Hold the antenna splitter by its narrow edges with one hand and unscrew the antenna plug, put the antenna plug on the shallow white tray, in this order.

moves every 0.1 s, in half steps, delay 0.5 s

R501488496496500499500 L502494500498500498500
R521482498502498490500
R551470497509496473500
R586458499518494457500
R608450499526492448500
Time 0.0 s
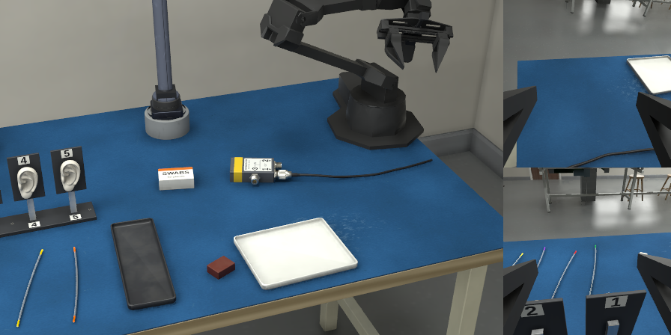C532 R350677541521528406403497477066 L581674613497547412400492498066

R623452506535494441500 L502496500500500498500
R636456515546496435500
R646456523555502433500
R651460530561506432500
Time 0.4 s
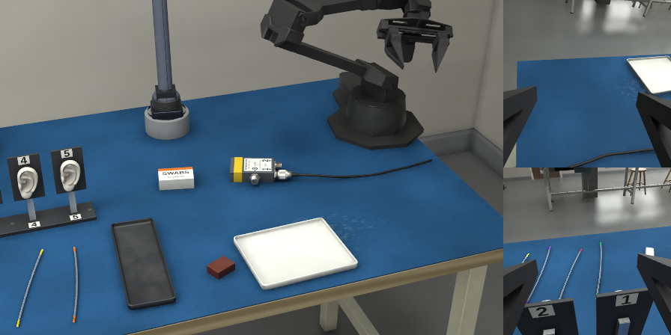C532 R355676541524530408403509477066 L581673613497546411400491498066

R654462536566508437500
R657466541568512441500
R662470546571516446500
R669476555574518451500
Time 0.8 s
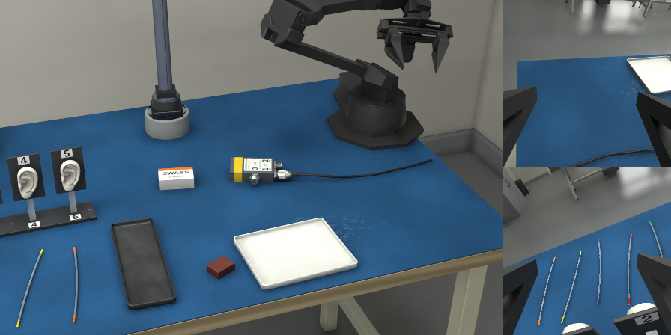C532 R375672543538541417412545482066 L581673613497546412400492498066

R674484562575520455500
R678490571577524459500
R679496580578528465500
R677502589576530471500
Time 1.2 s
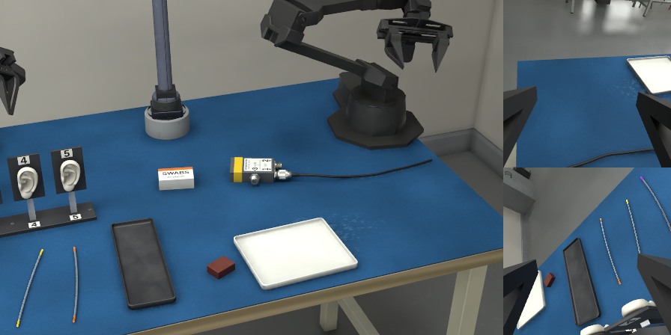C532 R399669549548556433432573511066 L581674613497547412400491498066

R672510595573530477500
R669520596571530480500
R666532595566532484500
R661544599563532487500
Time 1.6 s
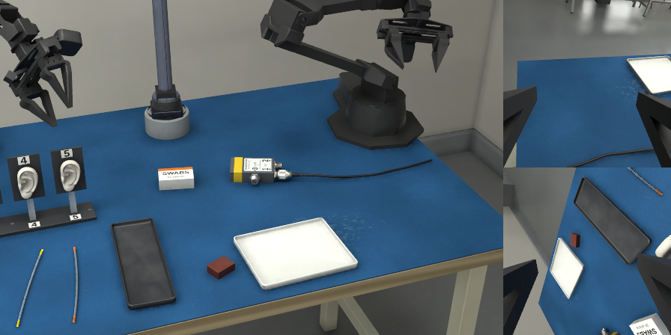C532 R425669559554569452453572551066 L581674613497547412400491498066

R654556601561532491500
R648566604556530492500
R637572598552528493500
R624574588544524494500
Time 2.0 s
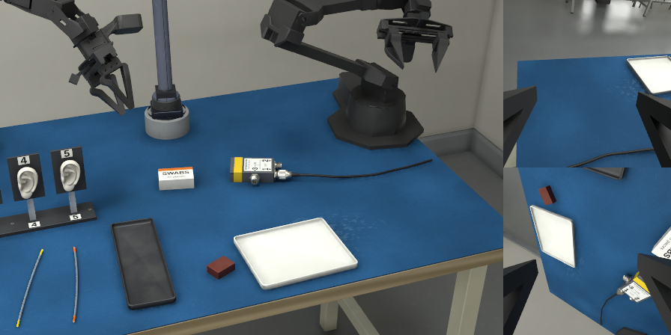C532 R451675573555579473472548583066 L581674613497547412400491498066

R609572573536522492500
R591564557528518491500
R573552544520512491500
R557538531514508490500
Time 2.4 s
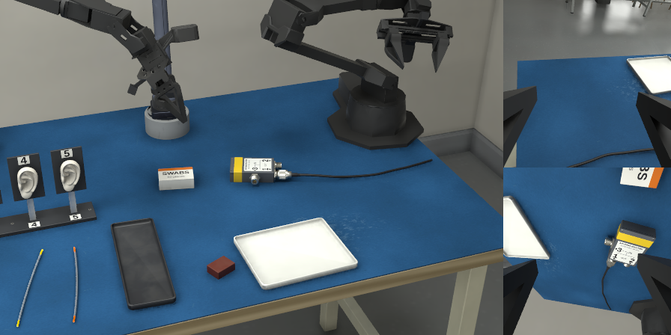C532 R473688588553584489490519598066 L581674613497547412400491498066

R541520520
R528502511
hold
hold
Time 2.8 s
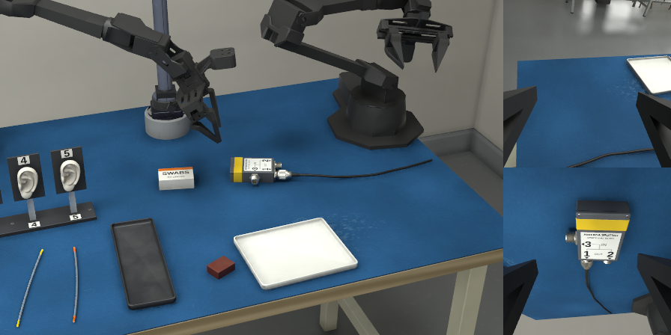C532 R487703598552585498501502600066 L581674613497547412400491498066

R515474507
R517482507501500494500
R521498508498502498500
R523512506498504500500
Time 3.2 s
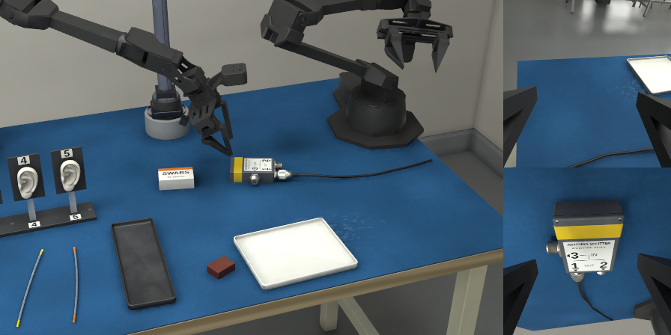C532 R490709600553585500503498600066 L581674613497547412400491498066

R525520509498504502500
R523514508498504502500
hold
R515486505
hold
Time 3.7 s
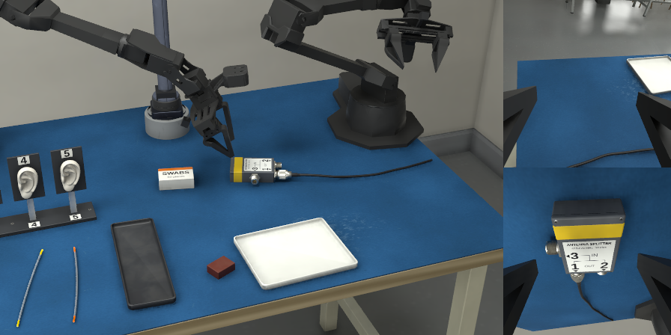C532 R491710599552585499504498600066 L581674613497547412400491498066

hold
R517480505501500492500
R521486506502500490500
R525492507
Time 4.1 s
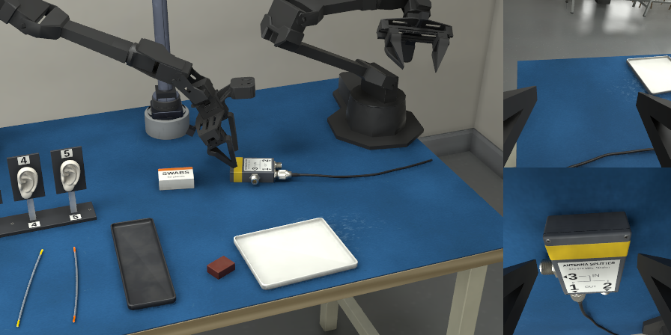C532 R493716600549587498506500600066 L581674613497547412400491498066

R526498505
R526500505
R526502505
R524500504
R521498506499498492460
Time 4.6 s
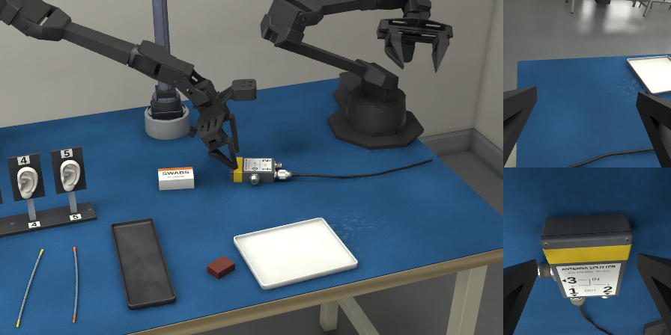C532 R493717600550587498506499600066 L581674613497547412400491498066

R519490506499498492460
R517482505499498492460
R515480505499498494490
R515480505499498494490
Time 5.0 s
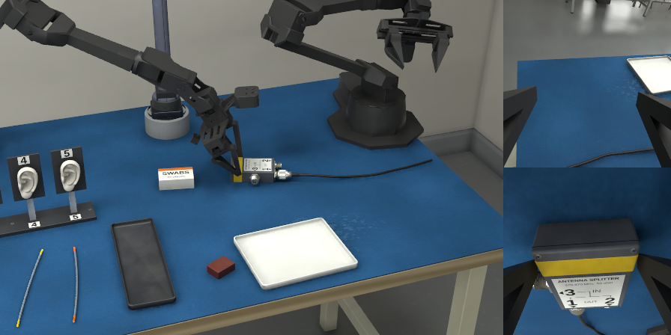C532 R495721600550587498506499600066 L581674613497547412400492498066

R515480505499498494490
hold
hold
hold
hold
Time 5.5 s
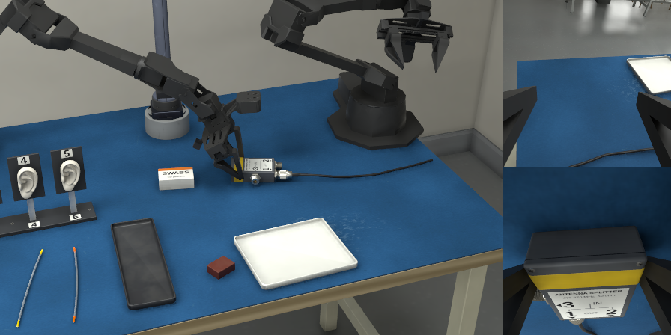C532 R496723600551586498506499600060 L581674613497547412400492498066

R513470504 L498492502506506503500
R515458505499498492500 L493492503515510509500
R513444504 L485488505523520516500
R513426504500498490500 L480488507531526518500
R514406503498498487500 L476488510539532519500
R515384497497498485500 L471488513546536517500
R520360489489498482500 L470486517553540510500
R524342480482496476500 L472484519559542501500
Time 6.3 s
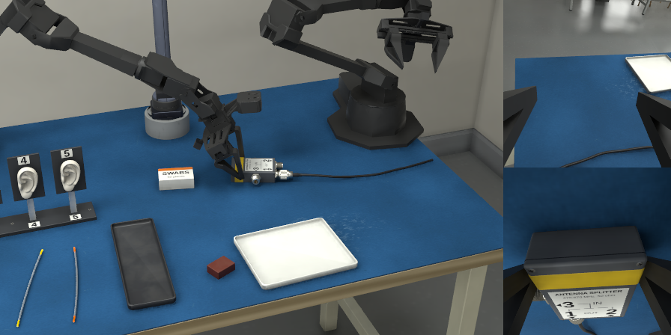C532 R496723600550586498506499600060 L580674613494550414401488500066

R526338470472494473500 L476484520561544491500
R525344464467492470500 L481482517559546480500
R523354462461490468500 L488480512552546469500
R521362461459488468500 L491478504544546457500
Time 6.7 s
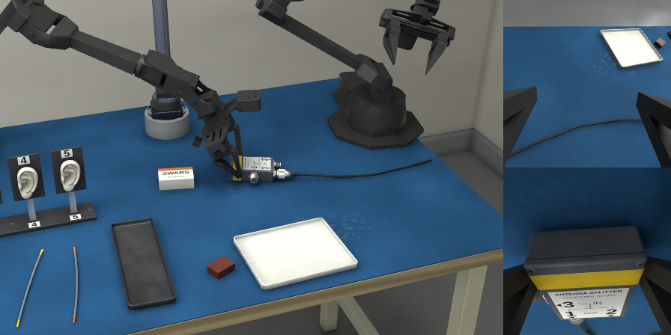C532 R495720600548588498506499600060 L576673614473565429404474513066

R519368463459488468500 L493474493534548449500
R516372466459486468500 L491472482521548443500
R516372470461486468500 L487468469507550440500
R515372472461486468500 L479464460495550440500
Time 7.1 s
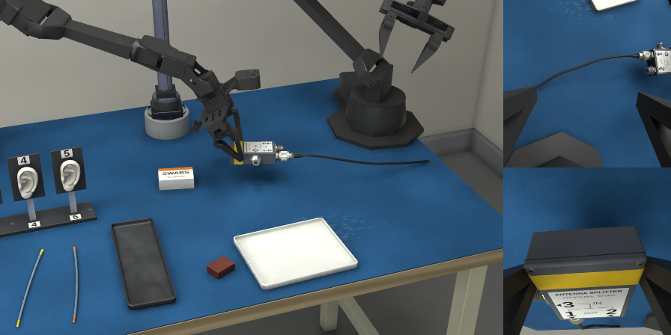C532 R496708595553584489502512599060 L571672618461584462408469525066

R515374476461486468500 L465460449482552444500
R512378478463486469500 L450456440471552448500
R512382480465486471500 L433452435461554456500
R510386481467486472500 L417450434454556463500
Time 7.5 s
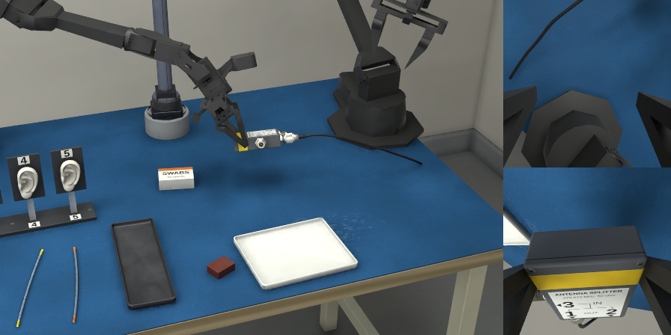C532 R498698589562575476498533594060 L569670618479597490411485544066

R508392481470488474500 L400450435448556472500
R503398482474488475500 L385452440446556482500
R501404482478490478500 L367454449447556492500
R499410482480492478500 L357458458447556498500
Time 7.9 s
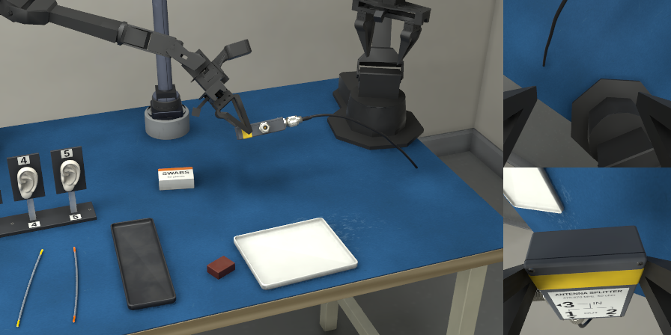C532 R500690585571563467495551586060 L563666611506599486427514567066

R499418482483494481500 L356470467453554504500
R499422486487496481500 L366484475458550507500
R498426489491496484500 L393498476466544510500
L423512478472538509500
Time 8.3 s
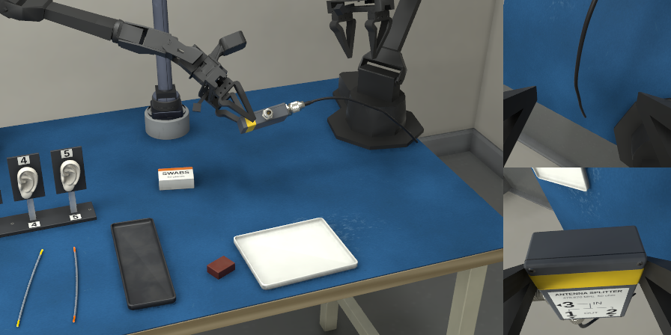C532 R501684583577553464492563577060 L548661602513590459454542578066

L452516475478530508500
L472514477482524507500
L487506481487516504500
hold
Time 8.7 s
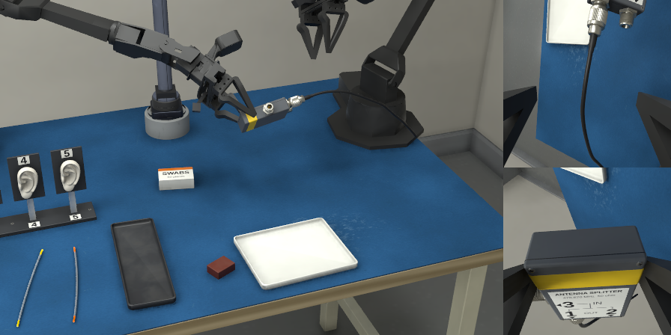C532 R501683581580548463492569572060 L526657597497578437476560576066

hold
hold
hold
R501430496 L508502491496504501469
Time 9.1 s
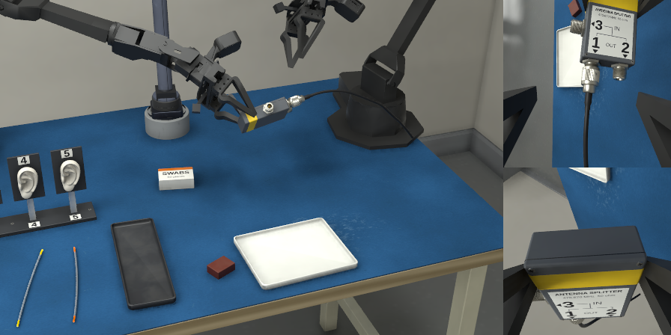C532 R501682581580547463491570571060 L518661594483570431486567572066

R503432496 L509516483494506501500
L513530476491508502500
L511538472491508502500
L510542469492510501500
L506542467
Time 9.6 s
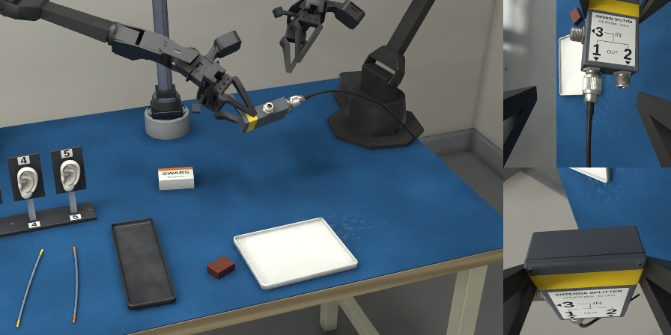C532 R501682581580547463491570571060 L518661593481569430487569572066

L500540465496506499500
L494538464
L494530468
L494520475498500500465
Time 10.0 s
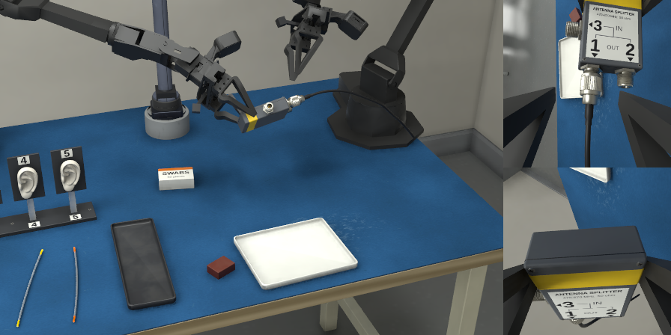C532 R501682581580547463491570571060 L519667590478567429490570570035

L497510483
L498504489
hold
L501498496500500502500
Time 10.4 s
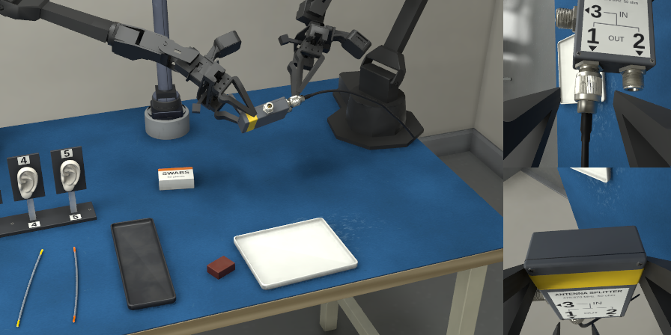C532 R501682581580547463491570571060 L519674585476566429492571570035

R504432499
hold
L499490496505498505500
L497484493513496508500
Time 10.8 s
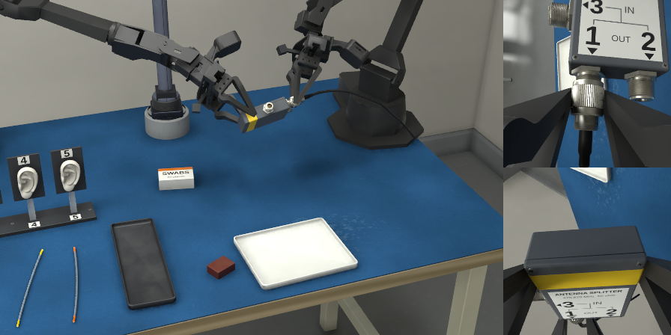C532 R501682580580547463491570571060 L518676583477566429493572569019

R504432499 L498482491522492512500
L498482489530490516500
L500482488535488519500
L500482488541486522500
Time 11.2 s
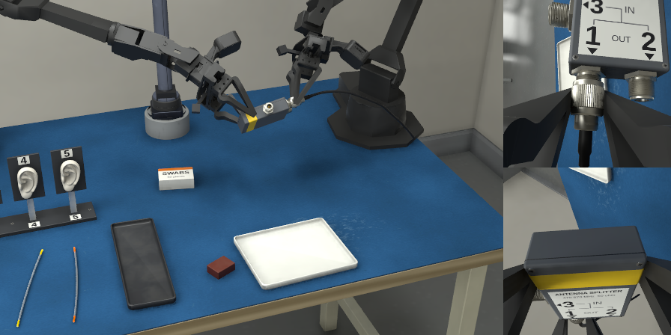C532 R501682580580547463491570571060 L518676583476566429493572569019

L502484490544484524500
L502486490550482525500
L503486492554482526500
L503488492558482527500
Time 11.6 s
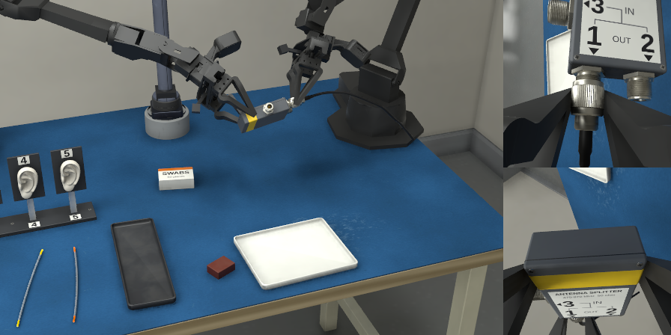C532 R501682580580547463492570571060 L519677583476574438489562578019

L503488494564480530500
L503488494568480531500
L503488494572480531500
L501488496575480532500
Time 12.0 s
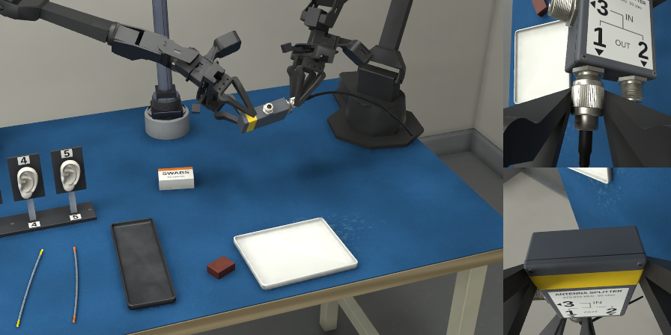C532 R501682580580547463492570571060 L519677583472586457478538590019

L500488498581478535500
L502488498585476536500
L502486498589476537500
L502486498591476537500
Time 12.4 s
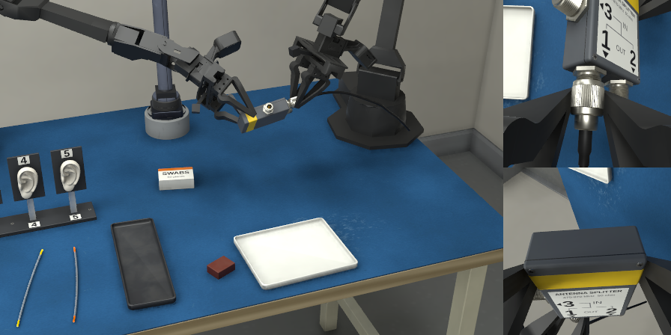C532 R501682580580547463492570571060 L520678584463592487467500594019

L502488500591478537500
L504488501589478535500
L506488501585480534500
L506488501582480531500
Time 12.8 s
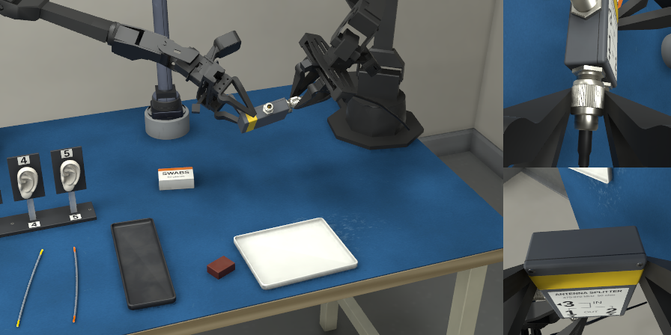C532 R501682580580547463492570571060 L519679585447582523462453579019

L508488501578480531500
L508488501574480530500
L509490498570482527500
L509490496566482526500
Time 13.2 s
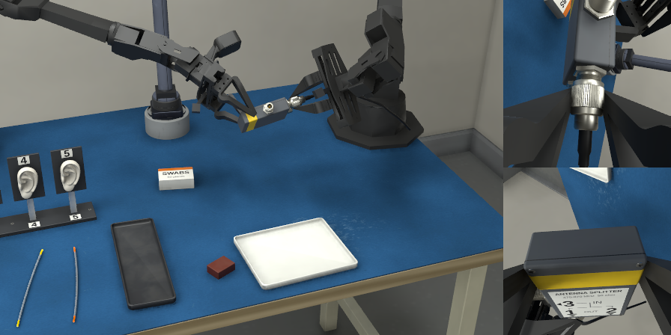C532 R501682580580547463492570571060 L519679587430551551467415541019

L509490496561484523500
L509490496557484523500
L509490496551484520500
L509492494547486519500
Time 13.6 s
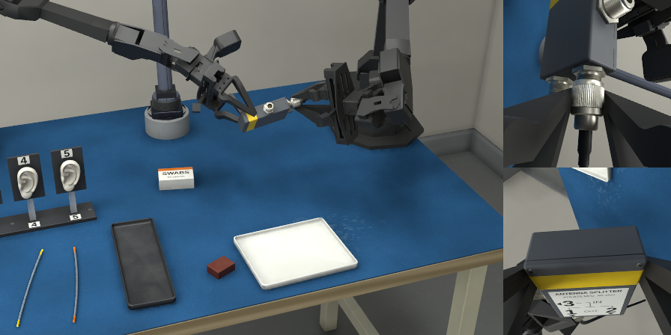C532 R501682581580547463492570571060 L518678588420516558480402499019

L509492496544488516500
L509494496538488515500
L509494496526492511500
L509494496515494507500
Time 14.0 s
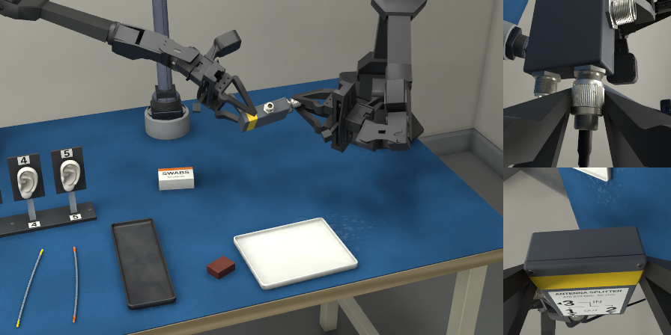C532 R501682581580547463492570571060 L518677588416487553493406466019

hold
hold
hold
hold
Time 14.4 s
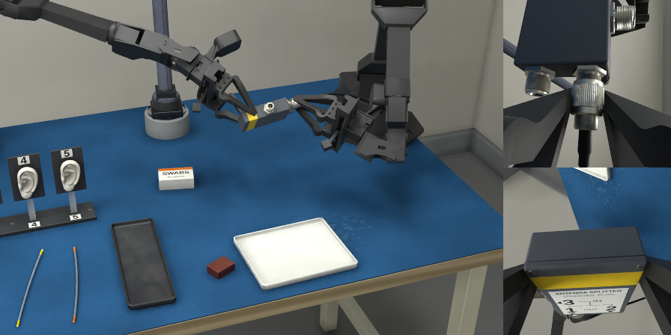C532 R501682581581547463492570571060 L518677588415469543502416446019

hold
hold
hold
hold
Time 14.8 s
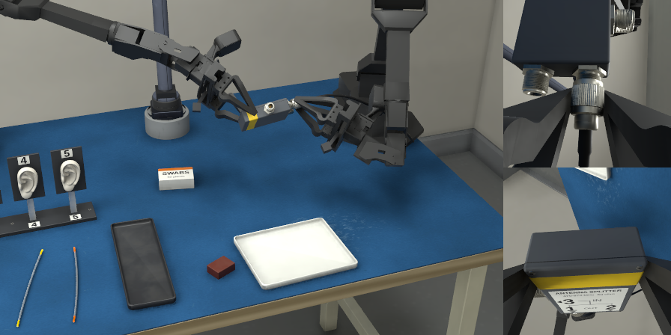C532 R501682581581547463492570571060 L518677588415467541504418442019

hold
hold
hold
hold
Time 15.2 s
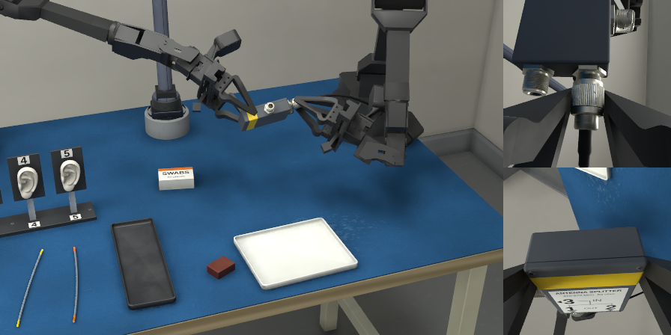C532 R501682581581547463492570571060 L518677588415467541504418442019

L506492499495512505516
L504490501486522508500
L500490500457528500500
L492490501427526489500
L490494500398522477500
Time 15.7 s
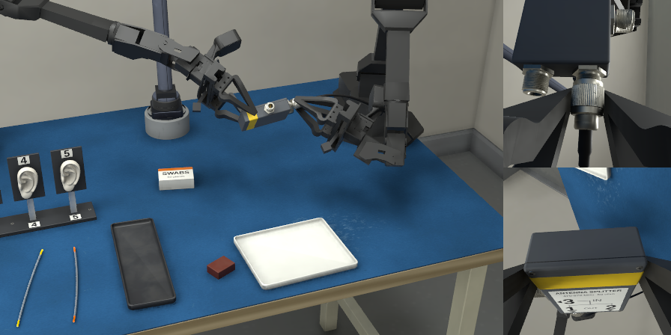C532 R501682581581547463492570571060 L518677588415467541504418442019

L492492497378520469511
L497490493366520465500
L500490490362522463500
L504492491361522462500
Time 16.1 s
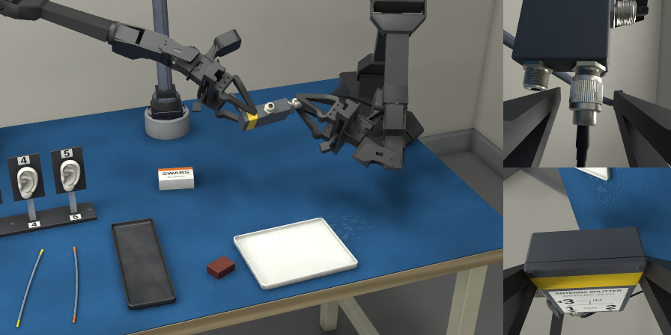C532 R501682581581547463492570571060 L518677588421473555498411454035

L506494491359522462500
L508494489359522462500
L508492487361522462500
L509490485362522463500
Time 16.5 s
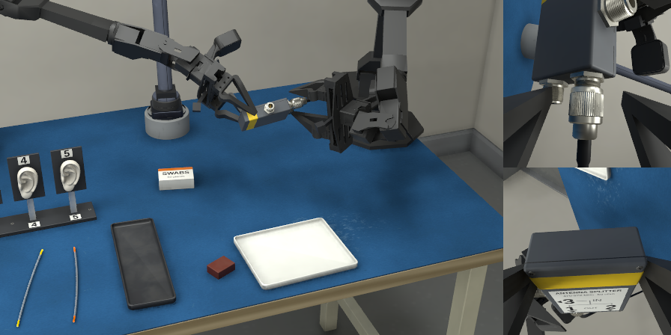C532 R501682581581547463492570571060 L517679588427527563480404518046

L505486483362520463500
L503482482364520465500
L499478486370520468489
L496476489383520474500
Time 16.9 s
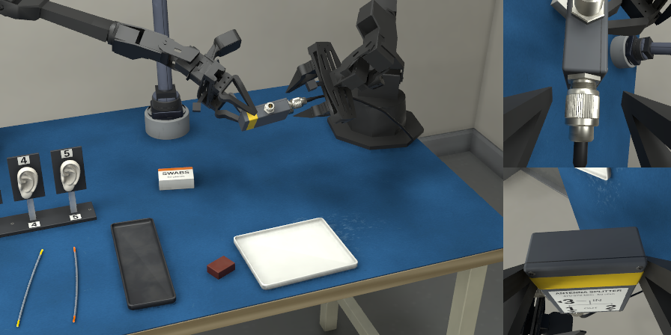C532 R501682581581547463492570571060 L519680586445578530469447579046

L491474492396522477500
L491478496416522483500
L490482498432520485500
L492484501455514492500
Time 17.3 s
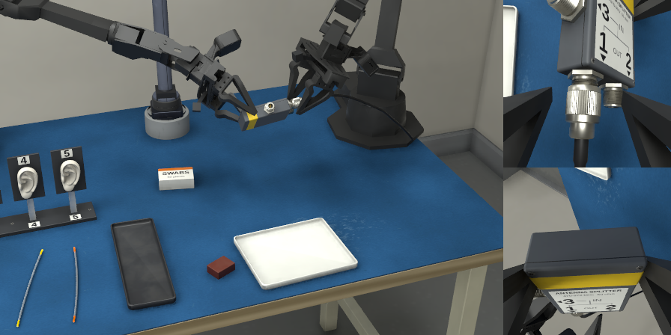C532 R501682581581547463492570571060 L520680584464589473475518595043

L494486501472510495500
hold
hold
hold
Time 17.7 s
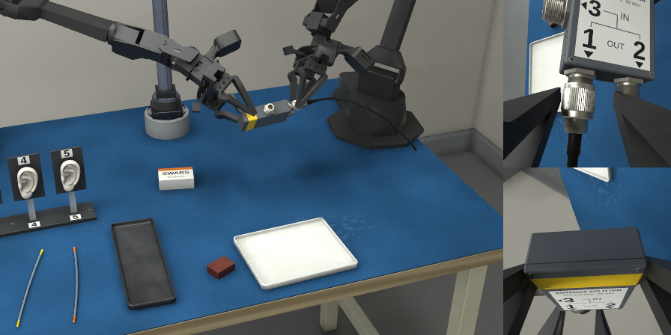C532 R501682580580547463492570571060 L519678583469571437487562577035

hold
hold
hold
L499488496495504503493
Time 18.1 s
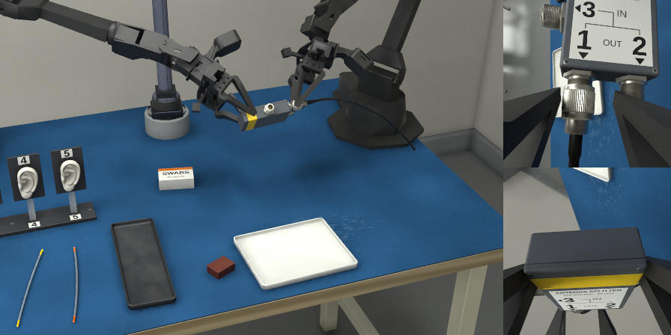C532 R501682580580547463492570571060 L518678583469566431492571570035

L500486490495506503465
L501482484501504504500
L501482486515500509500
L500484488534494512500
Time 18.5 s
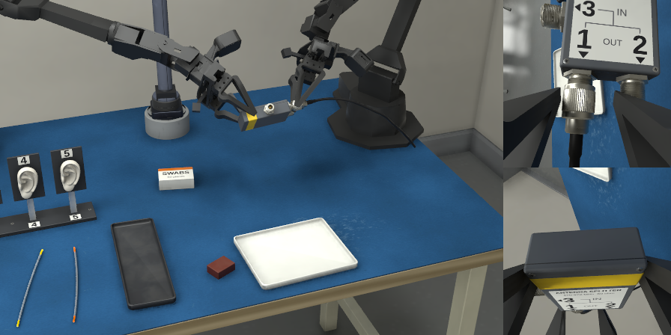C532 R501682580580547463492570571060 L518678583469565431493571570035

L502486490552490516500
L503488496569486521500
L502488502585484526500
L499488506600484531500
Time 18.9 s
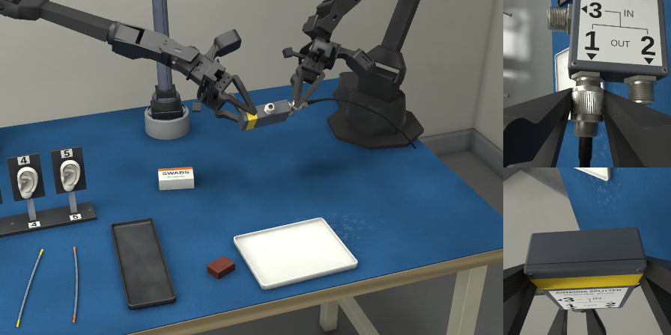C532 R501682581580547463492570571060 L519678582467566433494570572019

L496486509610482532500
L494484513616482533500
L491480515617482536500
L490478512619484536500
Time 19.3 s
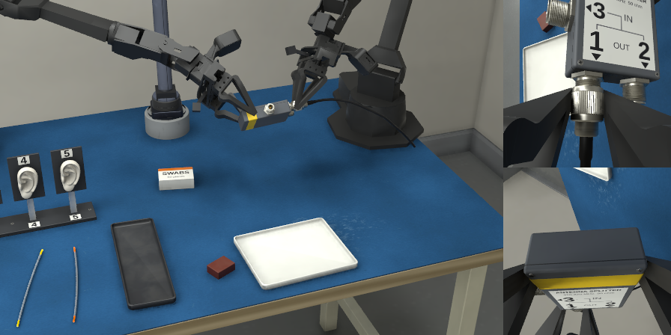C532 R501682581581547463492570571060 L520679582465583457486541590019

L490476510619484536500
L490474508619486536500
L490472508619486536500
L492472511617486536500
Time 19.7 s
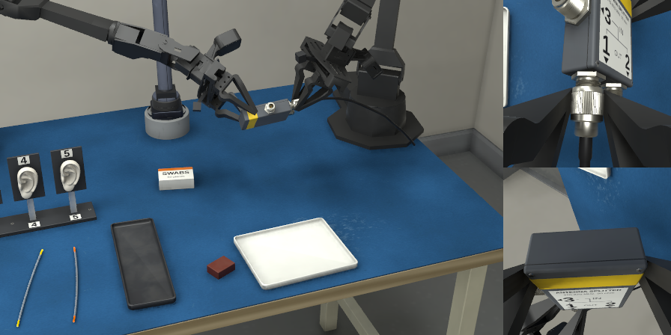C532 R502682582581546464492570571060 L520680584454588508474478594019

L494474511617486536500
L496474509616486535500
L497476508614484535500
L499476504604486531500
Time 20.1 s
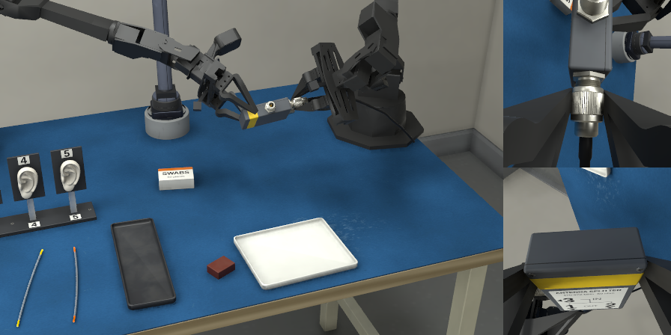C532 R502681582581546464492570571060 L519679586438557553474420555019

L500478502592488529500
L500480500575490524500
L500482500560492519500
L500484500538496513500
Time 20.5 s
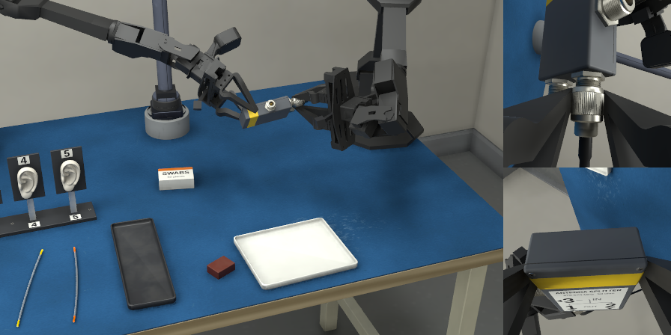C532 R502681582581546464492570571060 L518678588427505568487401494019

hold
L502488500509500506500
hold
hold
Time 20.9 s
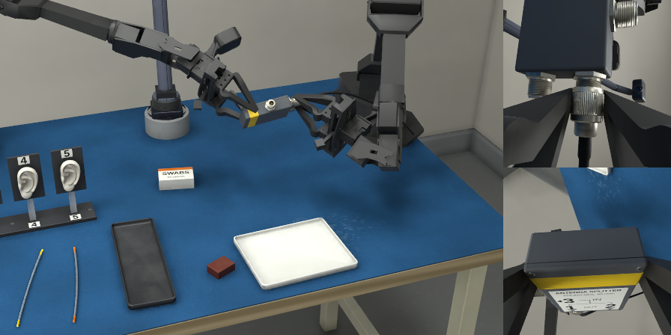C532 R502681582581546464492570571060 L518676588424467557501413451019

hold
hold
L502488500482500497516
L504486499459502488500
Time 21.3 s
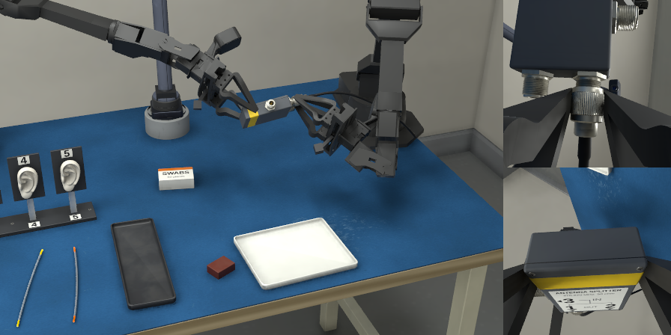C532 R502681582581546464492570571060 L518676588425461553503418443019

L503486496426506480500
L505482493397510475500
L503486494375514471500
L503488494360520466511
L503490492352522463500
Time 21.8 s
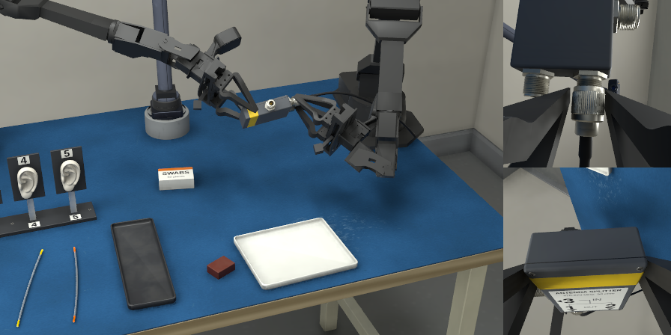C532 R502681581581546464492570571060 L518676588424464555501416446032

L502492490348524462500
L504492489346524462500
L507494485346524462500
L507490483349524460500
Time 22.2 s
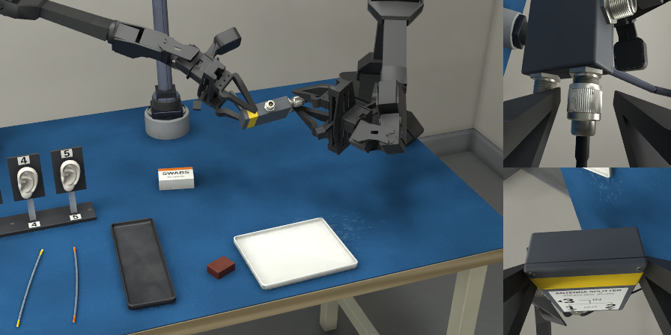C532 R502681581581546463492570571060 L518677588426511567486401501044

L507488483350524462500
L503482482352524463500
L501478482356522465489
L497476483367522472500
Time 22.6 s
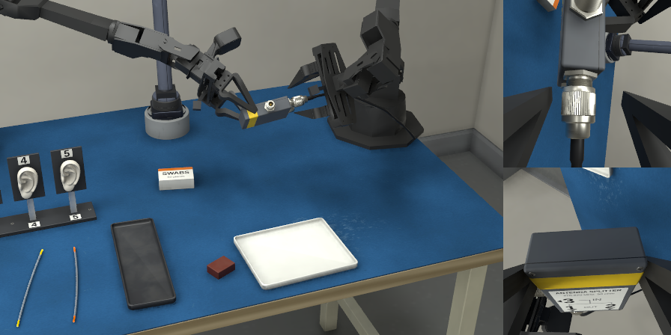C532 R502681581581546463492570571060 L519678586443572541473437573046

L492472486382522476500
L489474492404522482500
L488476498423520486500
L490480500449516491500
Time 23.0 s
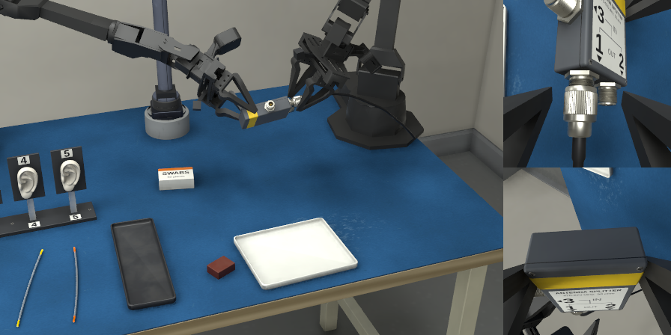C532 R502681581581546463492570571060 L520678584464591480478513597043

L494482501
hold
hold
L500490500495500503493
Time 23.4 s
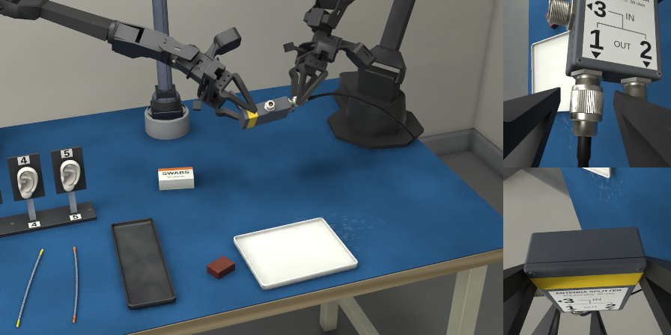C532 R502681581581546463492570571060 L519676582470572437490563577035

L500492498499498504465
L503488494507494505500
L503484492519492508500
L504484489537490511500
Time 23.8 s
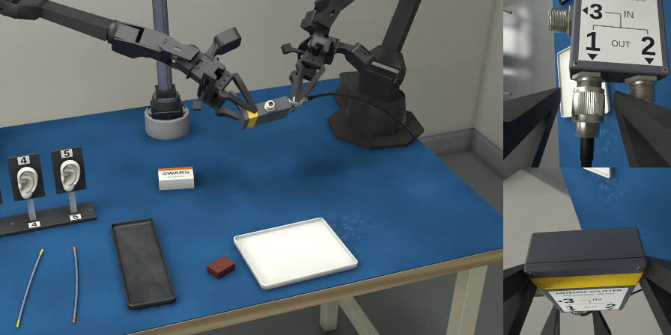C532 R502681581581546463492570571060 L519676582470565431496572569035

R499444492498502489500 L506486489552486516500
L505490493569482521500
R501446494 L504492499585480526500
L503492505598478530500
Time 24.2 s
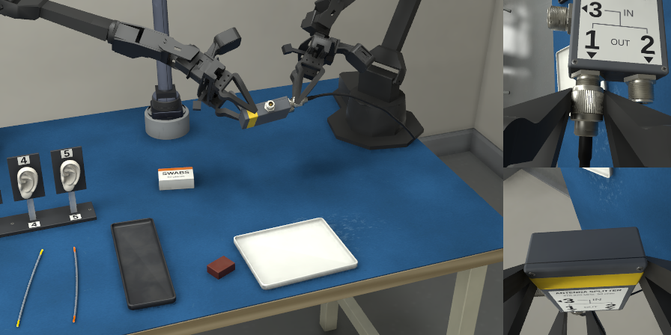C532 R502681581581546463492570571060 L519676582470568433494569572019

L500490510610476534500
L498488512616476535500
L496484513617476536500
L496482513617476536500
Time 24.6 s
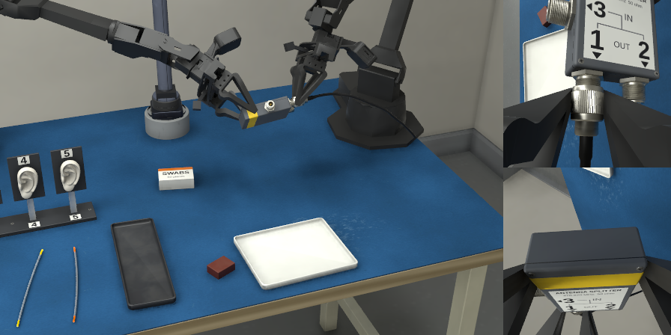C532 R501681581581546463492570571060 L520677582469585457484540590019

L494480511617478536500
L494478511619478538500
R499446486 L494478509619480538500
L496478509619480536500
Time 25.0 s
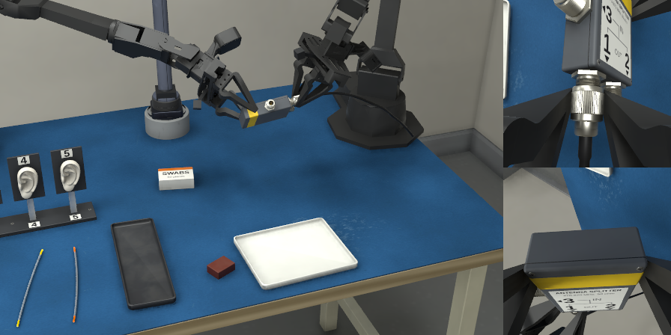C532 R502681582581546463492571570060 L520678585456590508470477593019

L498478510617480536500
L499476508616480535500
L499476506614480535500
L502478502604482531500
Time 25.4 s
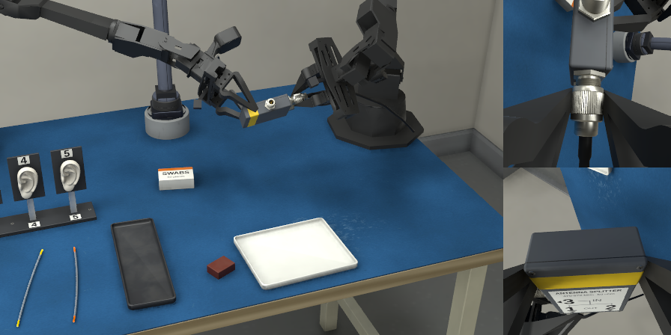C532 R502681582581546464492570570060 L519678588438559552470421553019

L502480500593486527500
L504482501575488524500
L504484501560490519500
L506486501540494513500
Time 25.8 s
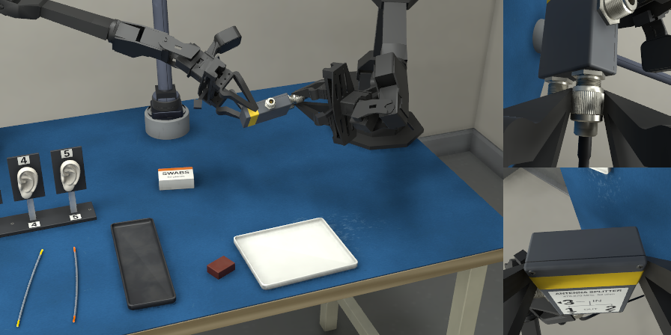C532 R502680582581546464492570571060 L518676589425507566483402492019

hold
hold
hold
hold
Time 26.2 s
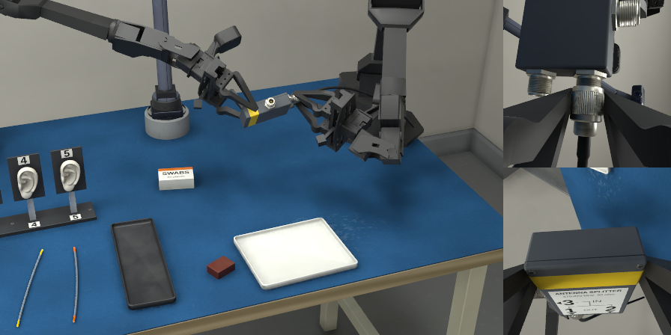C532 R502680582581546464492570571060 L518675589422470555497414449019

hold
L506490499485498493516
L506490499464498485500
L505490497431502475500
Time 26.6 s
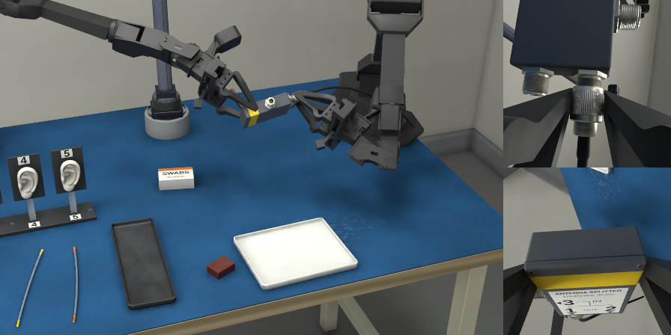C532 R502680582581546464492570571060 L518675589422463551500419442019

L503488494401510472500
L503490494378520465500
L503492492362526463511
L504490491353530459500
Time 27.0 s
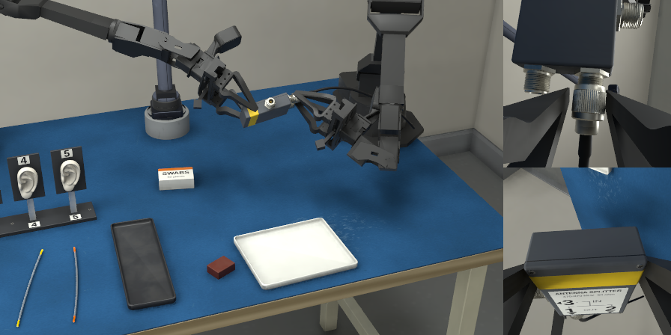C532 R502680582581546463493570571060 L518675590421467552498417444032

L502490488349532456500
L507490485350532454500
L509492483348532454500
L508488481347532456500
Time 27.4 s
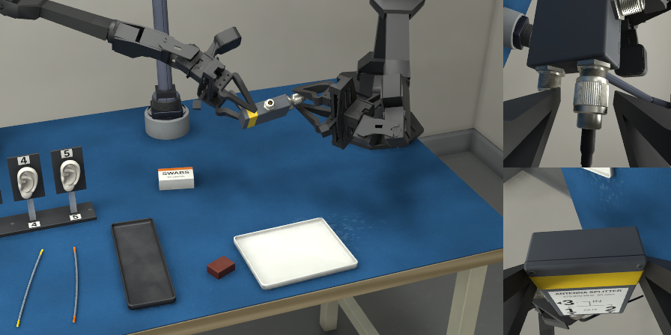C532 R501680581581546463493570571060 L519676589424513564480402496044

L508486481349532456500
L504482480353532459500
L501476482357532462489
L497472485370530468500
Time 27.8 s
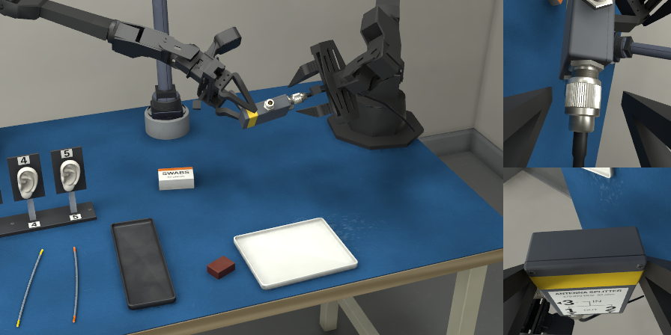C532 R501680581581546463493570571060 L519678587445573540465436569046

L492472488383528472500
L489474492404526478500
L489478496424524482500
L490480498449518489500
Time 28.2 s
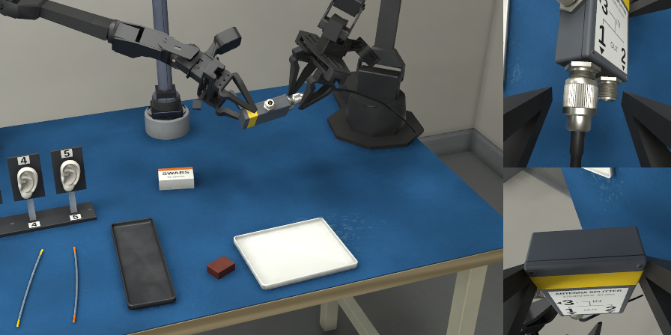C532 R501680581581546463493570571060 L521678585469593479473512595041

hold
hold
hold
L496486497496502501493
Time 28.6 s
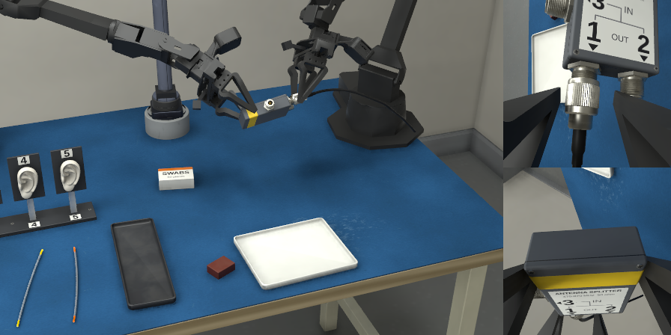C532 R501680581581546463493570571060 L519676583475573436489563577035

L493484493497504504465
L496482491507500505500
L496482489519496510500
L498482489536490513500
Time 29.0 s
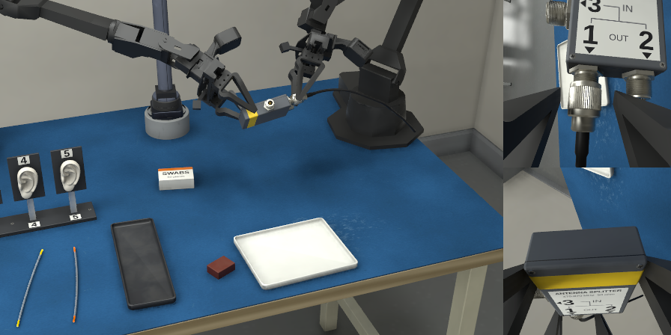C532 R501680581581546463493570571060 L519675583475566430495572570035

L499484492550486517500
L498486498567482524500
L498486502582480529500
L495486507597478534500
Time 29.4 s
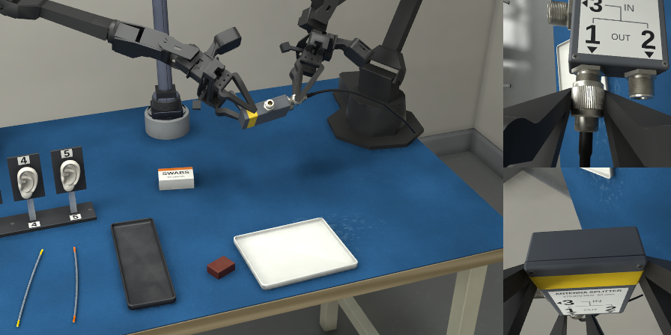C532 R501681581581546463493570571060 L519675583474569432495569572019

L494484511607476538500
L491482515612474541500
L489480516614474541500
L487480514614474541500
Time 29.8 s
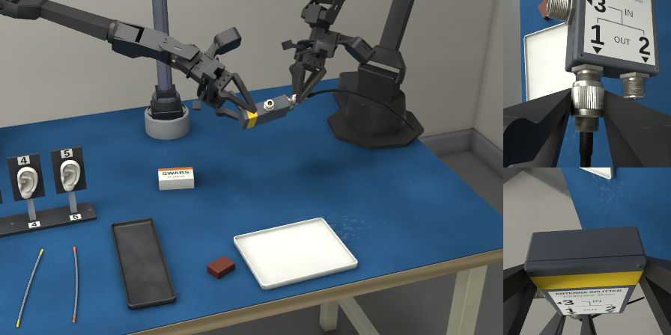C532 R501681581581546463493570571060 L520676583473586456484540590019

L485478514616476542500
L487476514616476542500
L489474514616478542500
L490474512616478542500
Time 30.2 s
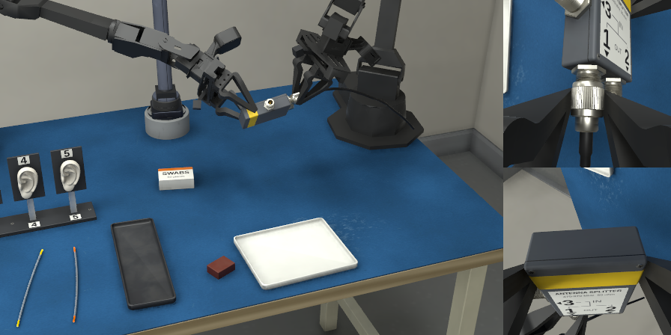C532 R502680581581546463493570571060 L521677585459591508468478592019

L492474509615478539500
L493474507615476539500
L495476505611476539500
L498478502601478537500
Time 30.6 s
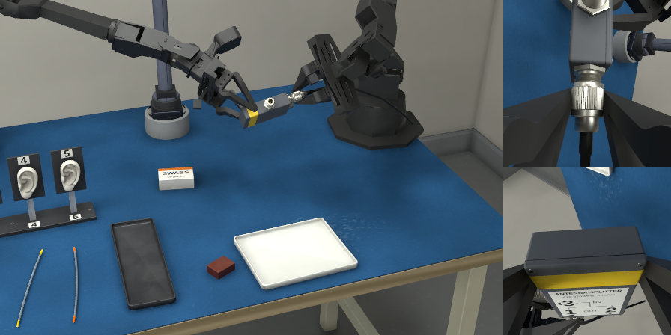C532 R502680582581546463492570571060 L520677588439561551466422552019

L498480500590482533500
L500482498572484527500
L500484498557488521500
L502486498538492513500
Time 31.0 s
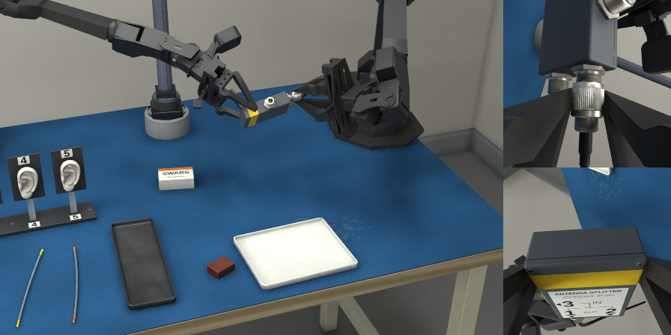C532 R502680582581546463493570571060 L518675589425510565480402492019

hold
hold
hold
hold
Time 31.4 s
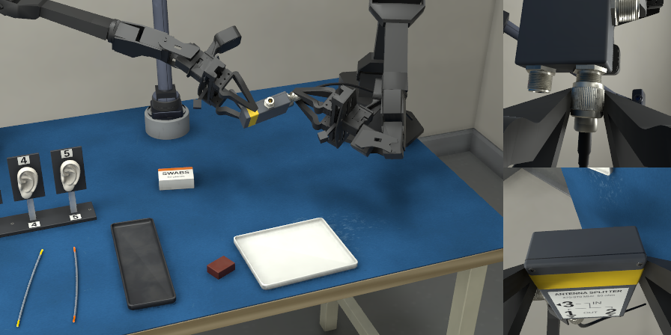C532 R502680582581546463493570571060 L518674589420472554496414450019

hold
L502488498483500495516
L500488498462502485500
L499488494429508477500
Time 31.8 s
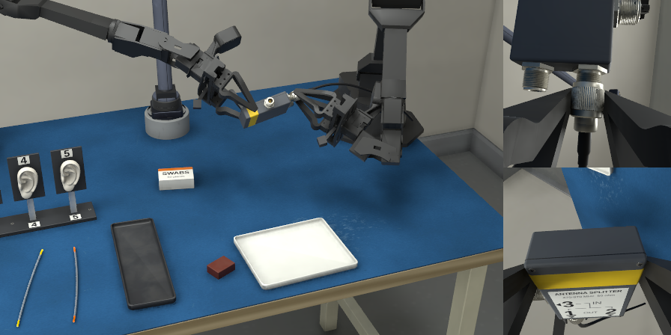C532 R502680581581546463493570571060 L518673589420466549499418442019

L498484491401516472500
L500486490380524466500
L500488488365530461511
L500488488355532457500
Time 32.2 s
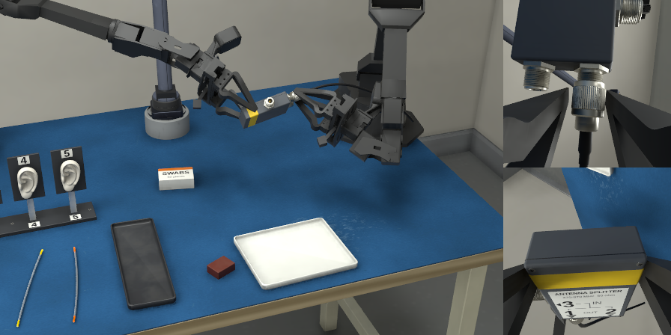C532 R502680581581546463493570571060 L517674589420470551496416445033

L501488486351534456500
L504490487350534454500
L507492485350536454500
L507488483350536454500
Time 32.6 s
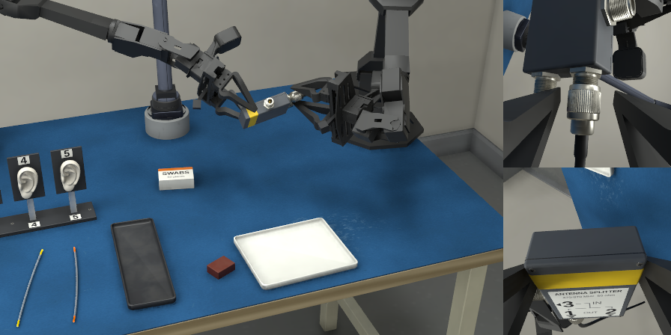C532 R502680581581546463493570571060 L518675588424516563478403498044

L507486483354534455500
L506482481355534457500
L502476480359532460489
L499474482370532464500
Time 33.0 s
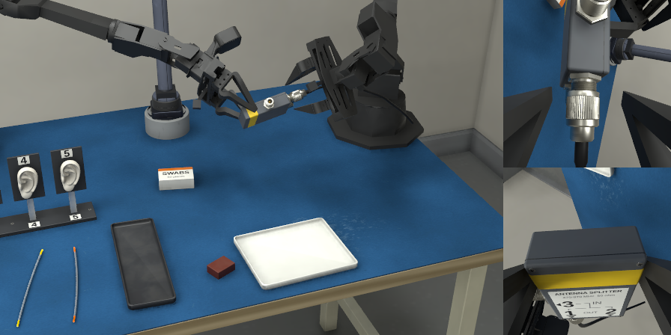C532 R501680581581546463493570571060 L518676586447575539463438570046

L494472487385530471500
L492474490407528477500
L491476494426524482500
L492480497451518489500
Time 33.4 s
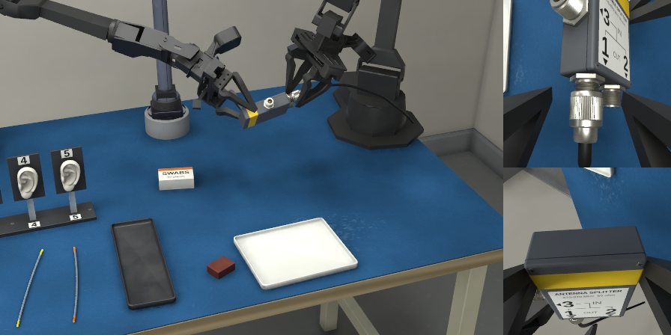C532 R501680581581546463493570571060 L519676584471593478473514595045

L496482499
L498484500486506497500
L500486500492502501500
hold
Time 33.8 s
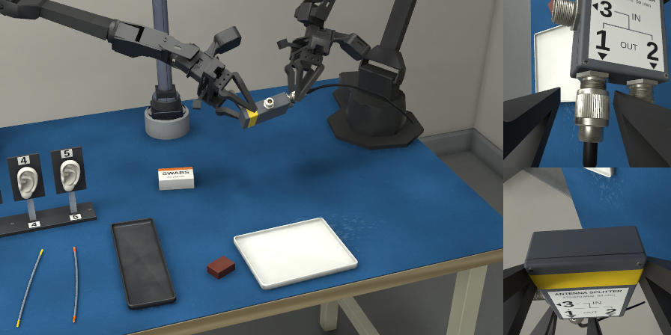C532 R501680581581546463493570571060 L518674582478574436490563577035

hold
L501490506500498502493
L502492511504494503465
L502488509513492504500
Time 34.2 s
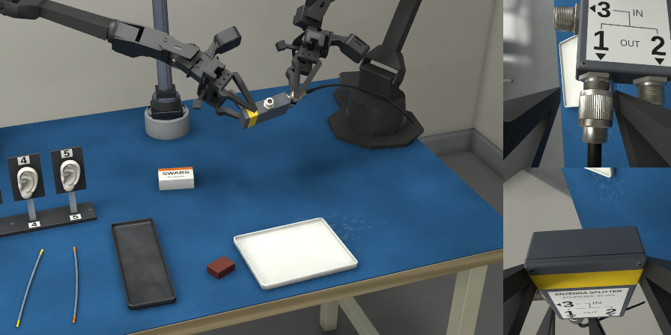C532 R501680581581546463493570571060 L518673582478567429496572570035

L502482500521490510500
L501482496536488515500
L499484494549484521500
L499488496566480526500
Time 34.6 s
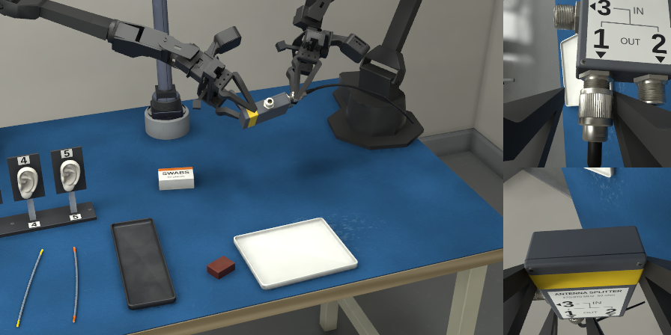C532 R501680581581546463493570571060 L518674583479568430496571570021

L498488500579476533500
L497488504595474538500
L495486507604472541500
L492484511610468545500
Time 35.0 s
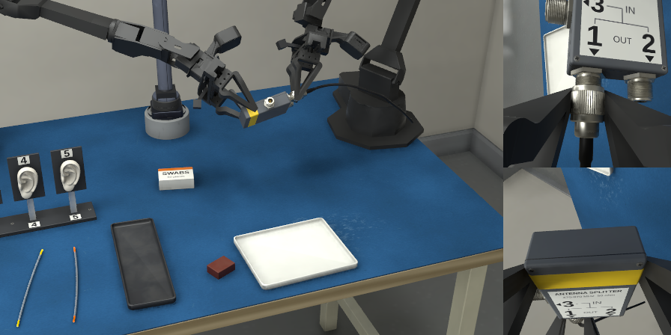C532 R502680582581546463493570571060 L519675584480579442489557581019

L490480512612468545500
L488478510612468545500
L488476510614470545500
L490476510614470545500
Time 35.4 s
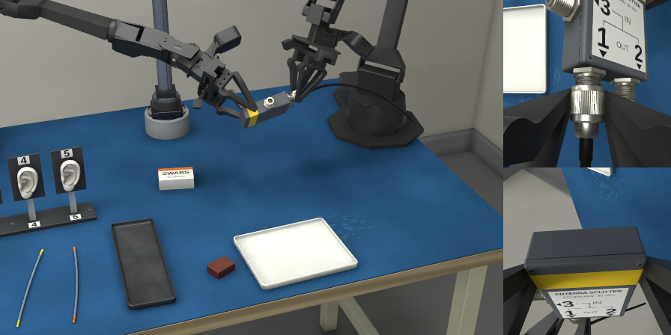C532 R502680582581546463493570571060 L520676585472594482471510595019

L492476511614470543500
L494476509614470543500
L497474506614470543500
L497476504612470543500
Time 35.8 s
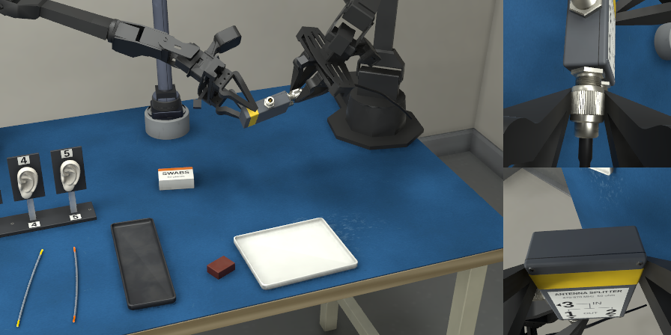C532 R502680582581545463493570571060 L519677587451581532460447574019

L500476502608472542500
L502478498599474538500
L505480497589476535500
L507482495574480528500
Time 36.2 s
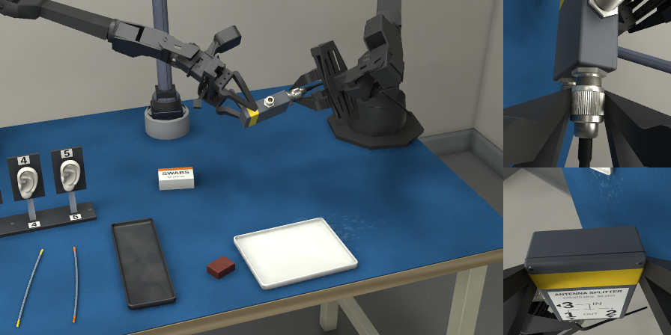C532 R502680582581545463493570571060 L518675589430538561468408520019

L507484493559484523500
L509488494538488515500
hold
L509490496
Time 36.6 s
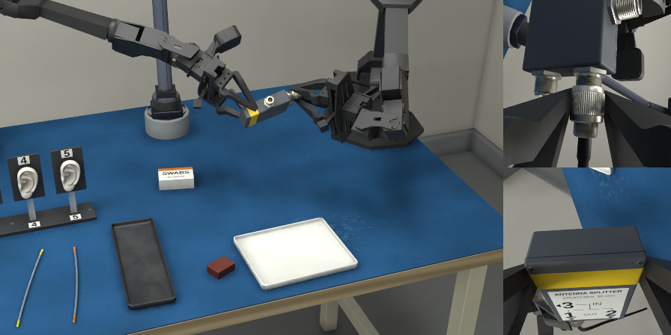C532 R502680582581545463493570571060 L517673590419489558487408464019

hold
hold
hold
hold
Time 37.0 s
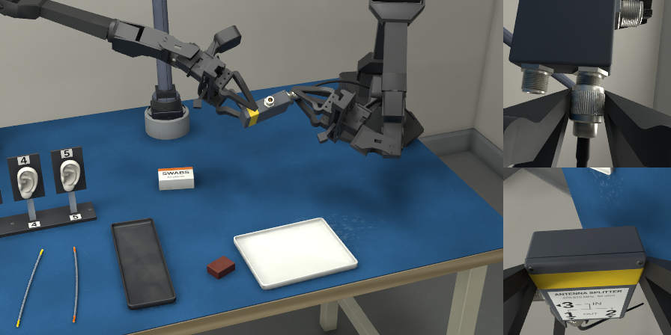C532 R502680582581545463493570571060 L517673590418468547498419441019

hold
hold
hold
hold
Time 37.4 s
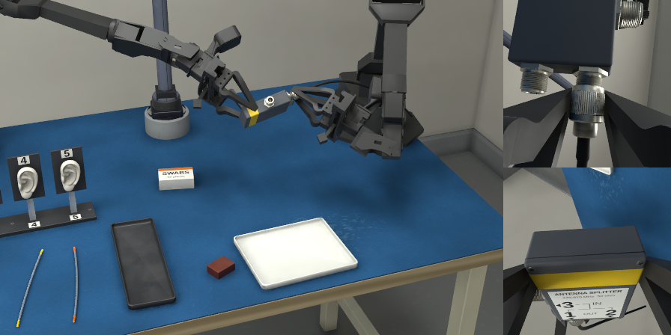C532 R502680582581545463493570571060 L517673590417468546498420440019

hold
L509490496483500495516
L507488495460504487500
L505488497429512477500
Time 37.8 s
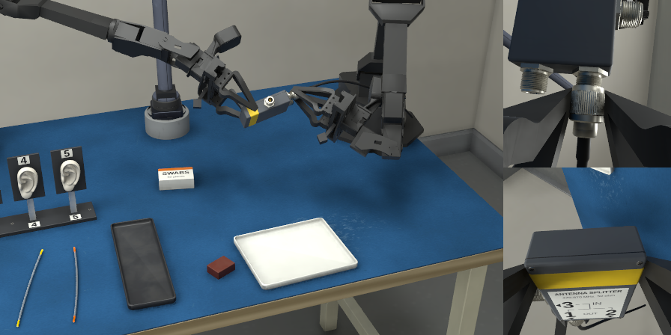C532 R502680582581545463493570571060 L517673590417467546498420440019

L500484498402520470500
L498486498381528462500
L499488496368534457511
L499488494358538454500
L502488488354538453500
L506492487352538453500
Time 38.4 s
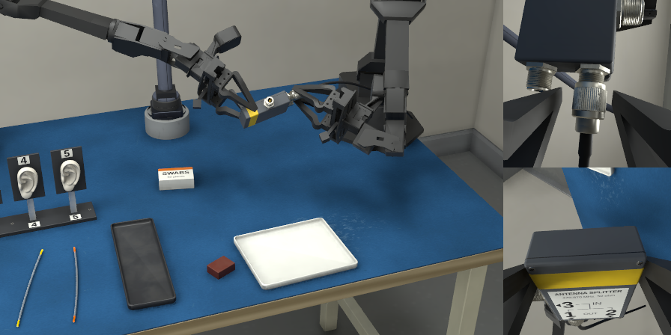C532 R502680581581546463493570571060 L517673590417484554490410457035

L508494487352540451500
L509490483352540451500
L507488483356538451500
L506484481358538454500
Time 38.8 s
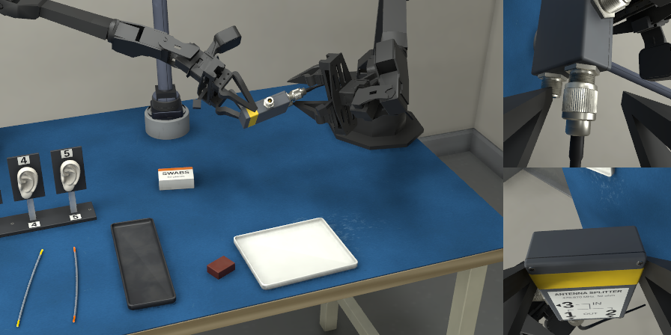C532 R502680581581546463493570571060 L517674589431541559467409524046

L504480480362538456489
L501476484373536462500
L496474487388534469500
L494476491409530475500
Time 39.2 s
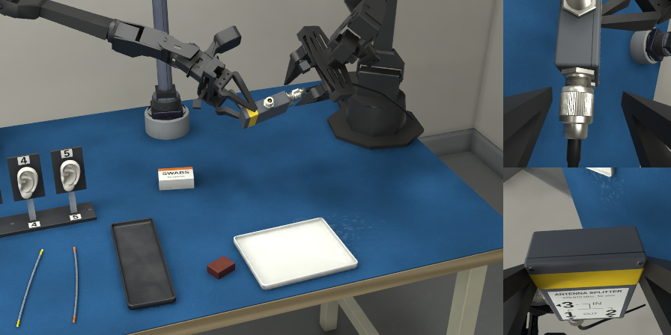C532 R502680581581546463493570571060 L519676587459589518460464585046

L493478493428524481500
L494482497452516487500
L496482497
hold
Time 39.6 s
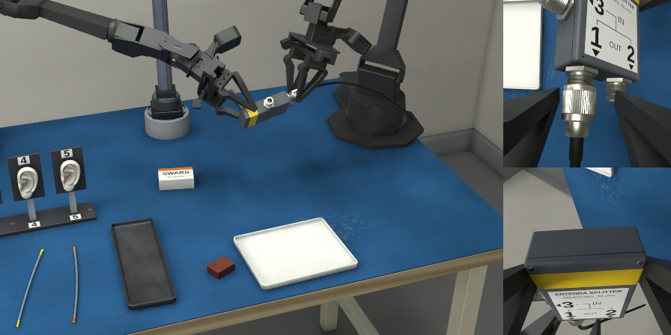C532 R502680581581546463493570571060 L519675585480589459478537590035

hold
L500486498494504501493
L501486496493504503465
L501482494503500505500
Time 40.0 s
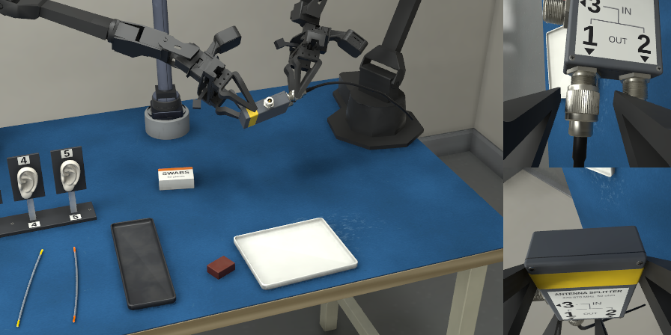C532 R502680581581546463493570571060 L518674584482571432493568573035

L503480492515496509500
L505482493532488514500
L506484491549482521500
L505488493566476526500
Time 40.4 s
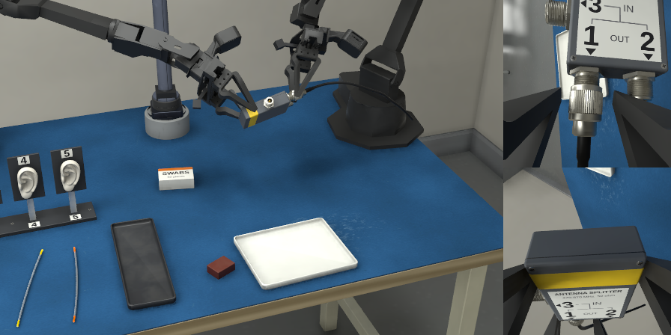C532 R502680581581546463493570571060 L518673584482569430495570571025

L505490495579472533500
L504492499593470537500
L503492505602468541500
L501492506610464545500
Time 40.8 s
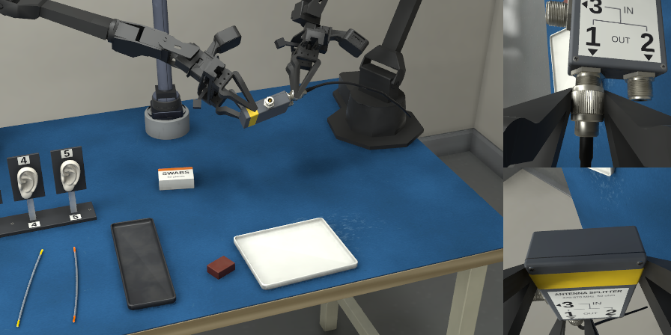C532 R502680581581545463493570571060 L519673584481576437492562578019

L498490510614464545500
L496486509614464545500
L496484509614466543500
L496484509614466543500
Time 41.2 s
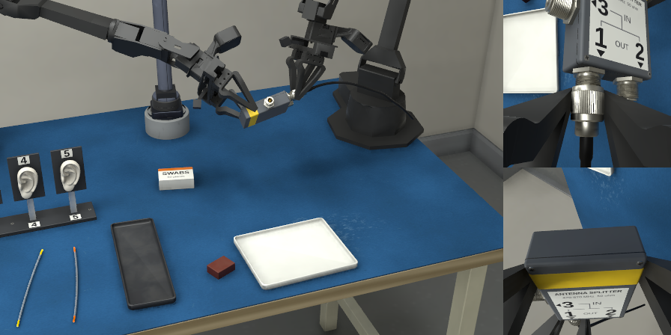C532 R502680581581545463493570571060 L520675584475593473474520594019

L496484511614468543500
L496482509614468543500
L497480506614468543500
L499480504612468543500
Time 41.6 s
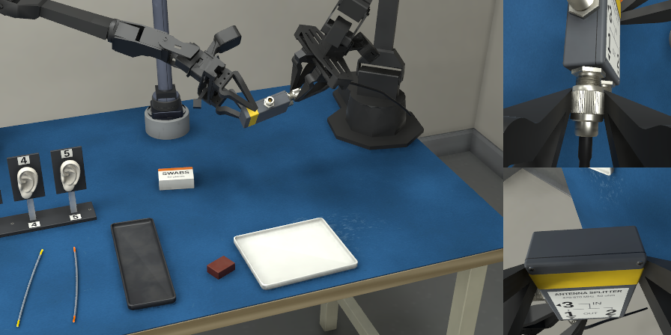C532 R502680582581545463493570571060 L520676587455586525459455580019

L500478502608468542500
L502480500599472538500
L502482498587474534500
L505484497572478527500
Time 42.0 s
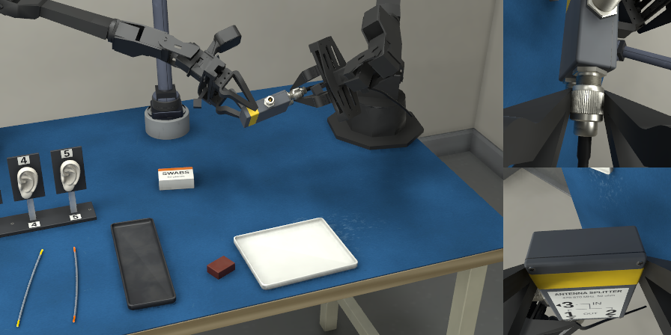C532 R502680582581545463493570571060 L519675589432546557464411529019

L505484497559482523500
L507488497538488515500
hold
L509490498509496506500
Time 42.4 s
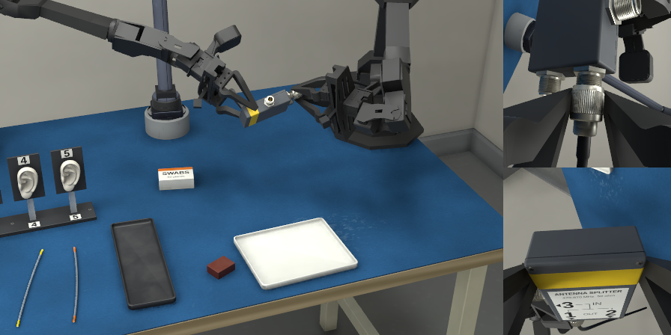C532 R502680582581545463493570571060 L517674590419496558483406470019

hold
hold
hold
L507490495480502496516
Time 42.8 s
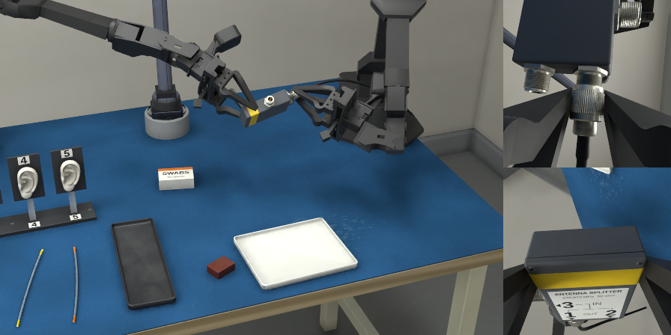C532 R502680582581545463493570571060 L517673590416472546496418443019

L507488495457506488500
L503488496427514478500
L500484498402522470514
L499486496381530462500
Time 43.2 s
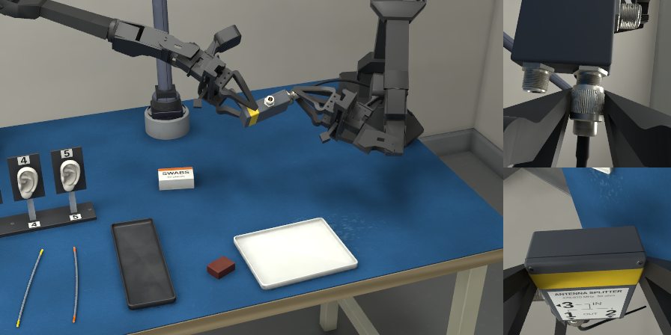C532 R502680582581545463493570571060 L517673590416470545497419441019

L499488494368536457500
L499488492358538454500
L504488489356538451500
L509490485354538451500
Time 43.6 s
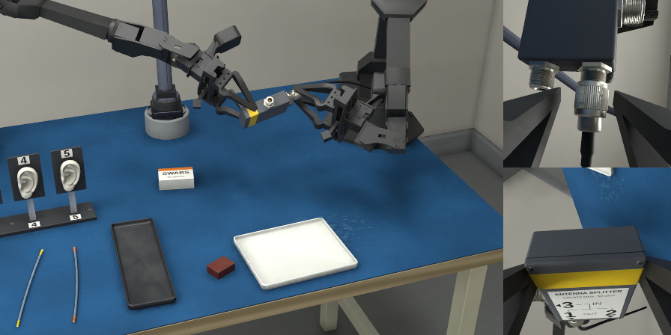C532 R502680581581545463493570571060 L518674590416486553489410458040

L511492484355540449500
L510488481353540449500
L508484481354540451500
L506480481358538454500
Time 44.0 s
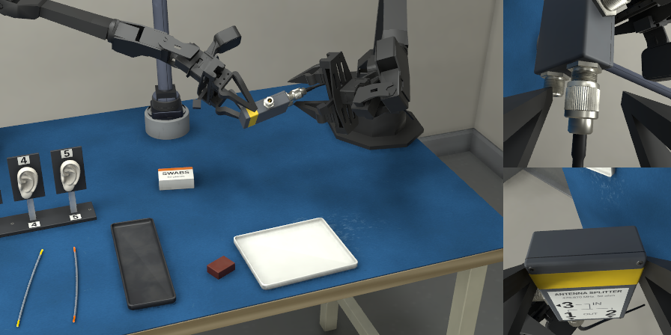C532 R502680581581546463493570571060 L518675589431543558466410526046

L504476480364538457489
L499474484375536461500
L494474489388534467482
L491474492407532473500
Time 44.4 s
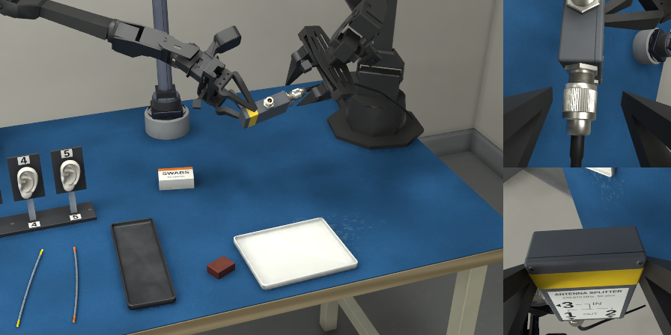C532 R501680581581546463493570571060 L519676587459590517459466585046

L493476495428526481472
L495476495461514491500
L497478493494504501500
L499482494523494510500
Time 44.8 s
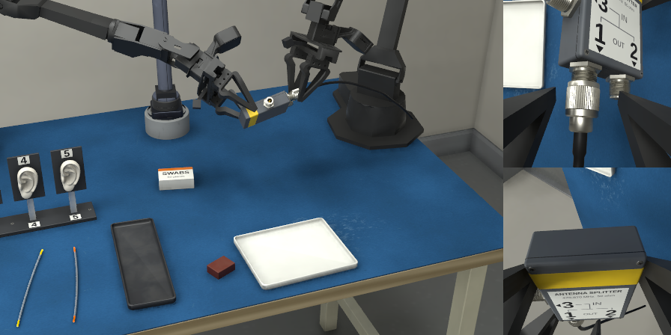C532 R501680581581546463493570571060 L520674585480588457478538590032

L501486494543486518500
L503490494564478526500
L502492498579474533500
L502494502594470540500
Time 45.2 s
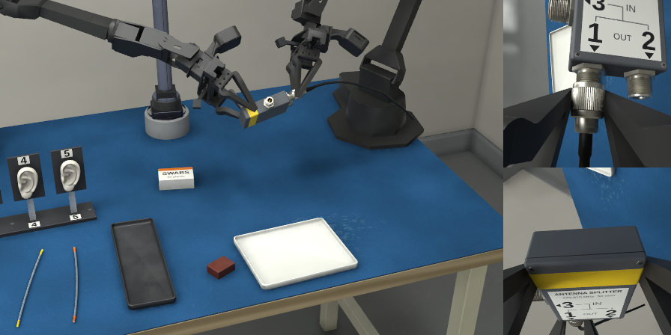C532 R502680581581546463493570571060 L519673584482572433493567573019

L501494506604466543500
L498492510610464545500
L496490511612464545500
L494488511614466545500
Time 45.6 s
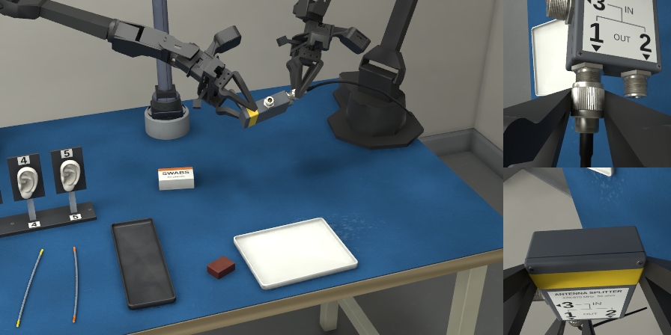C532 R502680581581545463493570571060 L520674584481585451484546587019

L494486511614466545500
L494486511614468545500
L494486513614468543500
L494482511614468543500
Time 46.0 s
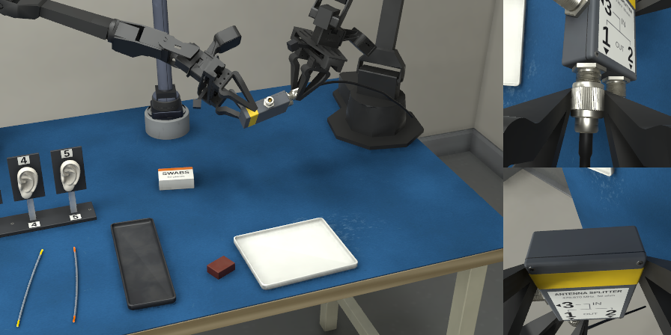C532 R502680581581545463493570571060 L520675586466594499463488592019

L495480507614468543500
L497480506612468545500
L497480504608468542500
L500480500599472538500
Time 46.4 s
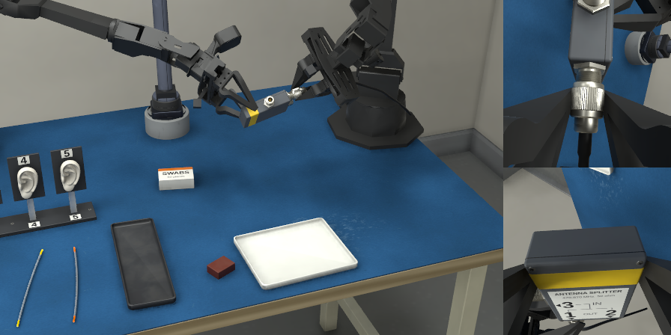C532 R502680582581545463493570571060 L520676588443569544458429557019

L500482498587474534500
L503484496574478530500
L505486497559482523500
L507488497538488515500
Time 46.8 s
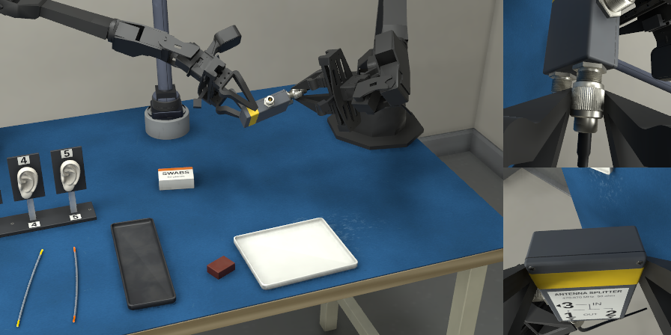C532 R502680582581545463493570571060 L518674590423520561473404497019

L507490497
L507490497509496506500
hold
hold
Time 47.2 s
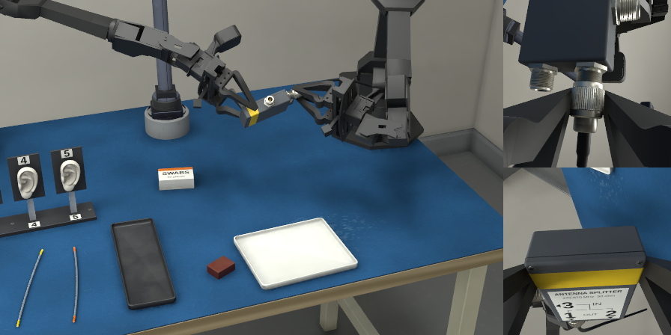C532 R502680582581545463493570571060 L518673590416480550492413451019

hold
L507490497480502496516
L505488497457506488500
L501488496427516478500
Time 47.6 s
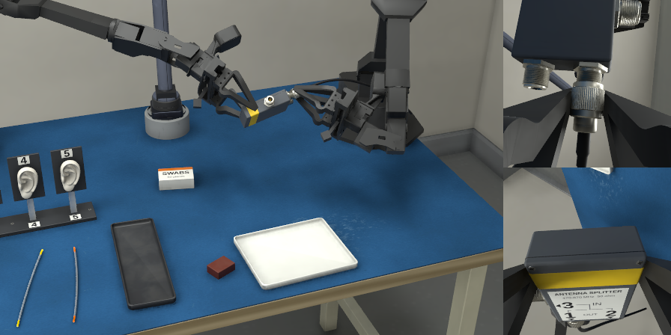C532 R502680582581545463493570571060 L517673590415471544497419441019

L497486495402524470515
L497488495381530462500
L497490495368536455500
L501488492358538452500
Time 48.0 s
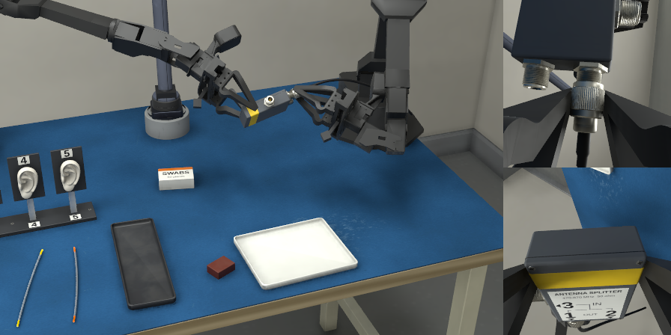C532 R502680582581545463493570571060 L518673590415472545496418442026

L504488487354540451500
L509490485355540449500
L509492483355540449500
L510488481355540449500
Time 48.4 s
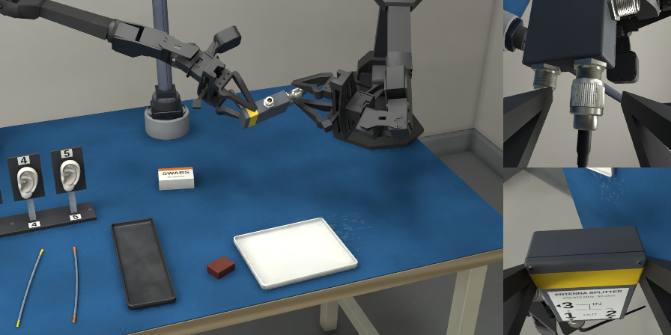C532 R502680581581545463493570571060 L518674590420512559477403488046

L508484481356540451500
L506480481358538452500
L502476480362538454489
L497472483375536461500
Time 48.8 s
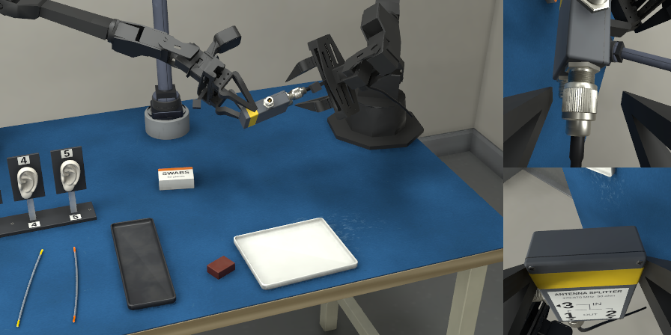C532 R501680581581546463493570571060 L519676589444571543458432560046

L494472487388536467484
L493474493409532473500
L493478495429526479472
L495478493461514489500
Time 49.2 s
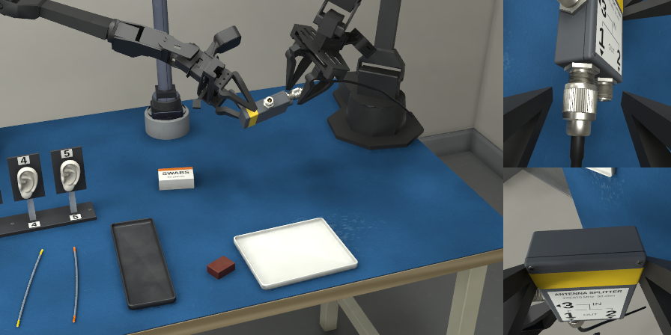C532 R501680581581546463493570571060 L520675586473595485466505594046

L497480493492504501500
L501482494522494512500
L503486494545486520500
L503490494564478528500
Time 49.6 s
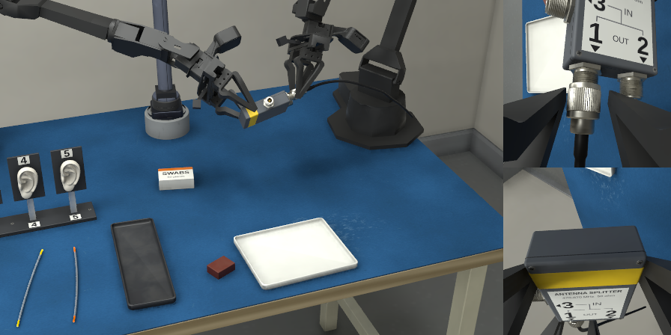C532 R501680581581546463493570571060 L519673584483577439488560579024

L503492496579474533500
L502494500595470538500
L499494504604466543500
L499494508610464545500
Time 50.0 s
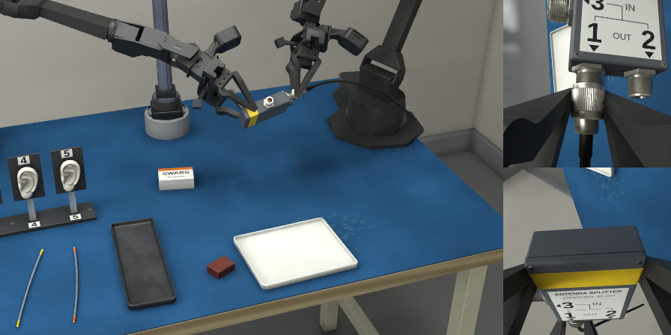C532 R502680581581545463493570571060 L519673584483576437491562578019

L496490509611464547500
L494488511613466547500
L494486511613466547500
L494486513614466545500
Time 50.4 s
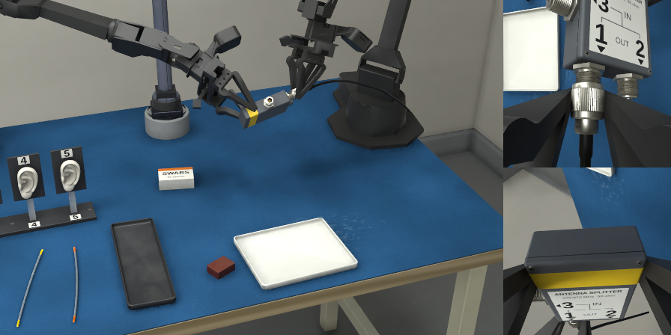C532 R502680581581546463493570571060 L520674585476593473473520594019

L496488513614468543500
L496486511614468543500
L499482508614468543500
L499482506614468543500
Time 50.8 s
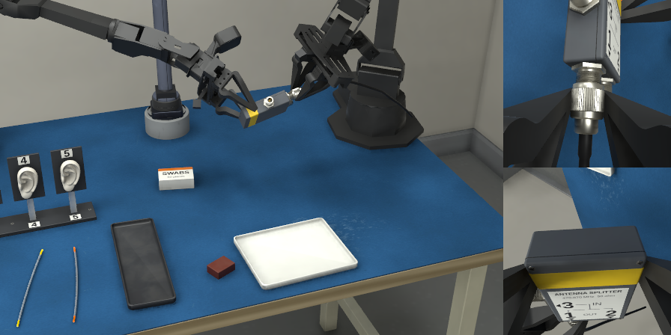C532 R502680581581546463493570571060 L520676587455586524458456579019

L499482504608468542500
L502482500599470538500
L502484498587474534500
L504484499572478529500
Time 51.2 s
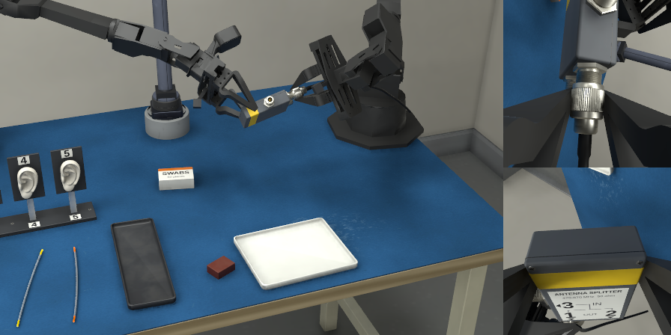C532 R502680582581545463493570571060 L519675589432547556463412529019

L507486497559482523500
L507488497538488515500
hold
hold
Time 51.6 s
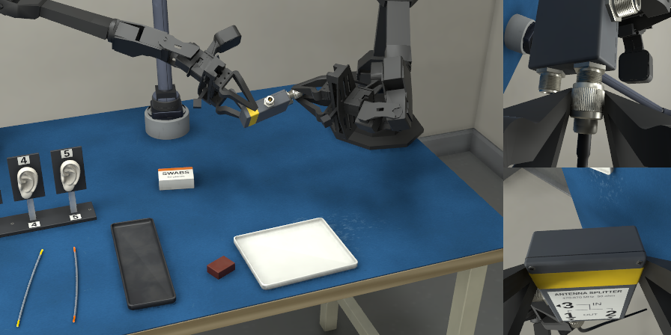C532 R502680582581545463493570571060 L518674590418497557483406470019

hold
L509492498504498503500
hold
L509492498500500502516
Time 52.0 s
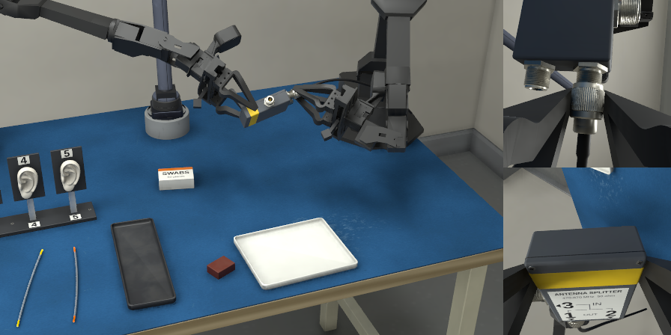C532 R502680582581545463493570571060 L517673590415472545497418443019

L507490497480502496500
L507490495457508488500
L501490494427516478500
L497486495402524470511
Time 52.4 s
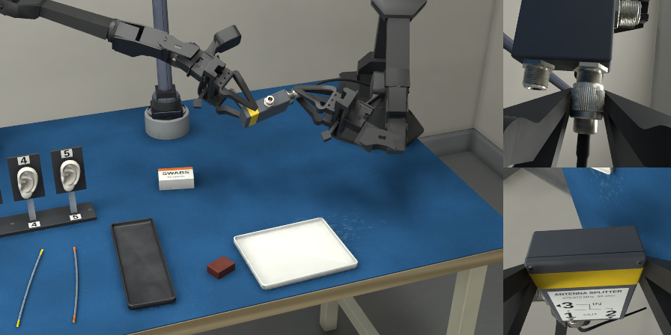C532 R502680582581545463493570571060 L517673590415471544497419441019

L497488495381530462500
L497490493368536455500
L502490490360538452500
L504488487356538451500
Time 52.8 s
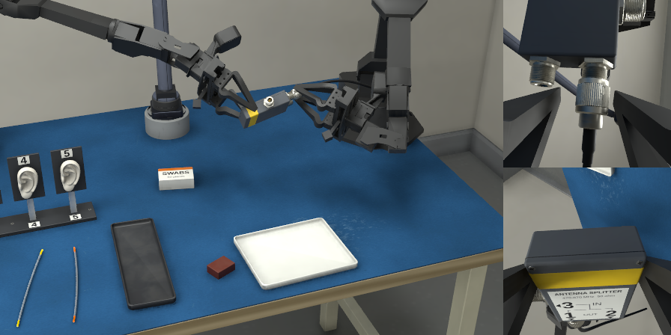C532 R501680581581546463493570571060 L518673590416482550491412453035

L509488485355540449500
L509490485355540449500
L508486481355540449500
L508482481356540451500
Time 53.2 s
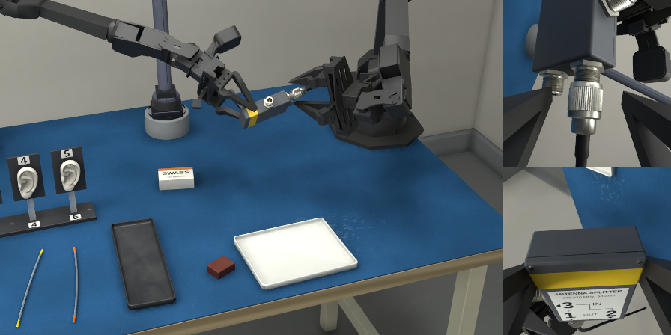C532 R501680581581546463493570571060 L518675589428536559467407517046

L506480481358540452500
L503478482364538455489
L499476484375536461500
L494474487388534467488
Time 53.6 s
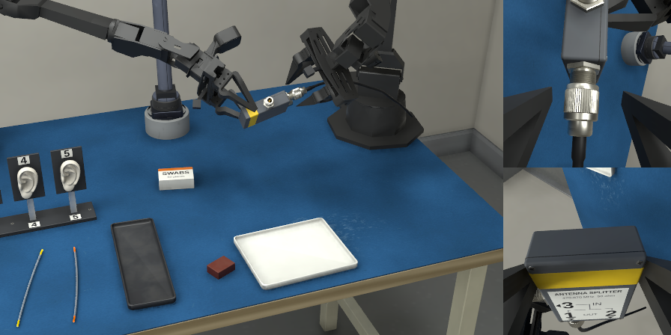C532 R501680581581546463493570571060 L519676587455586523458457580046

L494476491407530473500
L493476495429526479472
L495476493461516489500
L498476491494504501500
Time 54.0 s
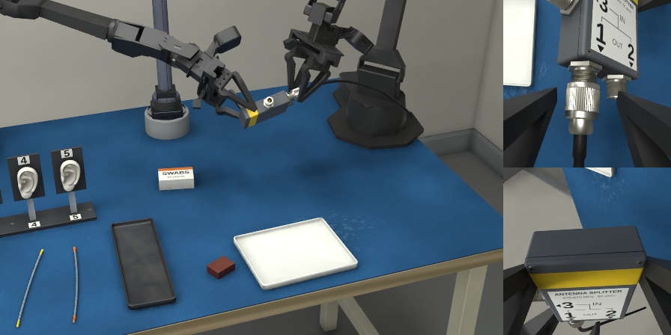C532 R501680581581546463493570571060 L520675585479591464475531592035

L499480492522494512500
L499484492543486520500
L501488494562478528500
L500490498577474532500
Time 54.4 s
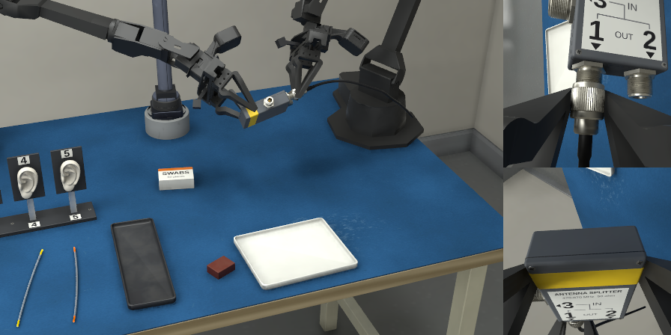C532 R501680581581546463493570571060 L519673584483572433492567574019

L502492502592470539500
L499492504604468543500
L499492508609464546500
L496490509611464547500
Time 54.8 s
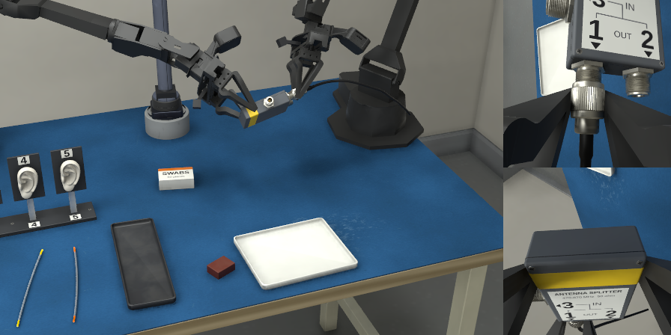C532 R501680581581545463493570571060 L520674584482583447485551585019

L496486509611464547500
L496484509612466545500
L496484511614466545500
L498484512614468543500
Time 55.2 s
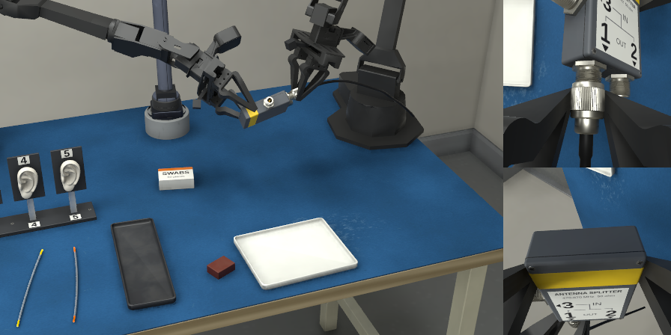C532 R501680581581545463493570571060 L520675585469595493465496594019

L500482510614468545500
L501482508612466545500
L503482505612466545500
L504482501608468542500
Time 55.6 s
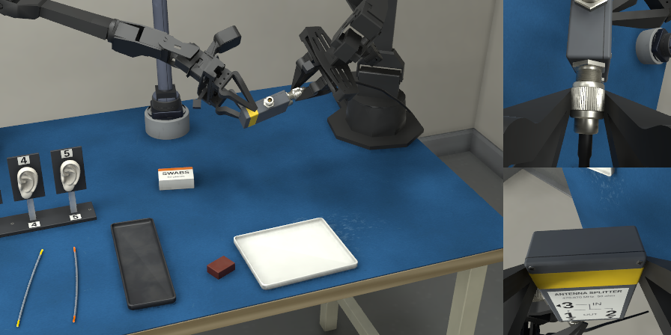C532 R502680581581545463493570571060 L520676588446574540457435563019

L502482498599472538500
L500482498587474534500
L500484498572478529500
L500486498556482525500
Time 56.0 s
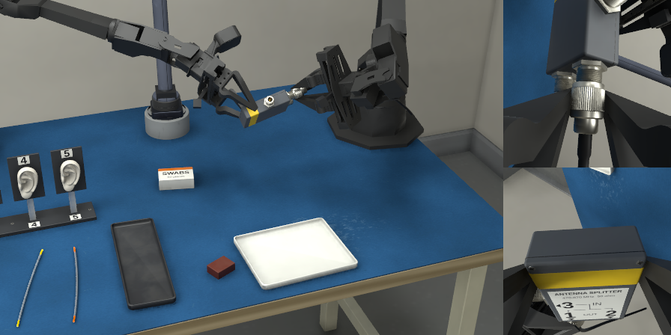C532 R502680582581545463493570571060 L519674590425527560470405505019

L502488498536488517500
hold
hold
hold
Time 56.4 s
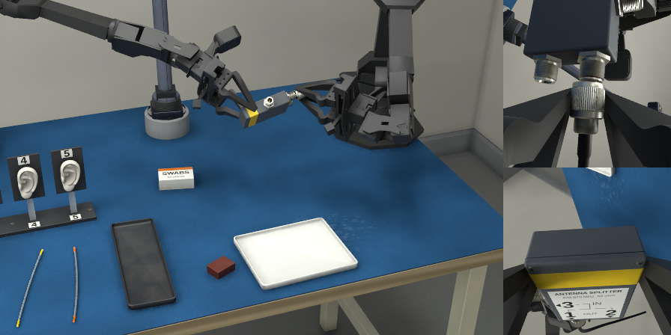C532 R502680581581545463493570571060 L519673590416483551490412454019

hold
hold
L513490504
L524484511496500499500
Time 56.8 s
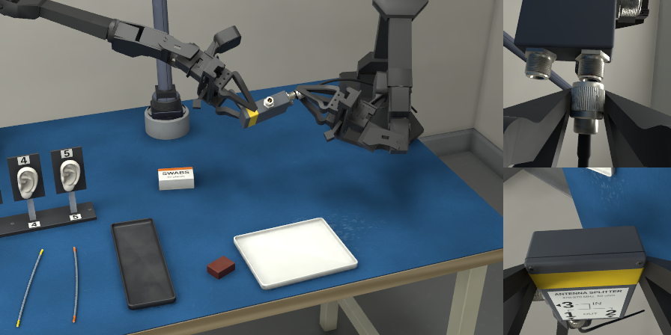C532 R502680581581545463493570571060 L519672590415471544498419441019

R502450502501500492500 L535480508486502499500
R502450511505502493500 L536476503470506497500
R503452519511504496500 L530476489456510494500
R503454527515504497500 L521478473445514492500
R506464536521504498500 L510484457435518490500
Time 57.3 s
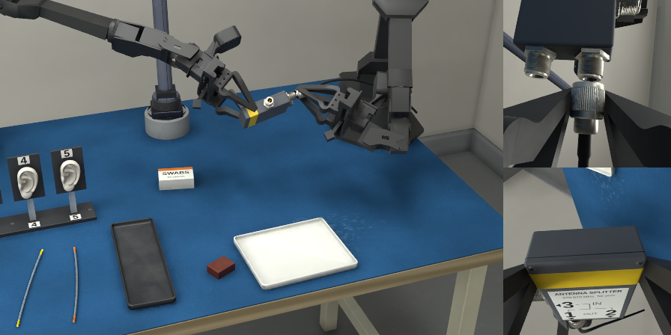C532 R501680581581545463493570571060 L520672591415470543498420440019

R505474538524504500500 L500490443427520489500
R506478534528506503500 L491496429423522486500
R503484529530510505500 L482502419419522485500
R503490527533512506500 L475502414417522487500
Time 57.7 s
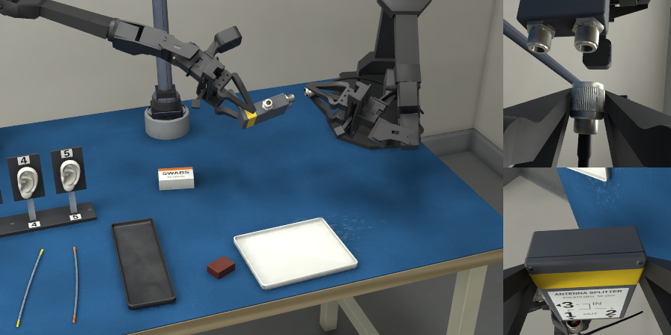C532 R501681582579550463493567574060 L524671590416480551493412453019

R503492529535512506500 L474502410417520487500
R504496535537510507500 L470506407417520489500
R505498540539510507500 L471508403415518488500
R504502543539510509500 L471512403414518490500
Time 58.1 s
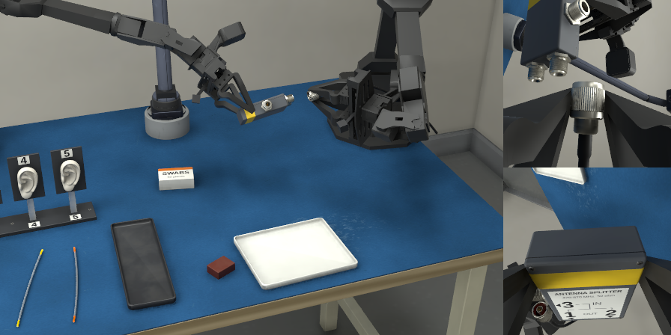C532 R500683586574559467493555583060 L524672580422508562483402491019

R506506544539510509500 L471514401414516490500
R505514540539510509500 L471520401414514490500
R506520534537512507500 L473526402414514490500
R506526523535512506500 L475538406414512490500
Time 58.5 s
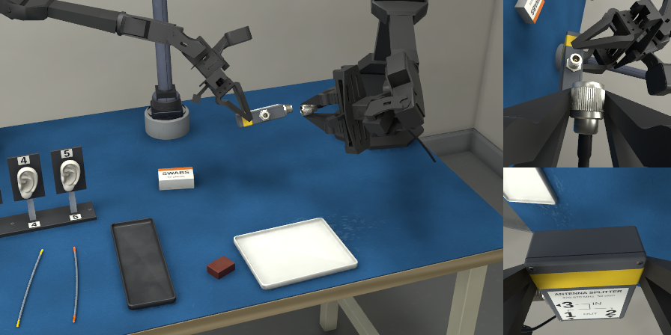C532 R499688590566571475495537593060 L520674566430540560478409535019

R508528514532514504500 L476548410414512492500
R507528505526512503500 L479556417416510493500
R508528499518510499500 L480562429422508492500
R508522499513506498500 L484562444432504492500
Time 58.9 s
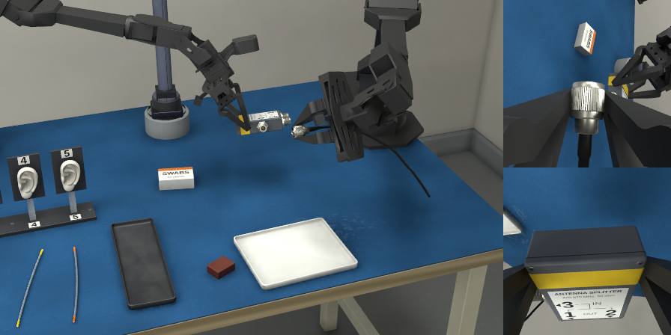C532 R498696597558581487499516599060 L517680551437566541478434572019

R506518499509504496500 L488556455440502493500
R504516499 L491548470454500496500
R505512497503502496500 L496540479466500498500
R507506495 L496526487476500500500
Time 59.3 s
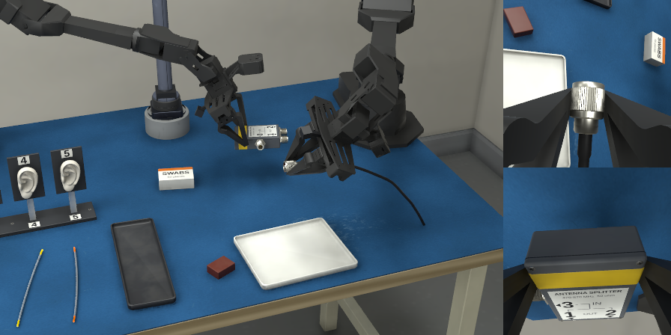C532 R498706599552586497504502600060 L514693538443581514481471594019

R509500496 L495514493482500501500
L494502497
hold
hold
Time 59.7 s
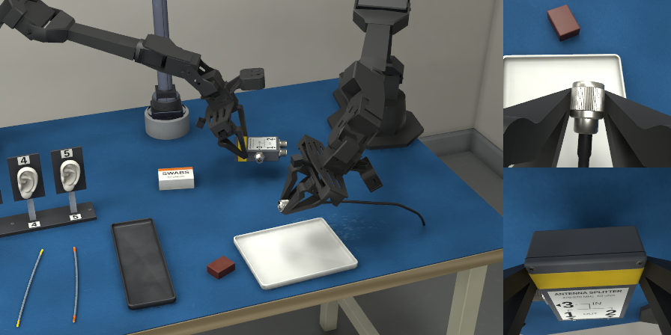C532 R498712600551586499505498600060 L513706532446584494482495598019

hold
R507484495 L492490497
R507492495497500493500 L492506497496502501500
R507500495 L494520497
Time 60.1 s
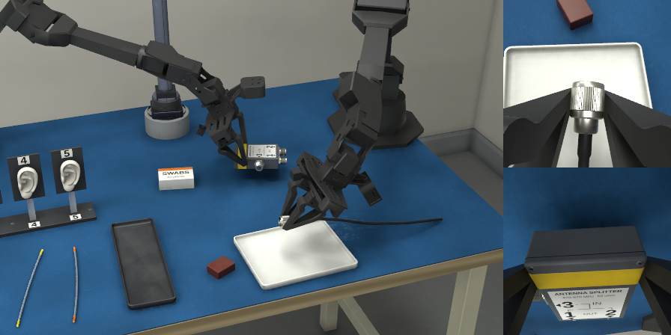C532 R498715600550587499505498600060 L513711532447584489481501598019

R507502497497498495500 L496534499498502500500
R506502499 L498540500498504500500
R506500499 L498538498
R508498499 L498536498
R508494499 L498532498496502499500
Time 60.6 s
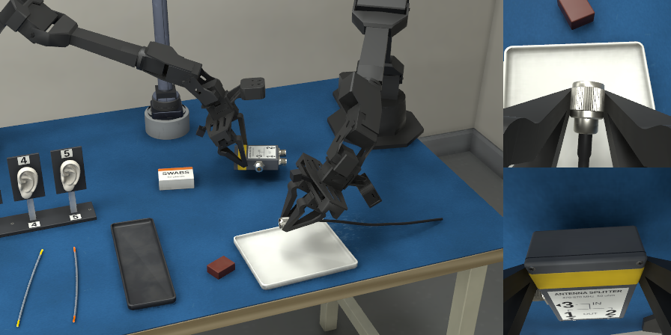C532 R498717600550587499505498600060 L513712531447584488481502598019

R508492499497498493500 L498526498
R508488499 L499520496
R508488499 L497514495
R508488499497498495500 L496508497
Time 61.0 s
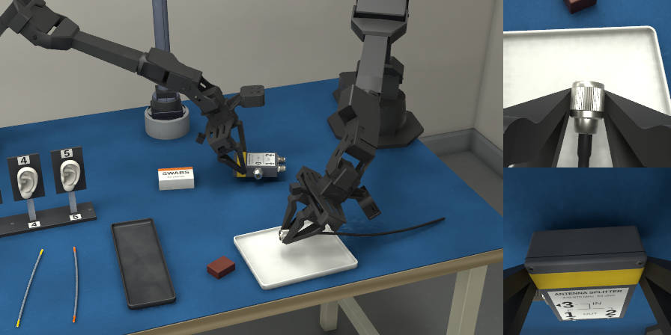C532 R497721600549587499505499600060 L513720532448585490483502599019

L498508498
hold
hold
R506492499
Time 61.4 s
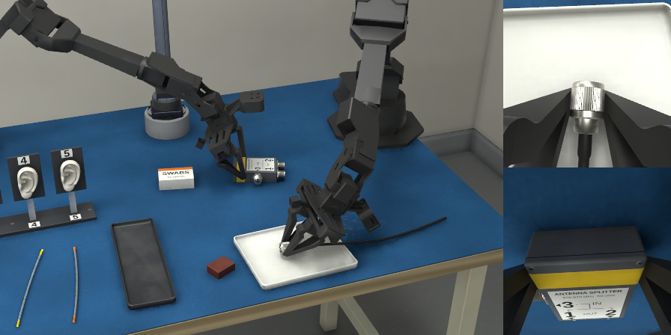C532 R497723600550587499505499600060 L514725531448585489484502599019

R506496499
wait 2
R506500501
R506504501498498498500
hold
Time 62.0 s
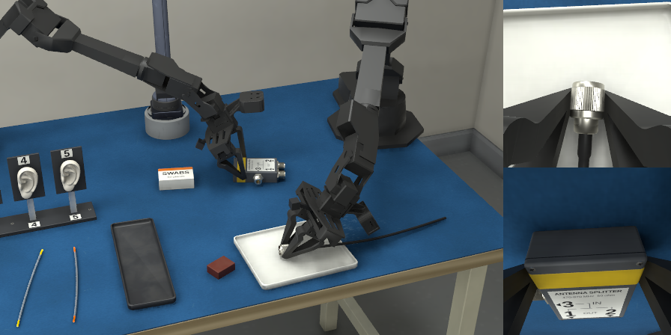C532 R497723600550586498505499600060 L513726531447584488484503599019

hold
R508484501499498496500 L497492493498500500500
R510466502498498491510 L496478487496500501521
R510462502 L494476487
L495476485493498503500
L495476485493498503500
R508456503 L496474487
R502444502 L502462488
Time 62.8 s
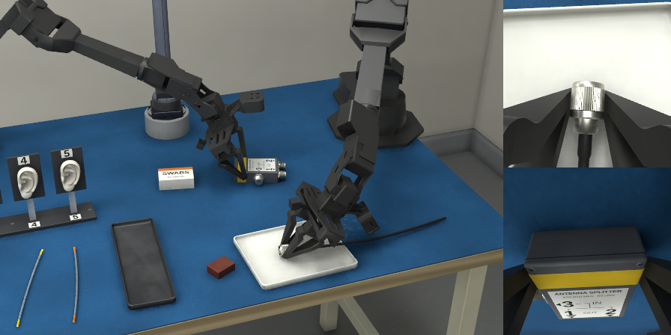C532 R498723600551586498504500600064 L513725531447584489484503599022

R495426503 L508446491
R487398504 L517424495
R483376503498500491500 L525398498494496501526
R473364503 L529378509
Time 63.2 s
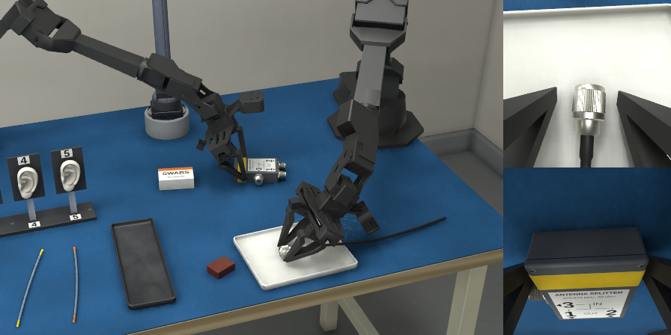C532 R497723600551586498504500600066 L513725531448584488483503599040

R465360504 L531372522
R462364505 L527376531
R465372504 L525386531
R469386500 L521402528
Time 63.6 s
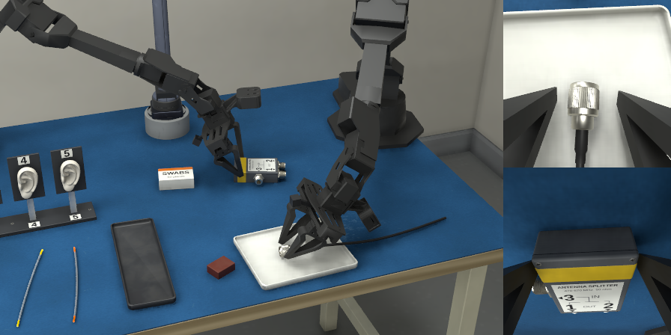C532 R495718600550587498504500600066 L514721532448585490484502599042

R474400499 L516416521
R484420499 L512436512
hold
hold
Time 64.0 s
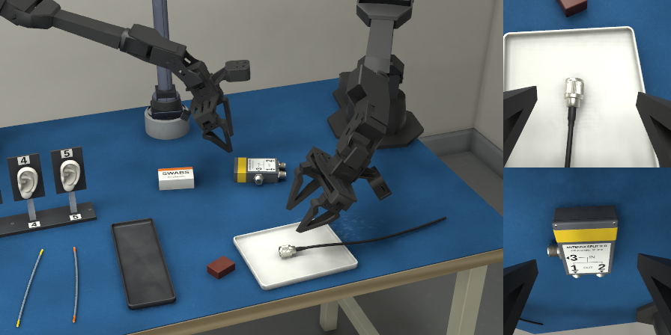C532 R489703600550587497504501600066 L518707536448585489483503599066

hold
hold
hold
L505468497
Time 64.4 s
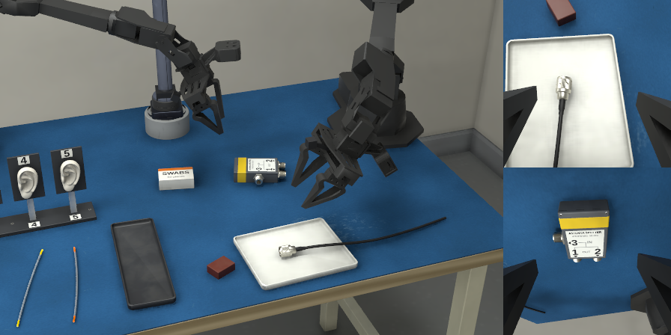C532 R485696601550587498504501600066 L520700539448585489483503599066

hold
hold
hold
hold
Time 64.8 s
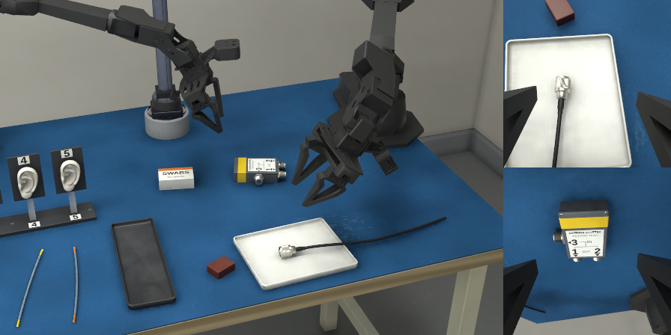C532 R485696601550587498504501600066 L520700539448585489483502599066

hold
hold
hold
hold
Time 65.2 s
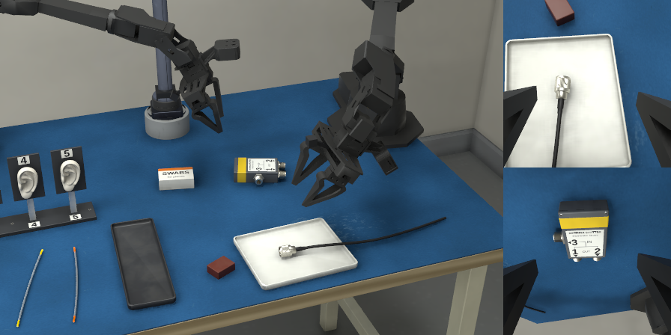C532 R485696601550587498504501600066 L520700539448585489483502599066

done
